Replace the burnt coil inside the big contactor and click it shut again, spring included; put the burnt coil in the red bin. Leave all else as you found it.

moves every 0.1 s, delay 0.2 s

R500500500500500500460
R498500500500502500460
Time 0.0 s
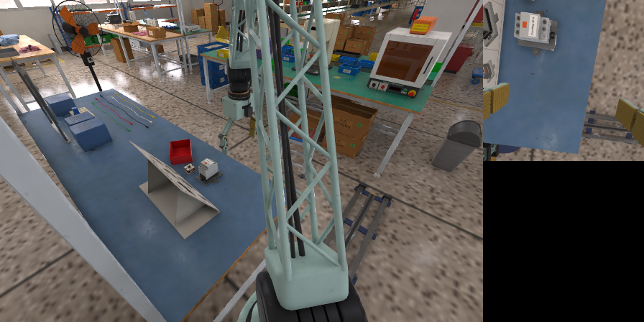C540 R497644455500600500567500574176e509472377

R495501500500506500460
R491502501500510500500
R487503501500513500460
R484503501500516500460
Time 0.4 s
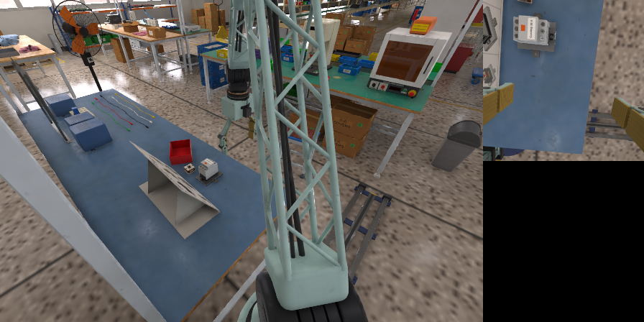C540 R495644456500600500573500568150e508473377

R483504501500517500460
R483504501500518500460
R484504501500518501469
R484504500500517501500
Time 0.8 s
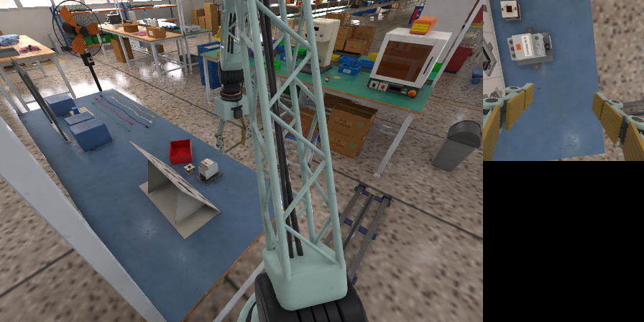C540 R487646456501600500589500546093e503474378

R483504501500517500500
R483503501501518500500
R483503501501518501500
R484503500500517501500
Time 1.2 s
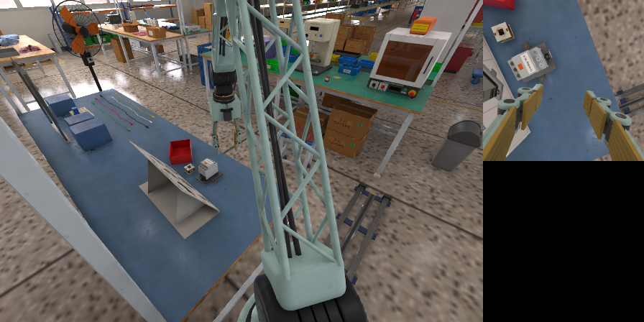C540 R480647456501600500598499520076e499476379

R484504501500517501500
R483504501500517501500
R483504501500518500500
R483505501500518500500
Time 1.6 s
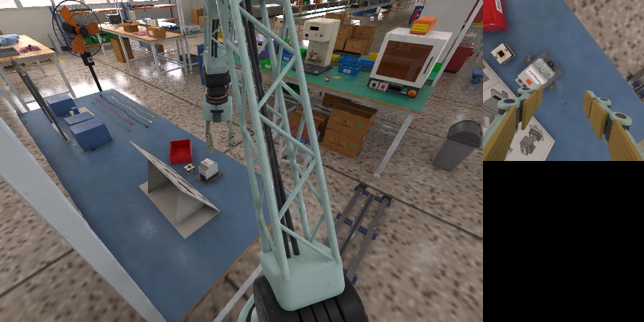C540 R473649457500600500600500493076e495478380

R484504501500517501500
R484503501501517501500
R483503501501517501500
R483503500500517500500
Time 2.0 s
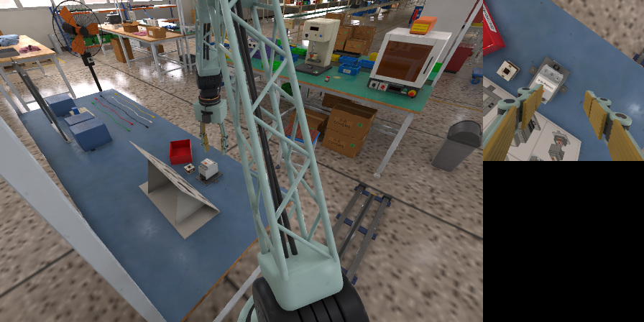C540 R465651457500600500594500465076e490480381

R484504501500518500500
R484507501500517501500
R486510501500515501500
R489514501500511501500
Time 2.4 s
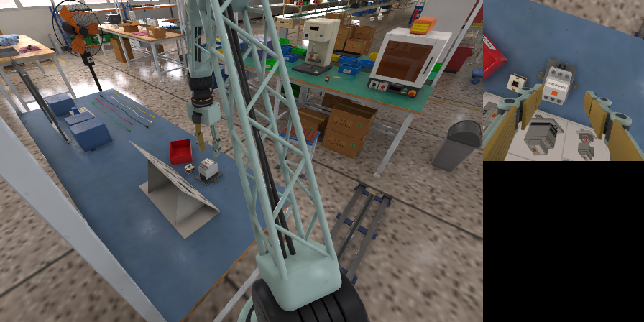C540 R458653458501600500581499441076e486482382

R494517500
R499513500501501501500
R500506500
hold
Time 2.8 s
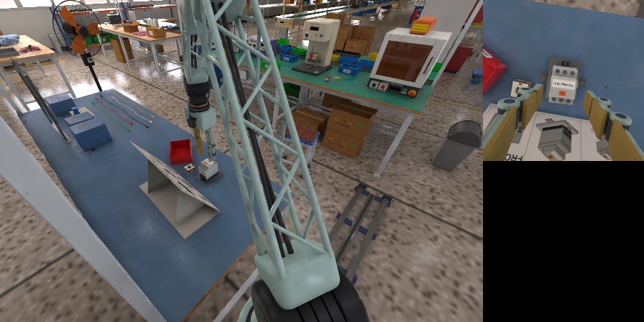C540 R455659458500600500574500433076e483486385

R500499500500500500500
hold
R500500500500500500494
R500505500
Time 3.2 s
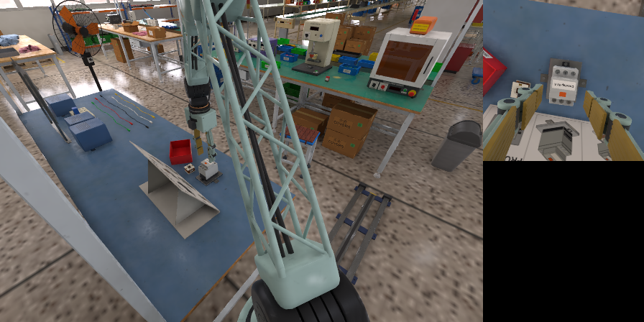C540 R455659458500600500574500433076e483486385

R501513501
R501523502
R501531502
R500532502
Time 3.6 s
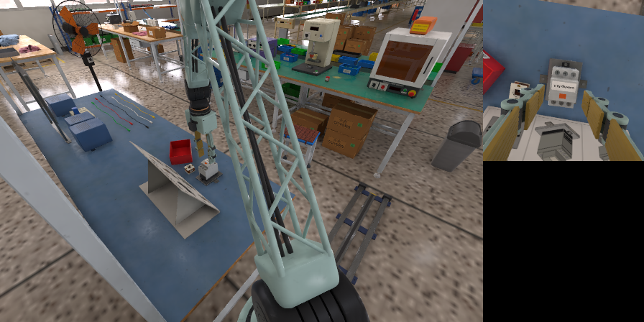C540 R455665458500600500574500433070e482489389

R500527501
R500520500
R500516499
R500510500
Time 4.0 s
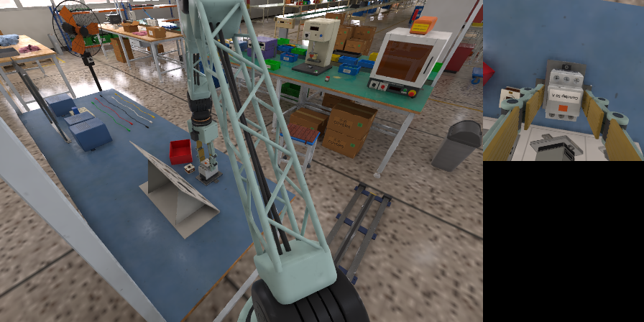C540 R455677459500600499574500433070e480497395

hold
R500500500
R500500500500500500476
hold
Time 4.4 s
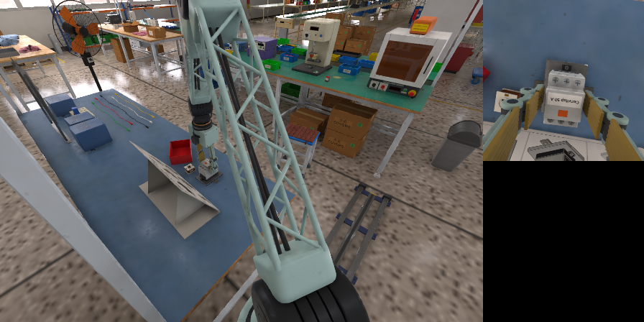C540 R455680459500600500574500433070e480498396

hold
hold
hold
hold
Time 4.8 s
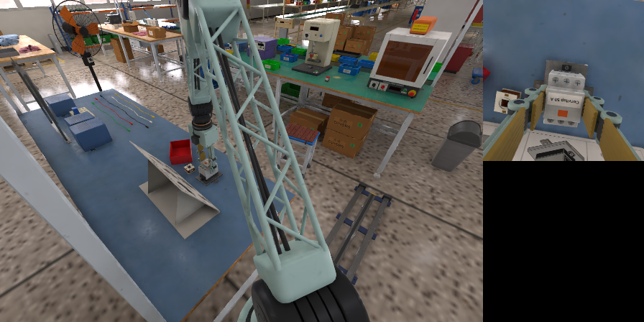C540 R455680459500600500574500433055e480498396

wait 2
R500496500
R500491500
R500487500
R500481500
R500472500
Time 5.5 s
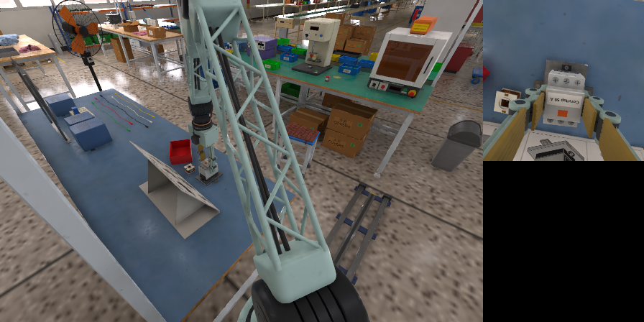C540 R456679458500600500574500433055e480497395

R500466500
R504460496
R510457491
R522470480
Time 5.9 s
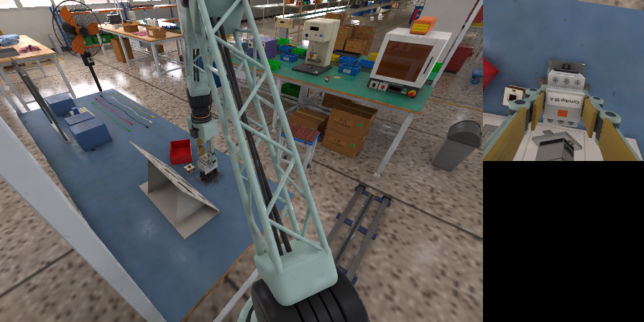C540 R456667458500600500574500433055e483488388

R533490470
R539503467
R538509467
R530523473
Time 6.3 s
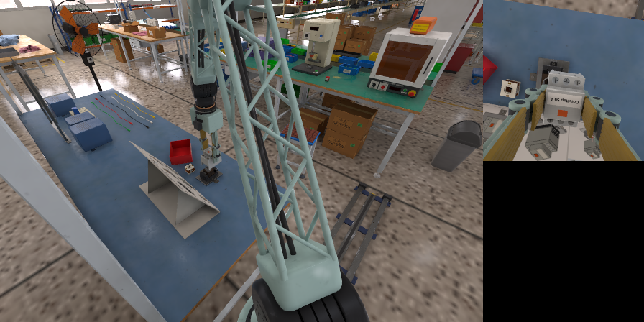C540 R467657449499600501574501433055e492478379

R521538480
R511544490
R504542497
R500532499
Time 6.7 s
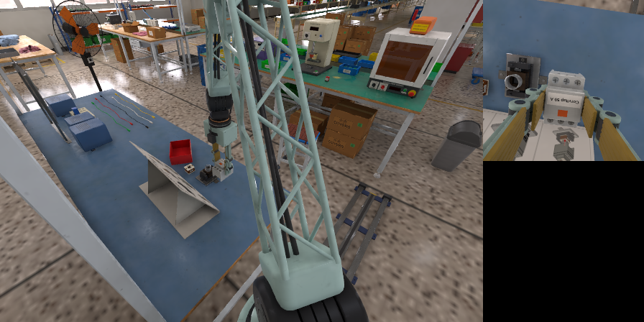C540 R478669438499600500574501433055e494482385

R500520499
R500508499
hold
hold
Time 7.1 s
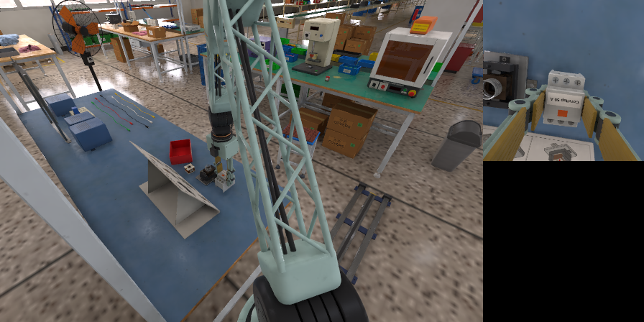C540 R479682438500600499574499433055e492490392

hold
R500504501
R500508501
R500508501
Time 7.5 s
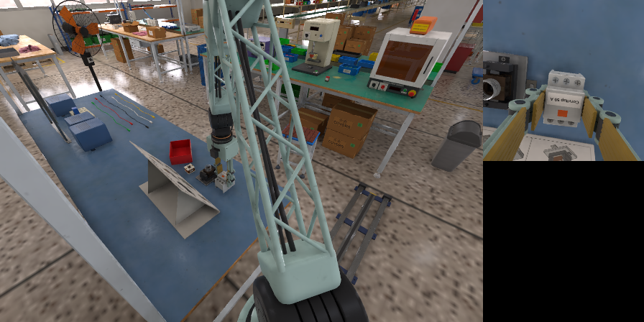C540 R479682438500600500574500433055e492490393

R500505500
R500503500
hold
hold
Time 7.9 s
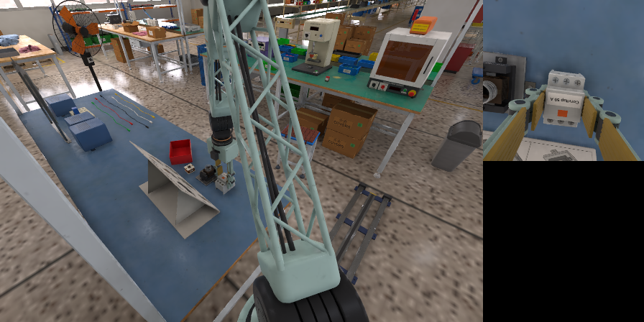C540 R479686438500600500574500433055e491492394

R500501499500500500515
hold
hold
hold
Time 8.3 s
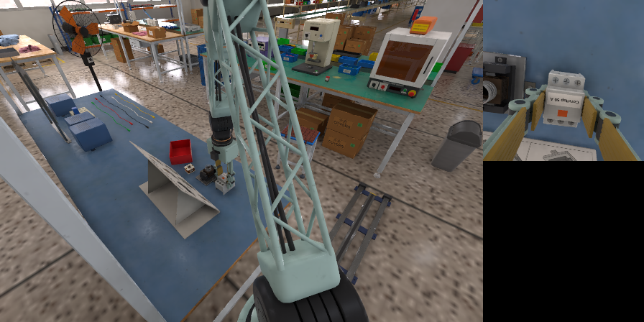C540 R479686438500600500574500433063e491492395

hold
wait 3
R500489501
R500477500
R500463499
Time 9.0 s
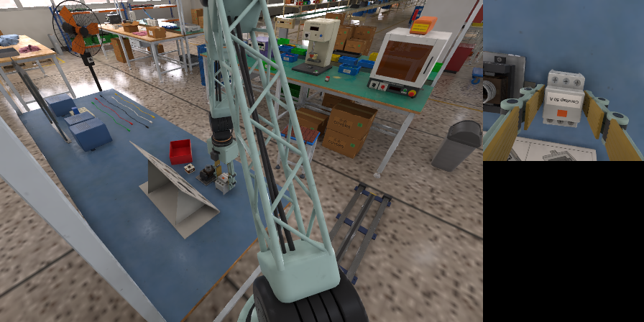C540 R479684438500600500574500433070e492491393

R498457503500500500477
R487463512
R474475523
R465489531
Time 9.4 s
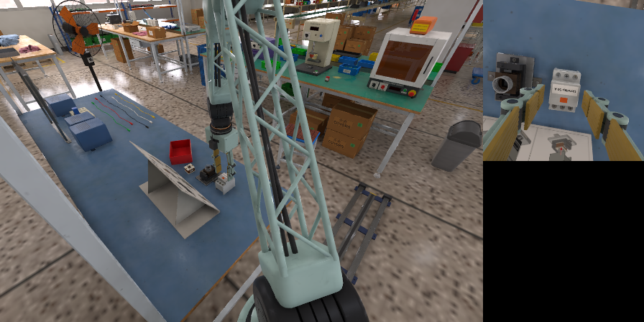C540 R476667440499600501574501433061e493481384

R462497534
R463506533
R468512528
R480517517
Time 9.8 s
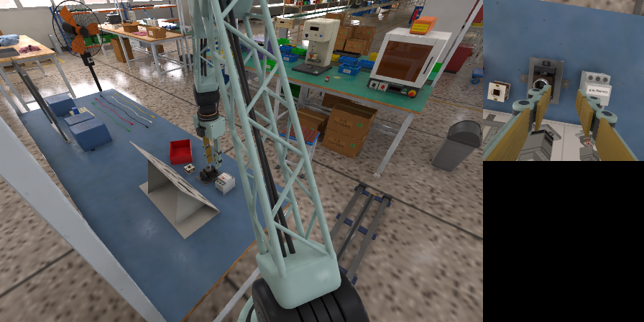C540 R461665454501600499574498433047e485487387

R491518507
R498512502
hold
hold
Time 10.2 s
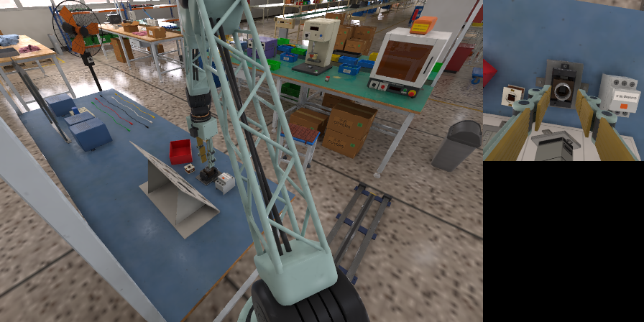C540 R456671459501600499574499433047e481493392

hold
R500509500
R500517500
R499520500
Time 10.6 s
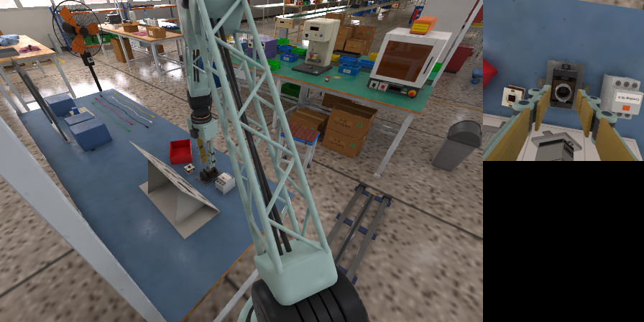C540 R456673459500600500574500433047e481494393

R499515500
R500508500
hold
hold
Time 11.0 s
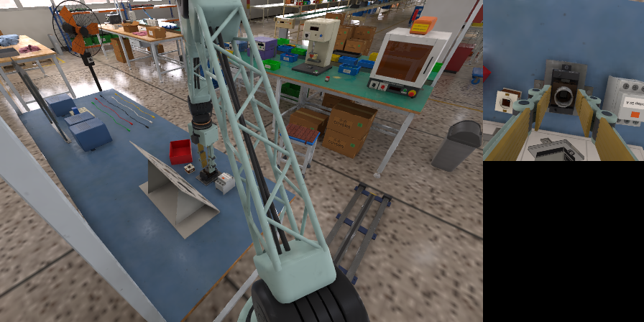C540 R455679459500600499574500433047e480498396

R500500500500500500482
hold
hold
hold
hold
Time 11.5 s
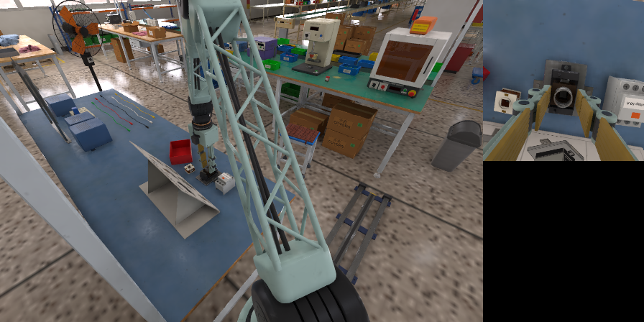C540 R456679459500600500574500433044e480498396

hold
hold
R500500500500500500496
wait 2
R502490502
R506481505
R520483514
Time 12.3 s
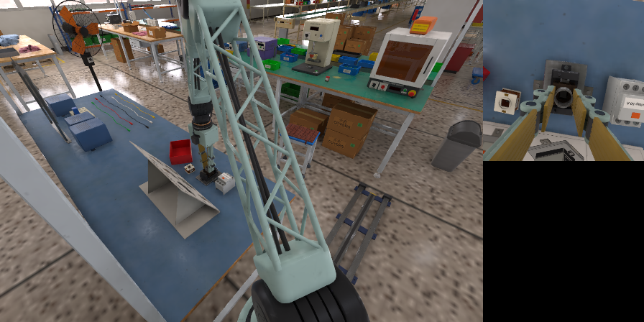C540 R456679459500600500574500433032e480497395

R534494523500500500500
R542504529
R541511529
R531524522
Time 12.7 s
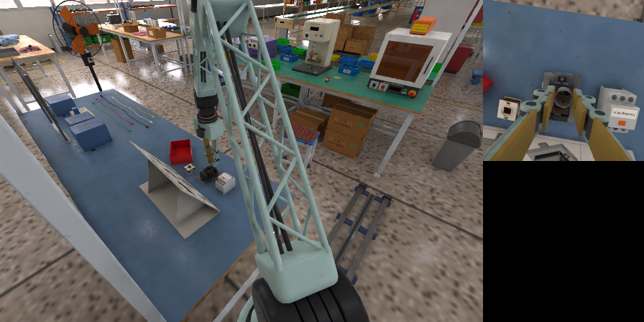C540 R466673466500600499574500433032e490497398

R521534514
R510532507
R503523502
R500510499
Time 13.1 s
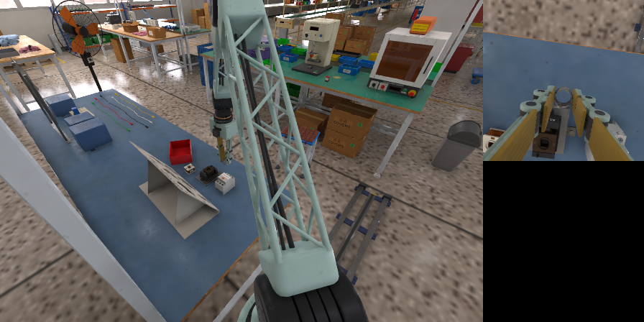C540 R478685475499600498574499433032e495507407

hold
hold
hold
R499506501
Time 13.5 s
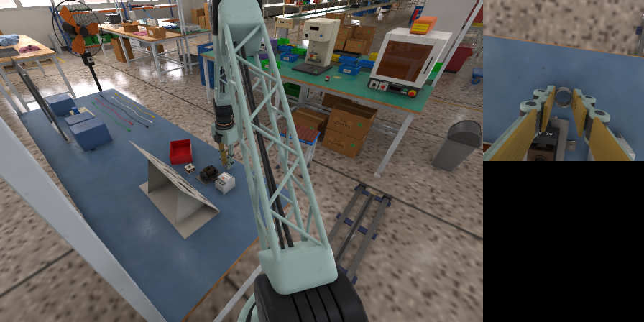C540 R479689475500600500574500433032e494508408

R499510501
R500510500
R500506500
hold
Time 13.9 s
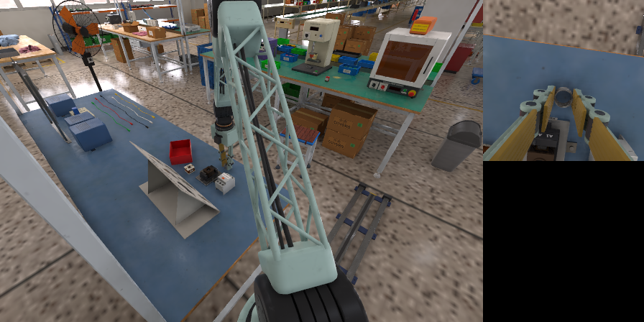C540 R478692475500600499574500433032e494510409

hold
hold
R500501500500500500514
hold
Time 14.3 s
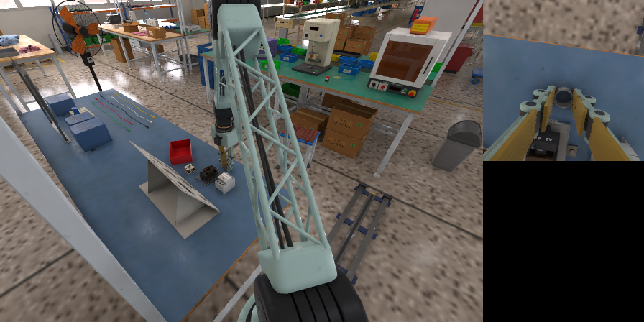C540 R478693475500600500574500433032e494511410

hold
hold
hold
hold
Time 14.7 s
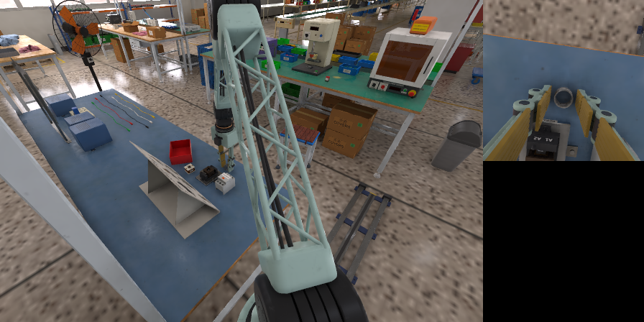C540 R478693475500600500574500433046e494511410

R500489500
R499477499500500500511
R494464496
R487461491
R475468481
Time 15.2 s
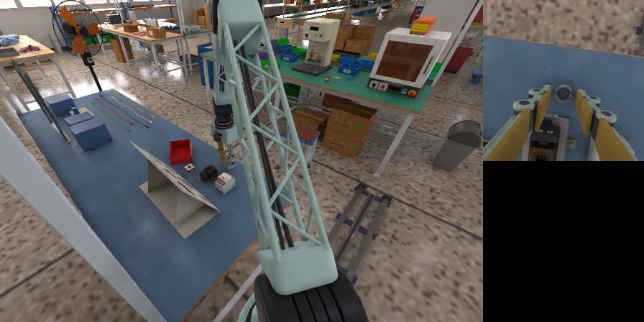C540 R477684474500600501574501433053e494504405

R464480474
R460492472
R463499473
R474505481
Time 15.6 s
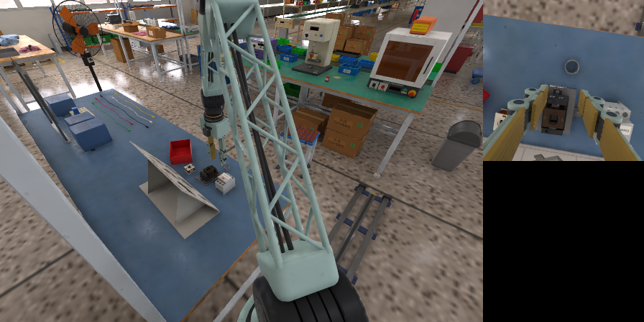C540 R464673464500600501574501433057e486495395

R485508489
R494505495
hold
hold
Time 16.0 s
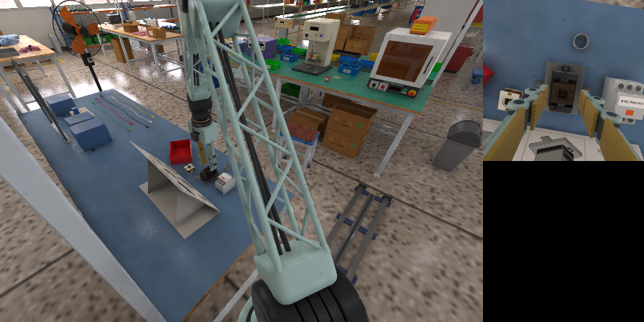C540 R456676458501600501574500433057e480495393

hold
R500508501
R499514501
R499518500
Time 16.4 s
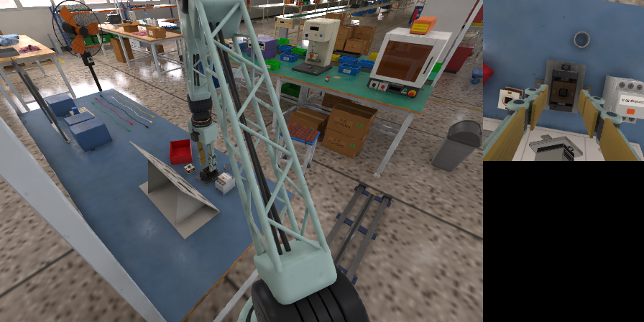C540 R455677459500600500574500433057e480496395

R500516500
R500515500
R500512500
R500506500
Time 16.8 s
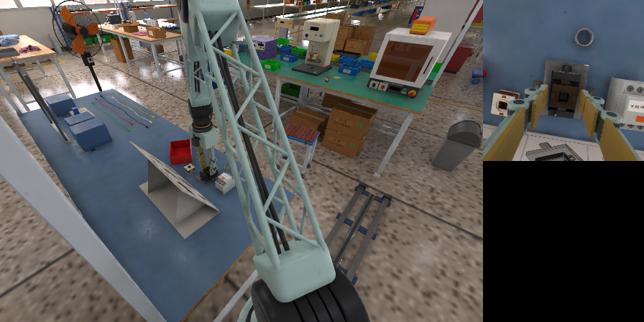C540 R455684459500600500574500433057e479501398

R500501500
hold
R500500500500500500477
hold
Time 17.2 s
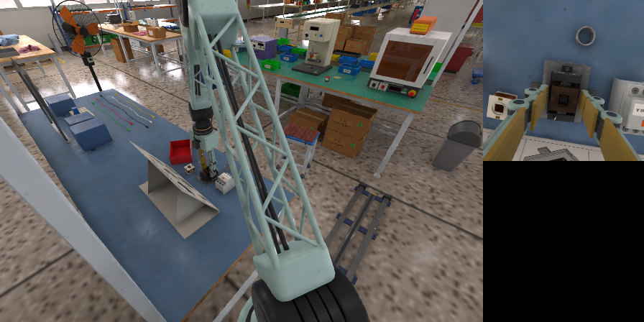C540 R455686459500600500574500433057e478502399

R500500500
hold
hold
hold
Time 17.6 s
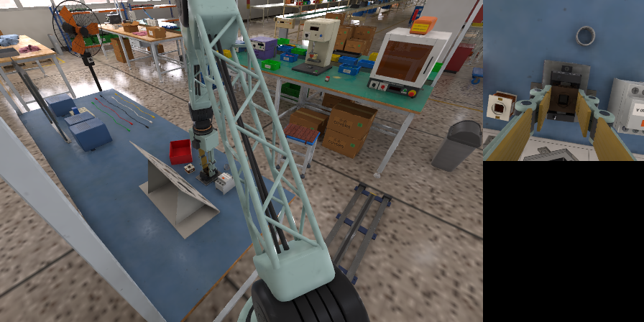C540 R455686459500600500574500433042e478502399

hold
R500500500500500500490
hold
hold
R500499500
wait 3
R500492500
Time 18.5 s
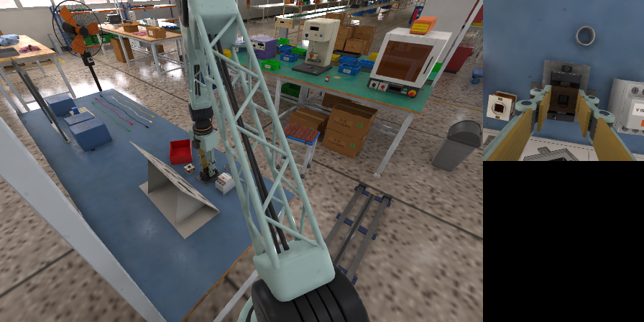C540 R455686459500600500574500433042e478502399

R500482500
R499472501
R496469504
R485475515500502500500
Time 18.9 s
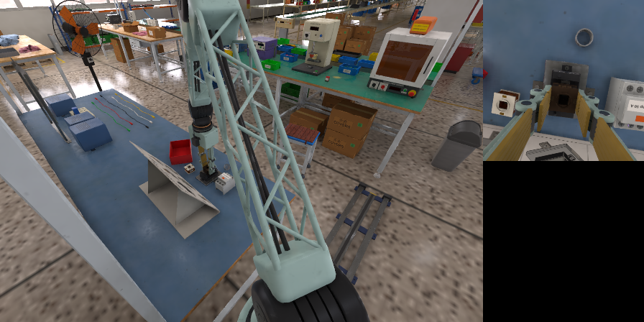C540 R455679459500600500574500433042e480497395

R473485527499503500500
R466496534499503499500
R465500535500504500500
R464501535502504501500
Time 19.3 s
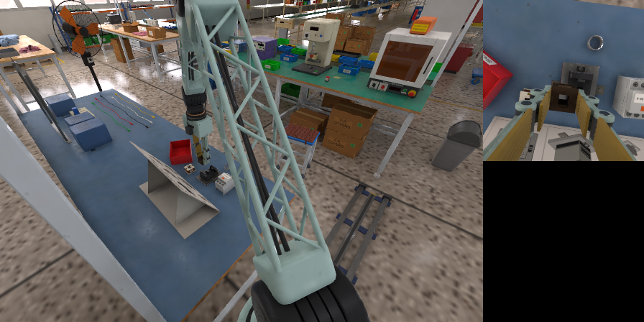C540 R445671469501600498572498430042e476500396

R464501536502504501500
R465501535502504501500
R465501535502504502500
R464502535503504502500
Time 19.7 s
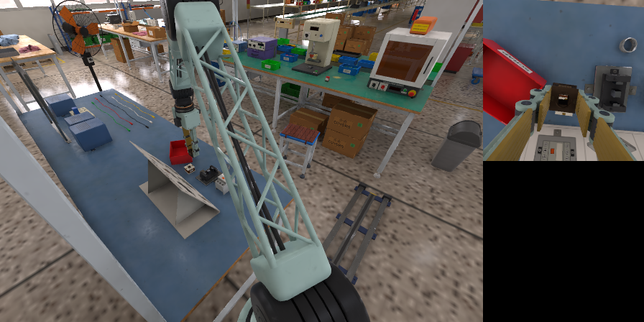C540 R430671484502600498567497426042e467513402

R465502535503504501500
R467502533502504501500
R471502529502503502500
R480505520502502502500
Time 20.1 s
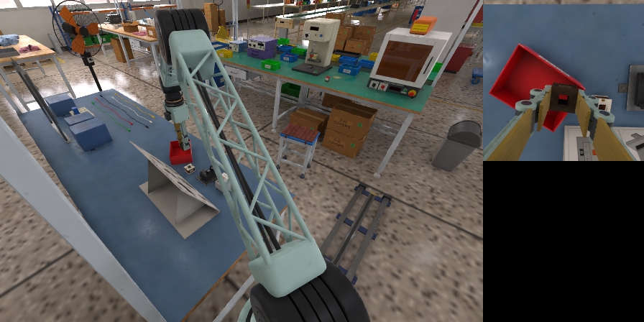C540 R415671499502600498562497422042e459529408

R489508512
R496506505
R499502501
hold
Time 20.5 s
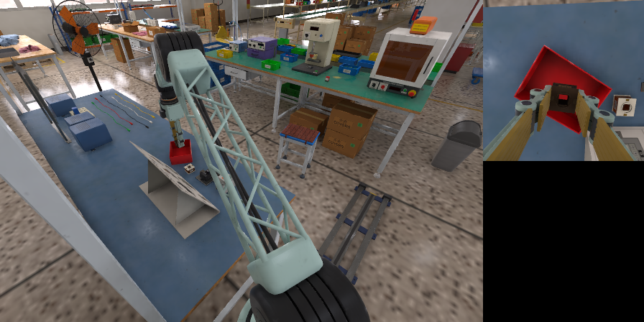C540 R408673505500600499561499421042e457537411

hold
R500508500
R499518499
R499527499
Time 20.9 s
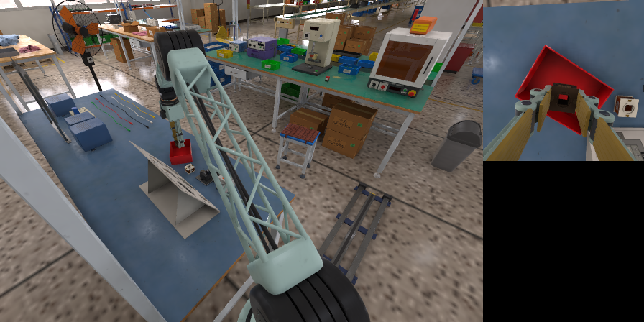C540 R408674505500600500561500421042e457537411

R500529499
R500525500
R500519500
R500513500
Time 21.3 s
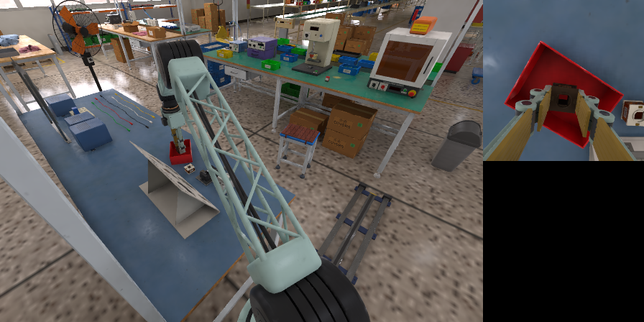C540 R408686505500600499561499421042e455544413

R500511500
R500505500
R500501500
hold
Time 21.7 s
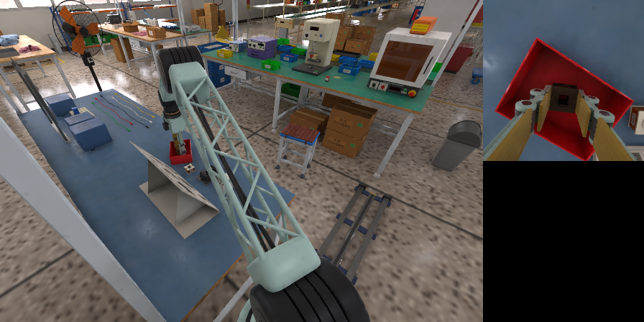C540 R408691505500600500561500421042e455547414

hold
R500501500500499500515
hold
hold
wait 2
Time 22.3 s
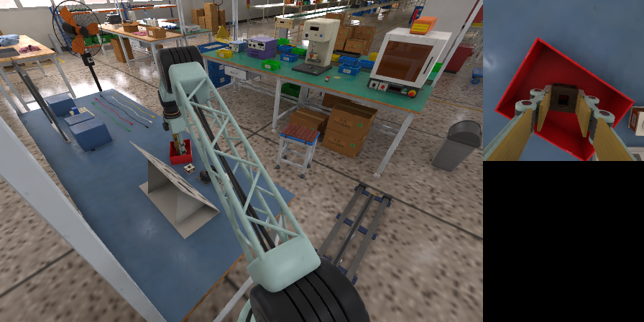C540 R408691505500600500562500421042e455547414

hold
hold
hold
hold
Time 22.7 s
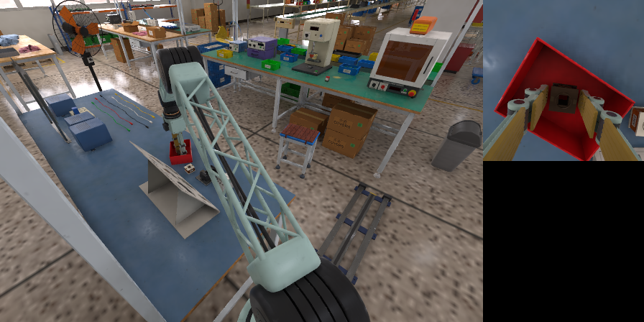C540 R408691505500600500562500421057e455547414

hold
R500489500
R500477500
R500463500
R501459499500499500500
R504465494500493500500
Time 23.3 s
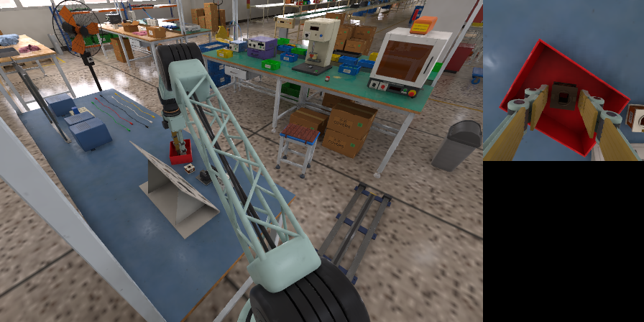C540 R408684505500600500562500421057e456541412

R506477490499487499500
R506491488499483499500
R507498487499482499500
R508499486499482499500
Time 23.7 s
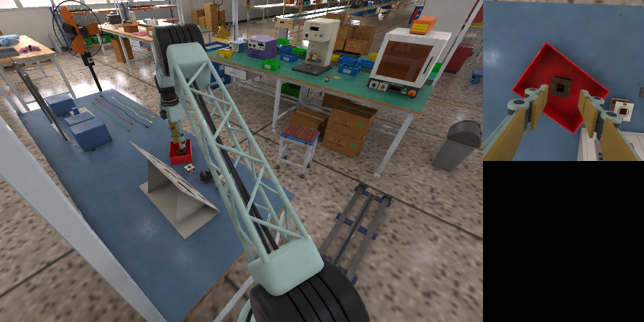C540 R410671502500600501572501431057e458530408

R507500487499482500500
R507499487499482500500
R507500487499482500500
R507501487499482499500
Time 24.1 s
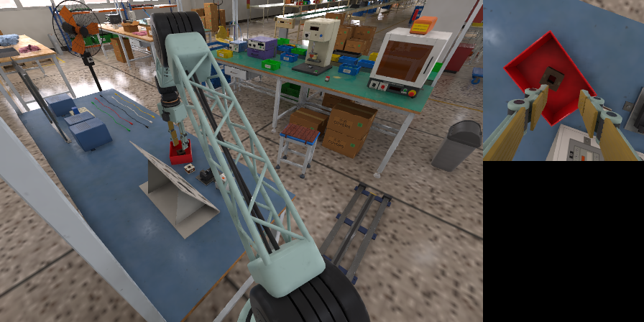C540 R413671496499600501589501454057e459524405

R508499487499482499500
R507499487499482500500
R507500487499483500500
R507500487500483499500
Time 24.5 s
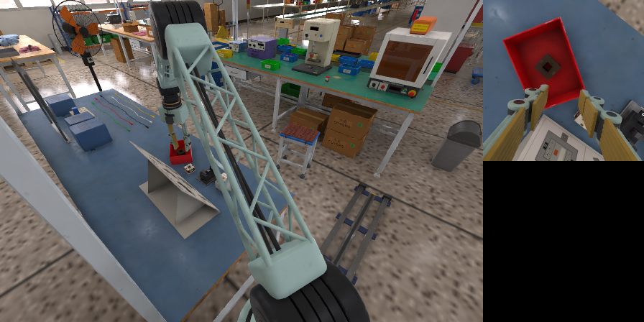C540 R416671490500600500598500481057e461518403

R507500486500482499500
R507500487499482500500
R508500487499482500500
R508499487499482499500
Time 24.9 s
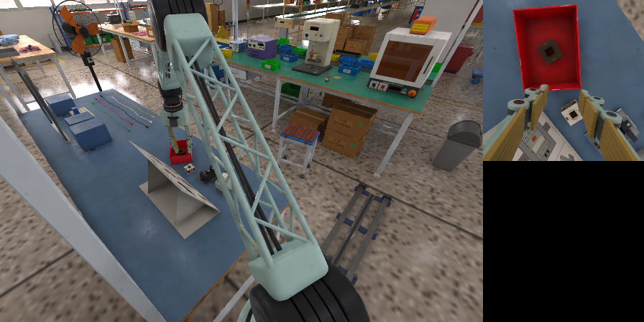C540 R419671484500600501600500509057e462513400

R507499487499483499500
R507500487499483500500
R507500487499482500500
R507500487500482500500
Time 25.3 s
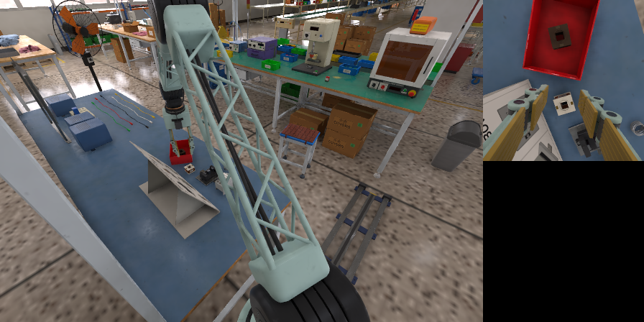C540 R423671478500600500593500536057e464509398

R507503487500483499500
R507512488499485499500
R505523491499487500500
R503526495499493500500
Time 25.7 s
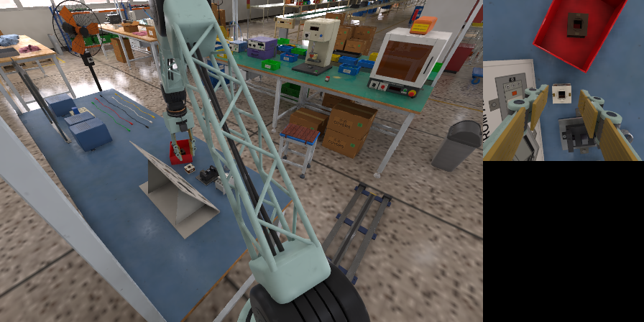C540 R426672473500600501580500560057e465506396

R501519498
R500510500500500500500
R500503500
hold
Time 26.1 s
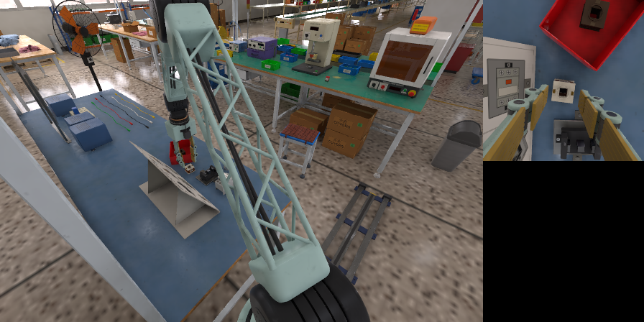C540 R427682471500600500574500567057e464511399

hold
R500506499500499500500
R500513499
R500518500
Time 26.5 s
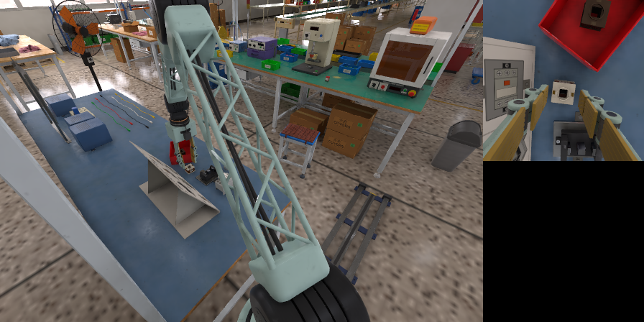C540 R427682471500600500574500567057e463511399

R500518500
R500515500
R500511500
R500506500
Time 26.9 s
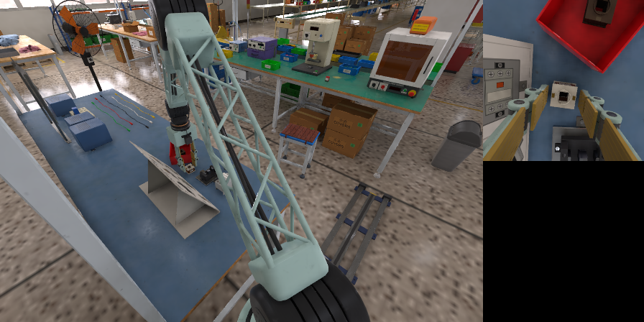C540 R427689470500600500574500568057e462516402

hold
hold
R500500500500500500477
hold
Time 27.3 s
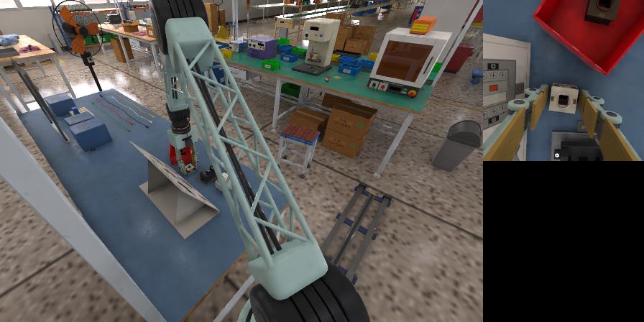C540 R427692470500600500574500568057e462517402

R500500500
hold
hold
hold
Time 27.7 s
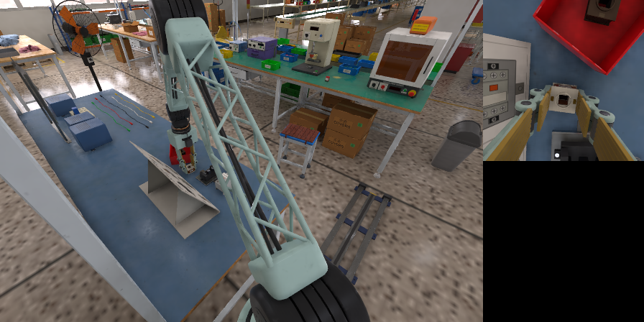C540 R427692470500600500574500568042e462517402

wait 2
R500489500
R500478500
R503465498500504500500
R506462497500509500500
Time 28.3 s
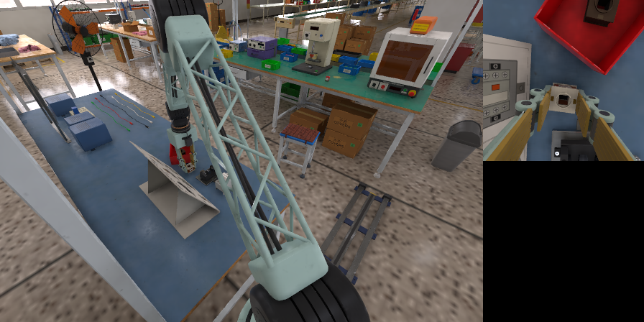C540 R427687471500600500574500568042e463514401

R509470496499513499500
R511485496499516499500
R512497496499518499500
R512499495499518500500
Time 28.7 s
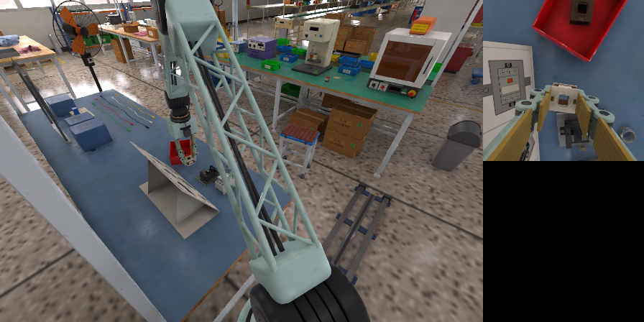C540 R431675469500600501585500552042e467504395

R511500495499517500500
R512500495499517500500
R513499495500518499500
R512500495500518499500
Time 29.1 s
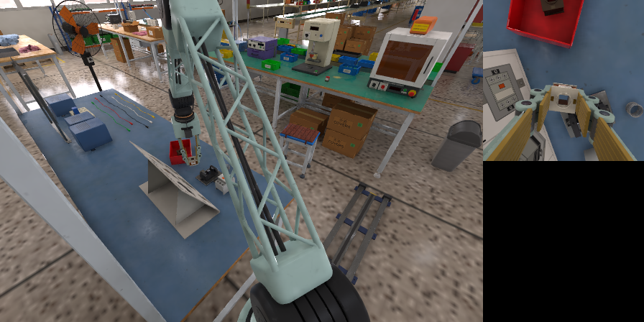C540 R436675467500600500596500527042e470502395

R511499495500517500500
R512499495500517500500
R512499495499518500500
R512500495499518499500
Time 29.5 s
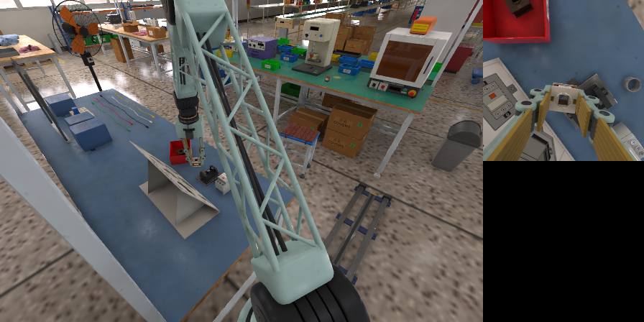C540 R441675465500600501600500500042e473500394

R512500495499517499500
R512500495500517500500
R512500495500517500500
R512499495500517500500
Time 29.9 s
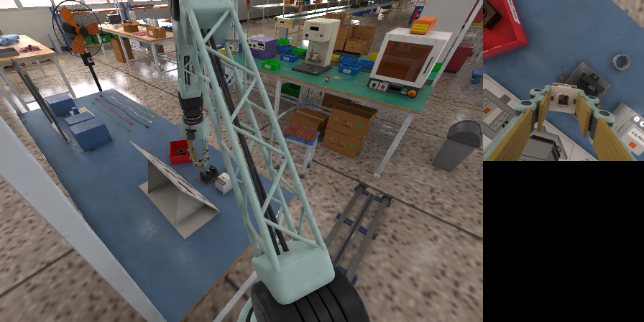C540 R447675462500600500596500472042e476498394

R512499495500518499500
R512499495499518499500
R511500495499516499500
R510500496500514500500
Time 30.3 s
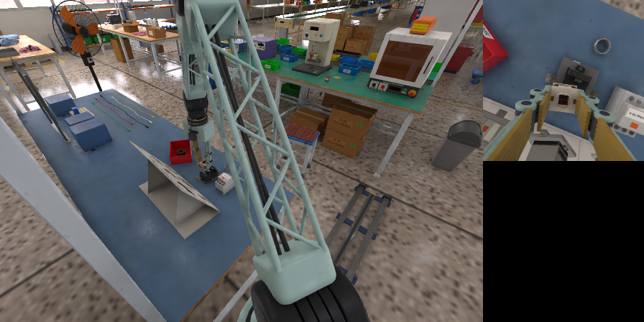C540 R452675460500600500585500447042e479496394

R507504497500510500500
R504506498500506500500
R501505499
R501501500500501499500
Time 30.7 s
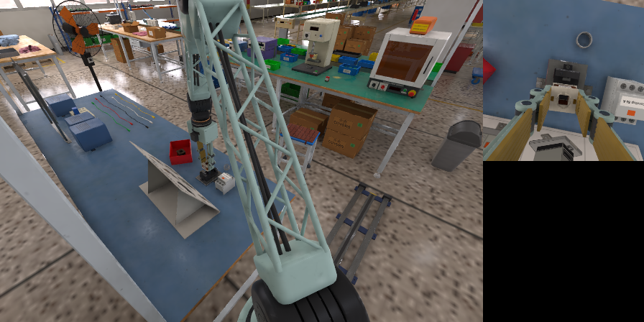C540 R455676459500600500575500434042e480496394

R500499500
R500500500500500500500
hold
hold
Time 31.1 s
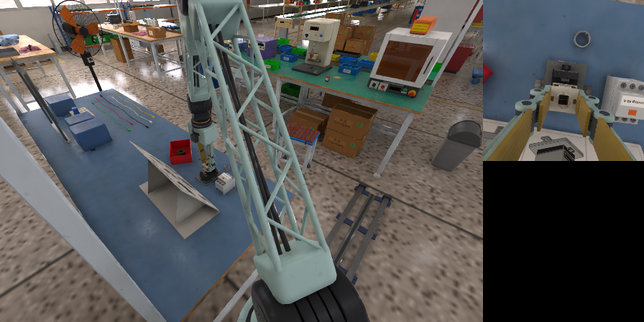C540 R455677459500600500574500433042e480496394

R499506500
R499512500
R500515500
R500513500
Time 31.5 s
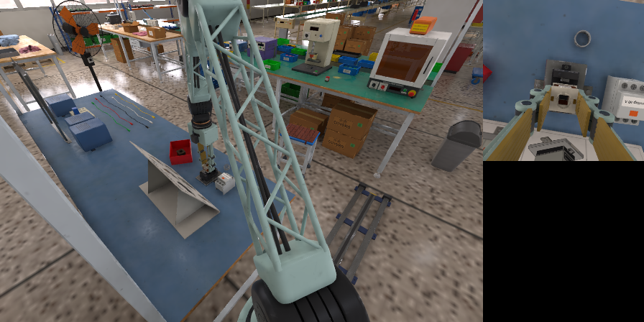C540 R455680458500600500574500433042e479498396

R500513500
R500512500
R500506500
hold
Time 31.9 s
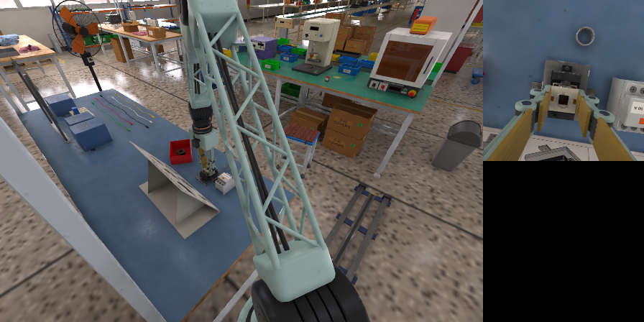C540 R455686459500600500574500433042e478502399

R500501500
hold
R500501500500500500515
hold
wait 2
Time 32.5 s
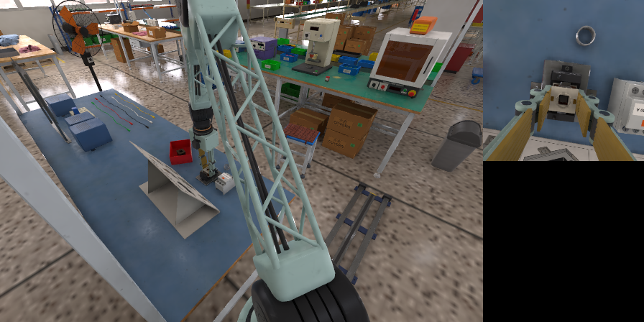C540 R455686459500600500574500433043e478502399

hold
hold
R500490500
R500479501500500500490
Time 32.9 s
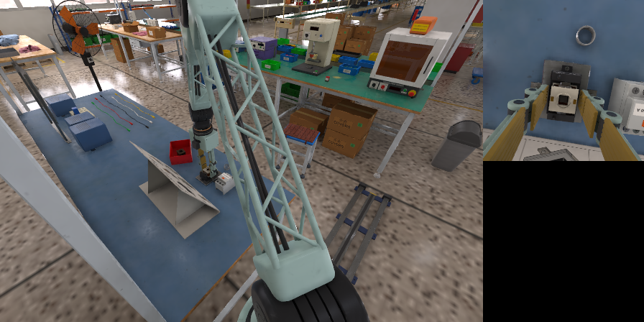C540 R455686459500600500574500433057e478502399

R503467502
R508463505
R521472515
R534488524
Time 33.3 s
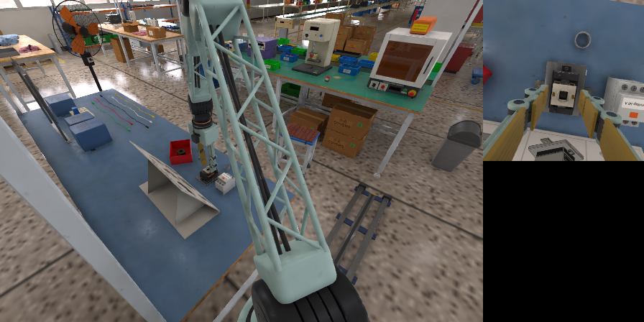C540 R457673460500600501574501433057e482494393

R541504529
R540511528
R531523522
R520532514
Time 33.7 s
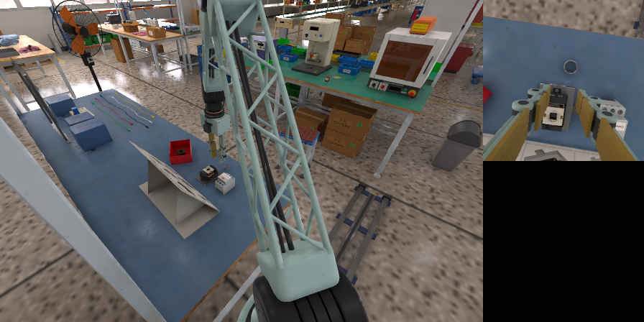C540 R473672471499600499574500433047e493497399

R509530507
R503521502
R501510499
hold
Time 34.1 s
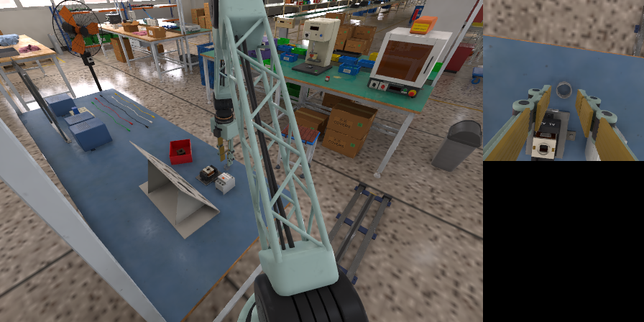C540 R478683475499600499574500433047e495505406

R500500500
hold
hold
hold
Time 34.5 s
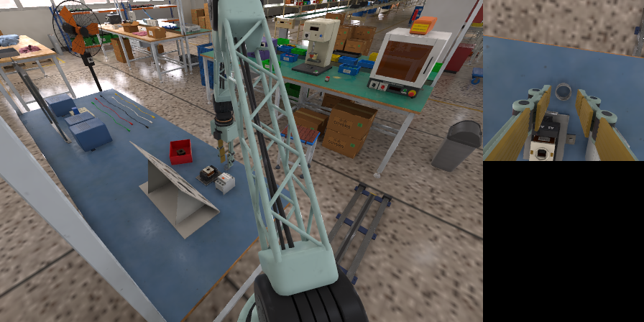C540 R478685475500600500574500433047e495505406

R500508500
R500517500
R500520501
R500516500
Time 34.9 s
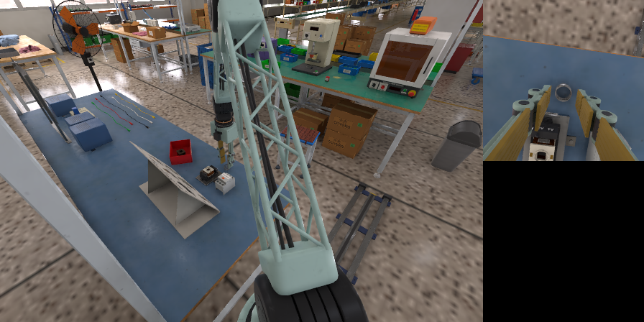C540 R478688475500600500574500433047e494508408

R500508499
hold
R500499500
R500500501500500500482
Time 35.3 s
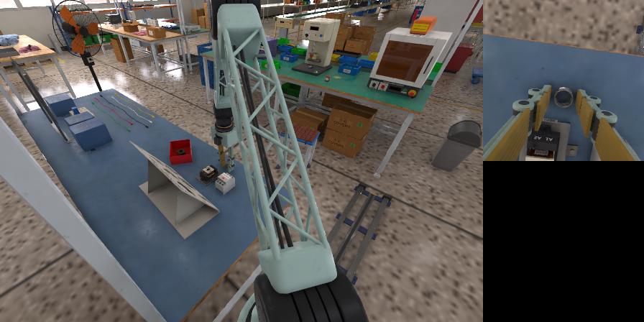C540 R478692475500600500574500433047e494511410

hold
R500500500
hold
hold
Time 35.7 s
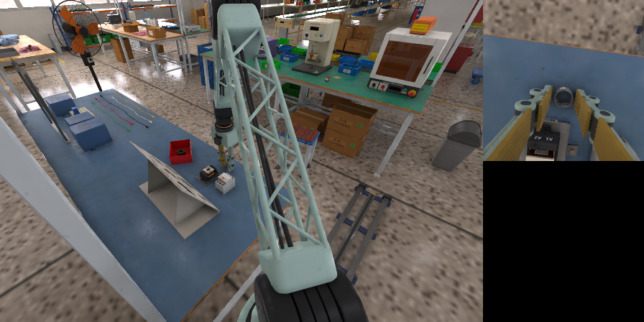C540 R478692475500600500574500433032e494511410

hold
R500500500500500500496
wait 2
R500490500
R499478499
R493465495
R486461490
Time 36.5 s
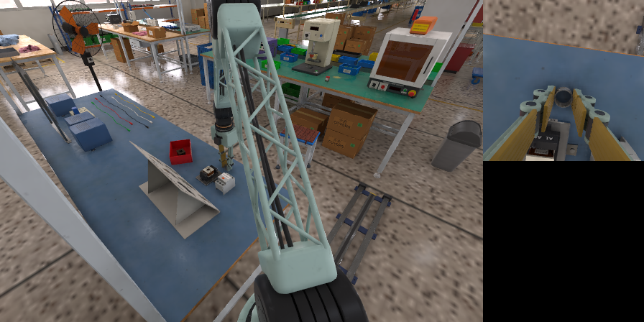C540 R478689475500600500574500433032e494507407

R474469481
R464482474
R460494472
R463498473
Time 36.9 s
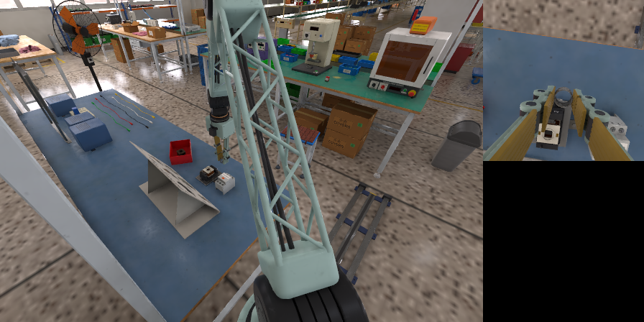C540 R470675469500600501574501433032e488497398

R474504482
R486508489
R495506496499500502500
R499502499
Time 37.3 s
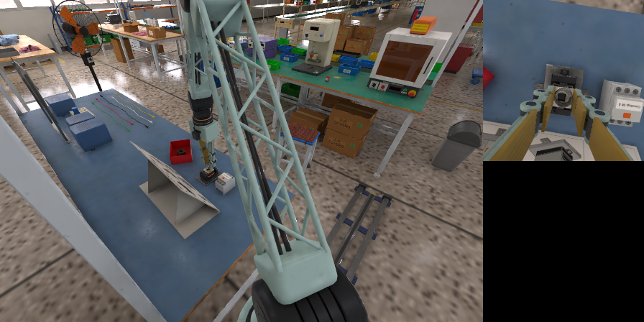C540 R456675459502600501574499433032e480495394

hold
R500500500
R500501500
R500504500
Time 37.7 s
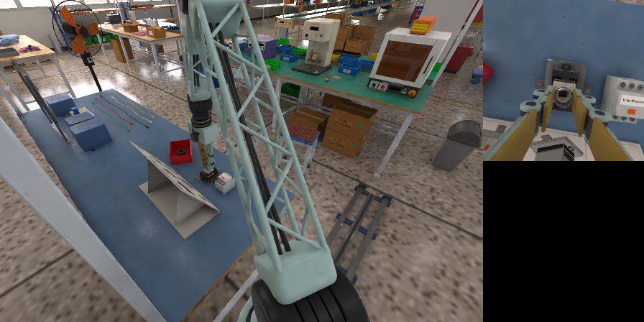C540 R455676458500600500574500433032e480496394

R500508500
R500509501
R500507501
hold
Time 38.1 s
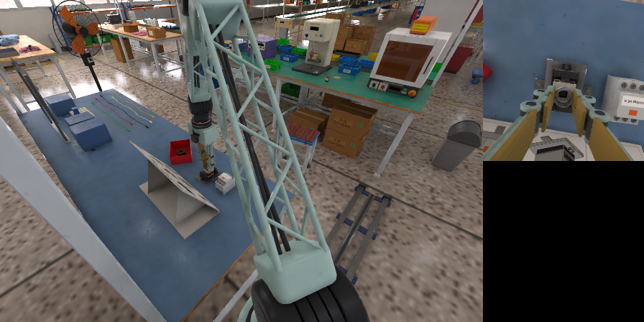C540 R455678458500600500574500433032e480498395

hold
R499501500500500500514
hold
R500501500
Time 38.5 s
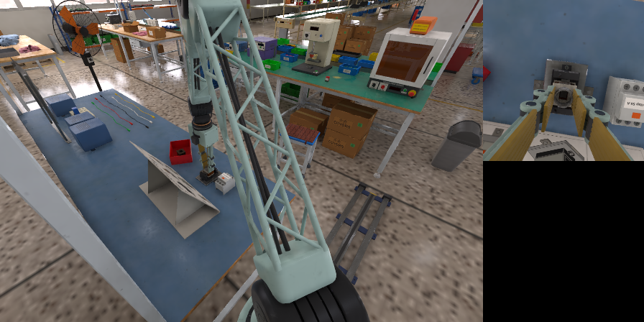C540 R455679459500600500574500433032e479498396

hold
hold
hold
R500491500
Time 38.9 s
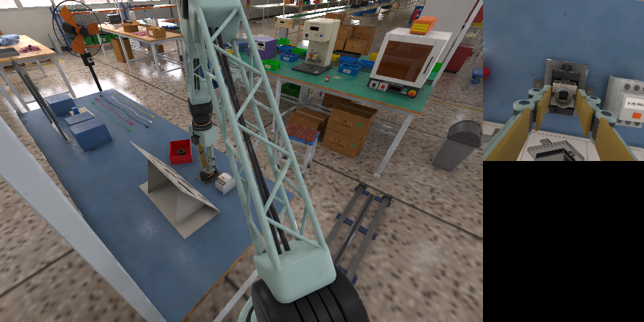C540 R455680459500600500574500433046e480498396

R500481499500500500524
R503470497
R507468493
R519477484
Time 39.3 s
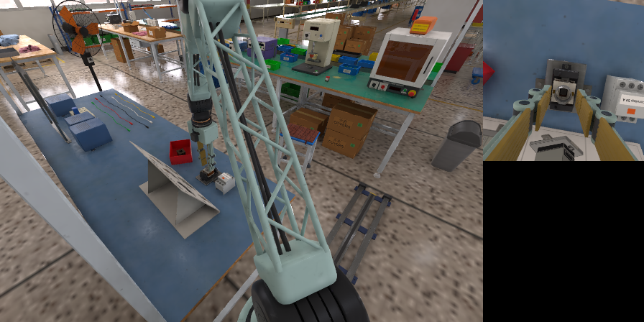C540 R456672458500600500574500433049e481493392

R529490474
R534498470
R535499469
R532502472
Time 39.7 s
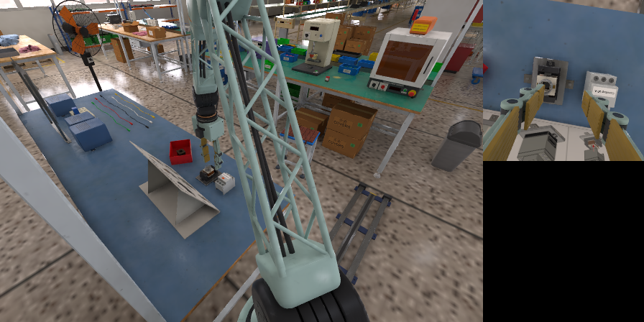C540 R467666448499600501574501433070e489483385

R527506477
R516511485
R507512494
R502508499
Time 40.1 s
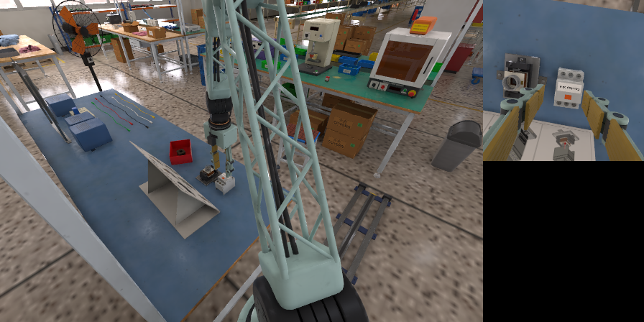C540 R478668438499600501574502433070e494480383

hold
hold
hold
R500511500
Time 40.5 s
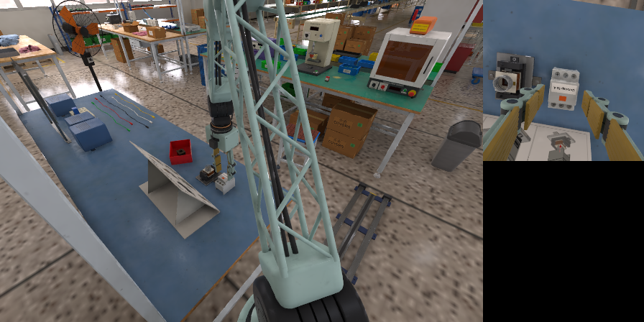C540 R479670438500600500574500433070e494481384

R500521500
R500529501
R500529500
R500524501
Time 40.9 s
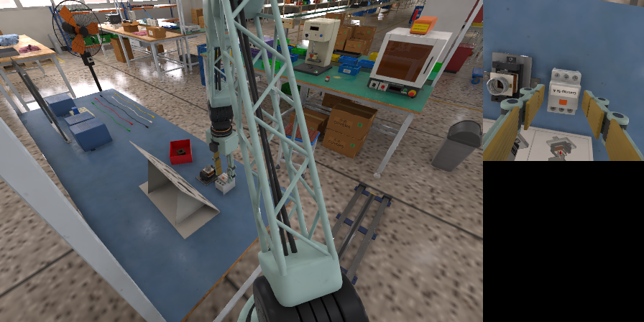C540 R479678438500600499574500433070e493487390

R500517499
R500507499
R500503500
R500500500
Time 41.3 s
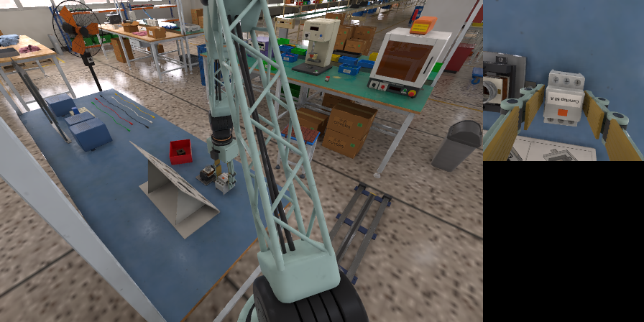C540 R479686438500600500574500433070e491492394

R500500500500500500475
hold
hold
hold
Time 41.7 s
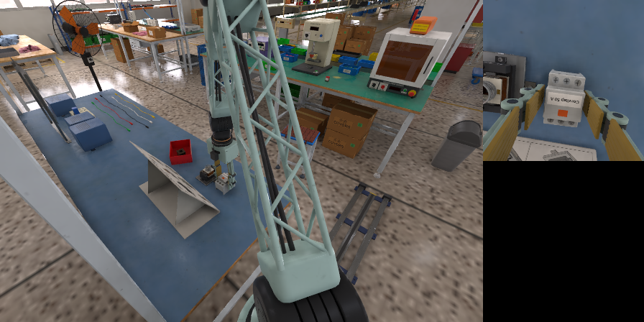C540 R479686438500600500574500433059e491492395

hold
hold
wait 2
R500490500
R500479500
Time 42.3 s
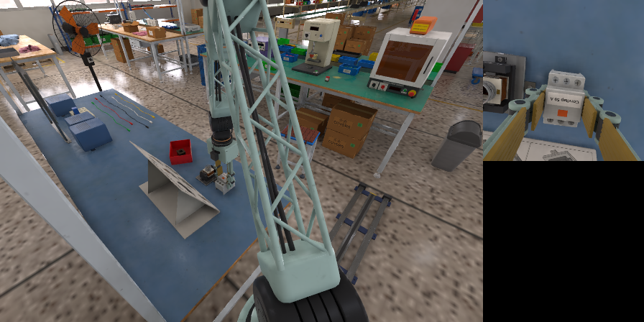C540 R479686438500600500574500433055e491492395

R499467501
R495460505
R486460512
R477466520
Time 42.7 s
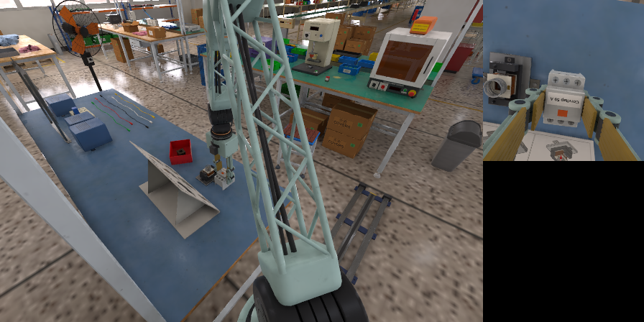C540 R478673439500600500574500433055e493484386

R469481527
R465492531
R465499531
R470500526
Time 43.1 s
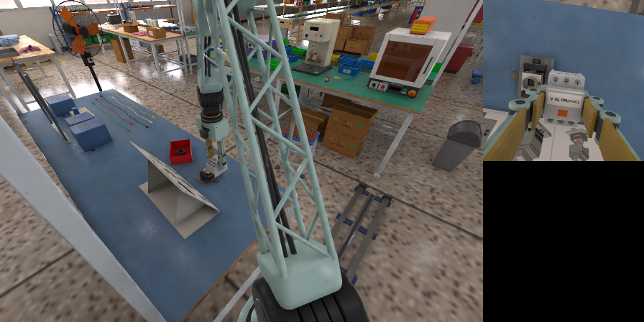C540 R465663450501600498574498433055e488484385

R479503519
R489506511
R496505504
R499501500
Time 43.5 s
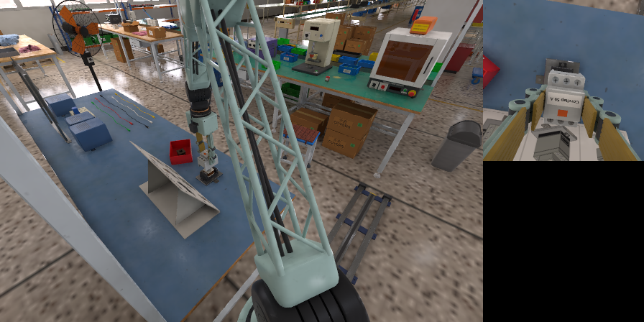C540 R456665458501600499574498433055e482490389

hold
hold
R500507500
R500515500
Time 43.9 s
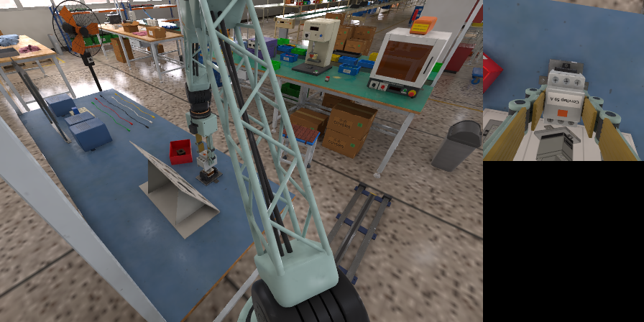C540 R455665458500600500574500433055e482489389

R500520501
R500518500
R500515500
R500512499
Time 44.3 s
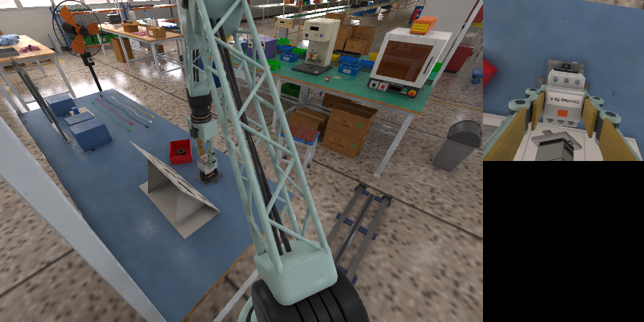C540 R455673459500600499574499433055e481494393

R500510500
R500509500
R500509500
R500509500
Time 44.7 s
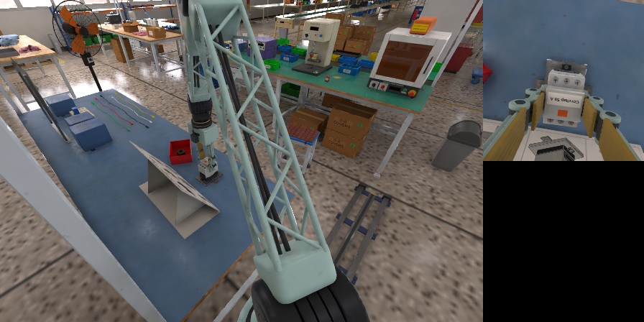C540 R455678459500600500574500433055e480497395

R500511500
R500513500
R500510500
R500510500
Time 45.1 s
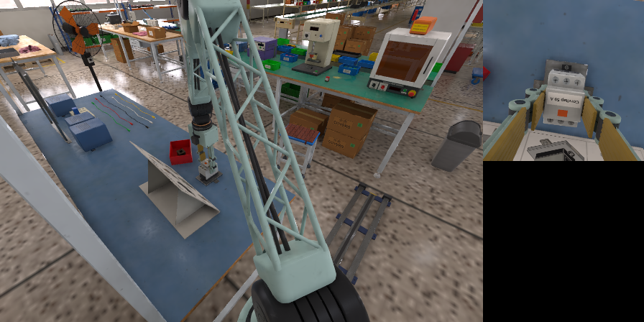C540 R455680459500600500574500433055e479498396

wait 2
R500506500
R500503500
R500500500
R500497500
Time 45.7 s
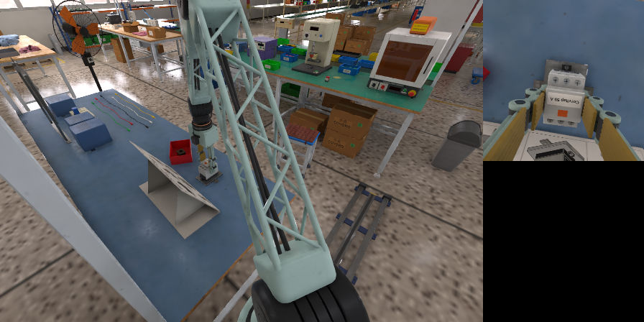C540 R455680459500600500574500433055e479498396

R500496500
hold
hold
R500498500500500500521
R500500500
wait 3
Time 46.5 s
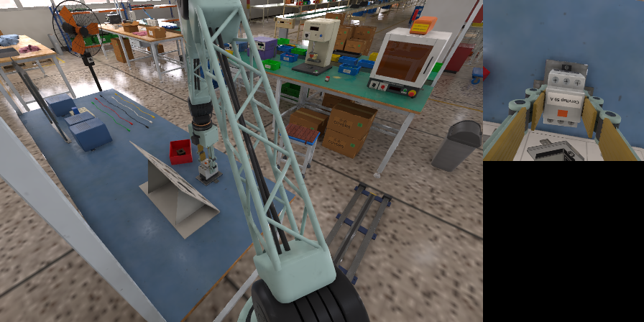C540 R455680459500600500574500433062e480498396

hold
hold
hold
R500491500500500500534
R500480500
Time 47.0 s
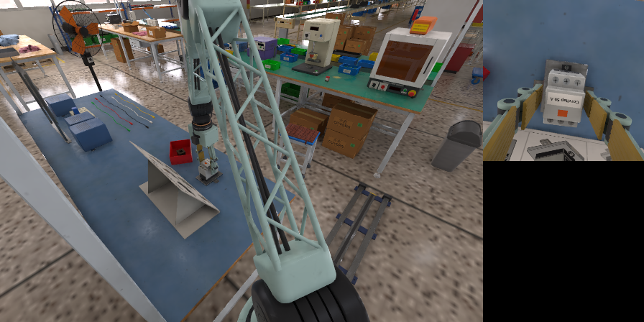C540 R455680459500600500574500433076e480498396

R500467500
R500461500
R500459500
R500462499
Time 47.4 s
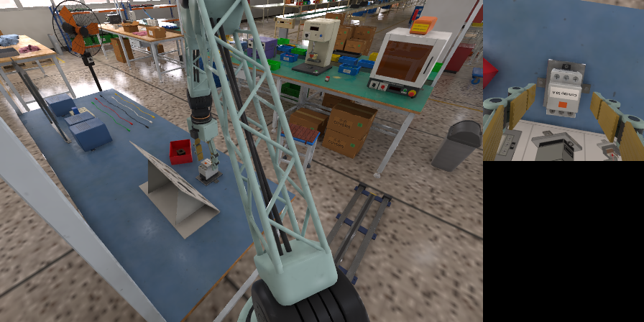C540 R455667459500600500574501433110e482490389

R500471500
R500481500
R500492500
hold
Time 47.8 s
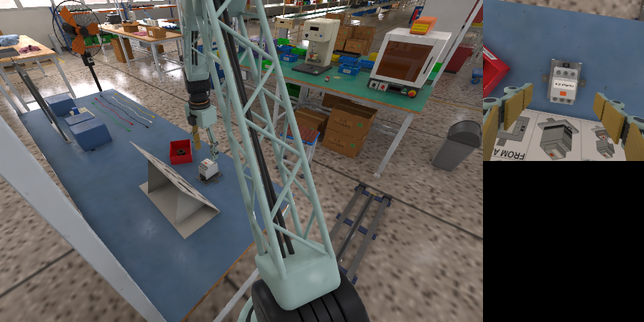C540 R455653459500600501574501433110e485483383

hold
hold
hold
hold
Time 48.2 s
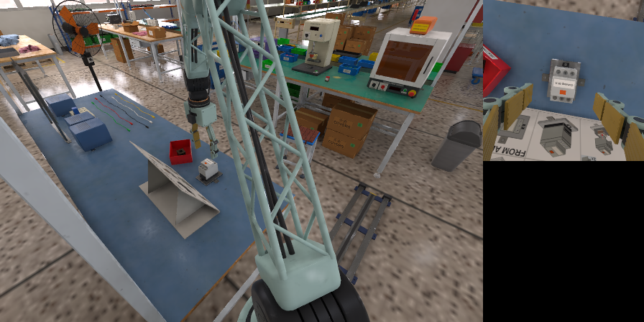C540 R455653458500600500574500433110e485483383

hold
hold
hold
hold
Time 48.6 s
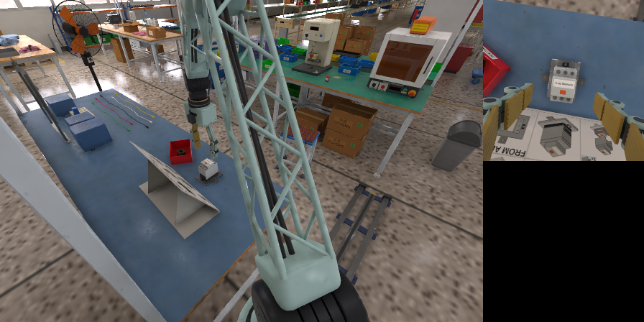C540 R455653459500600500574500433110e485483383

hold
hold
hold
hold
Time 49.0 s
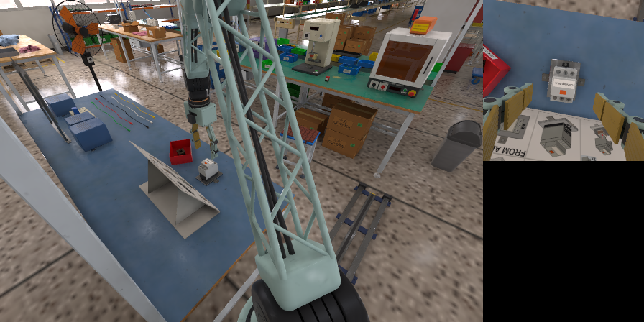C540 R455653459500600500574500433110e485483383

done
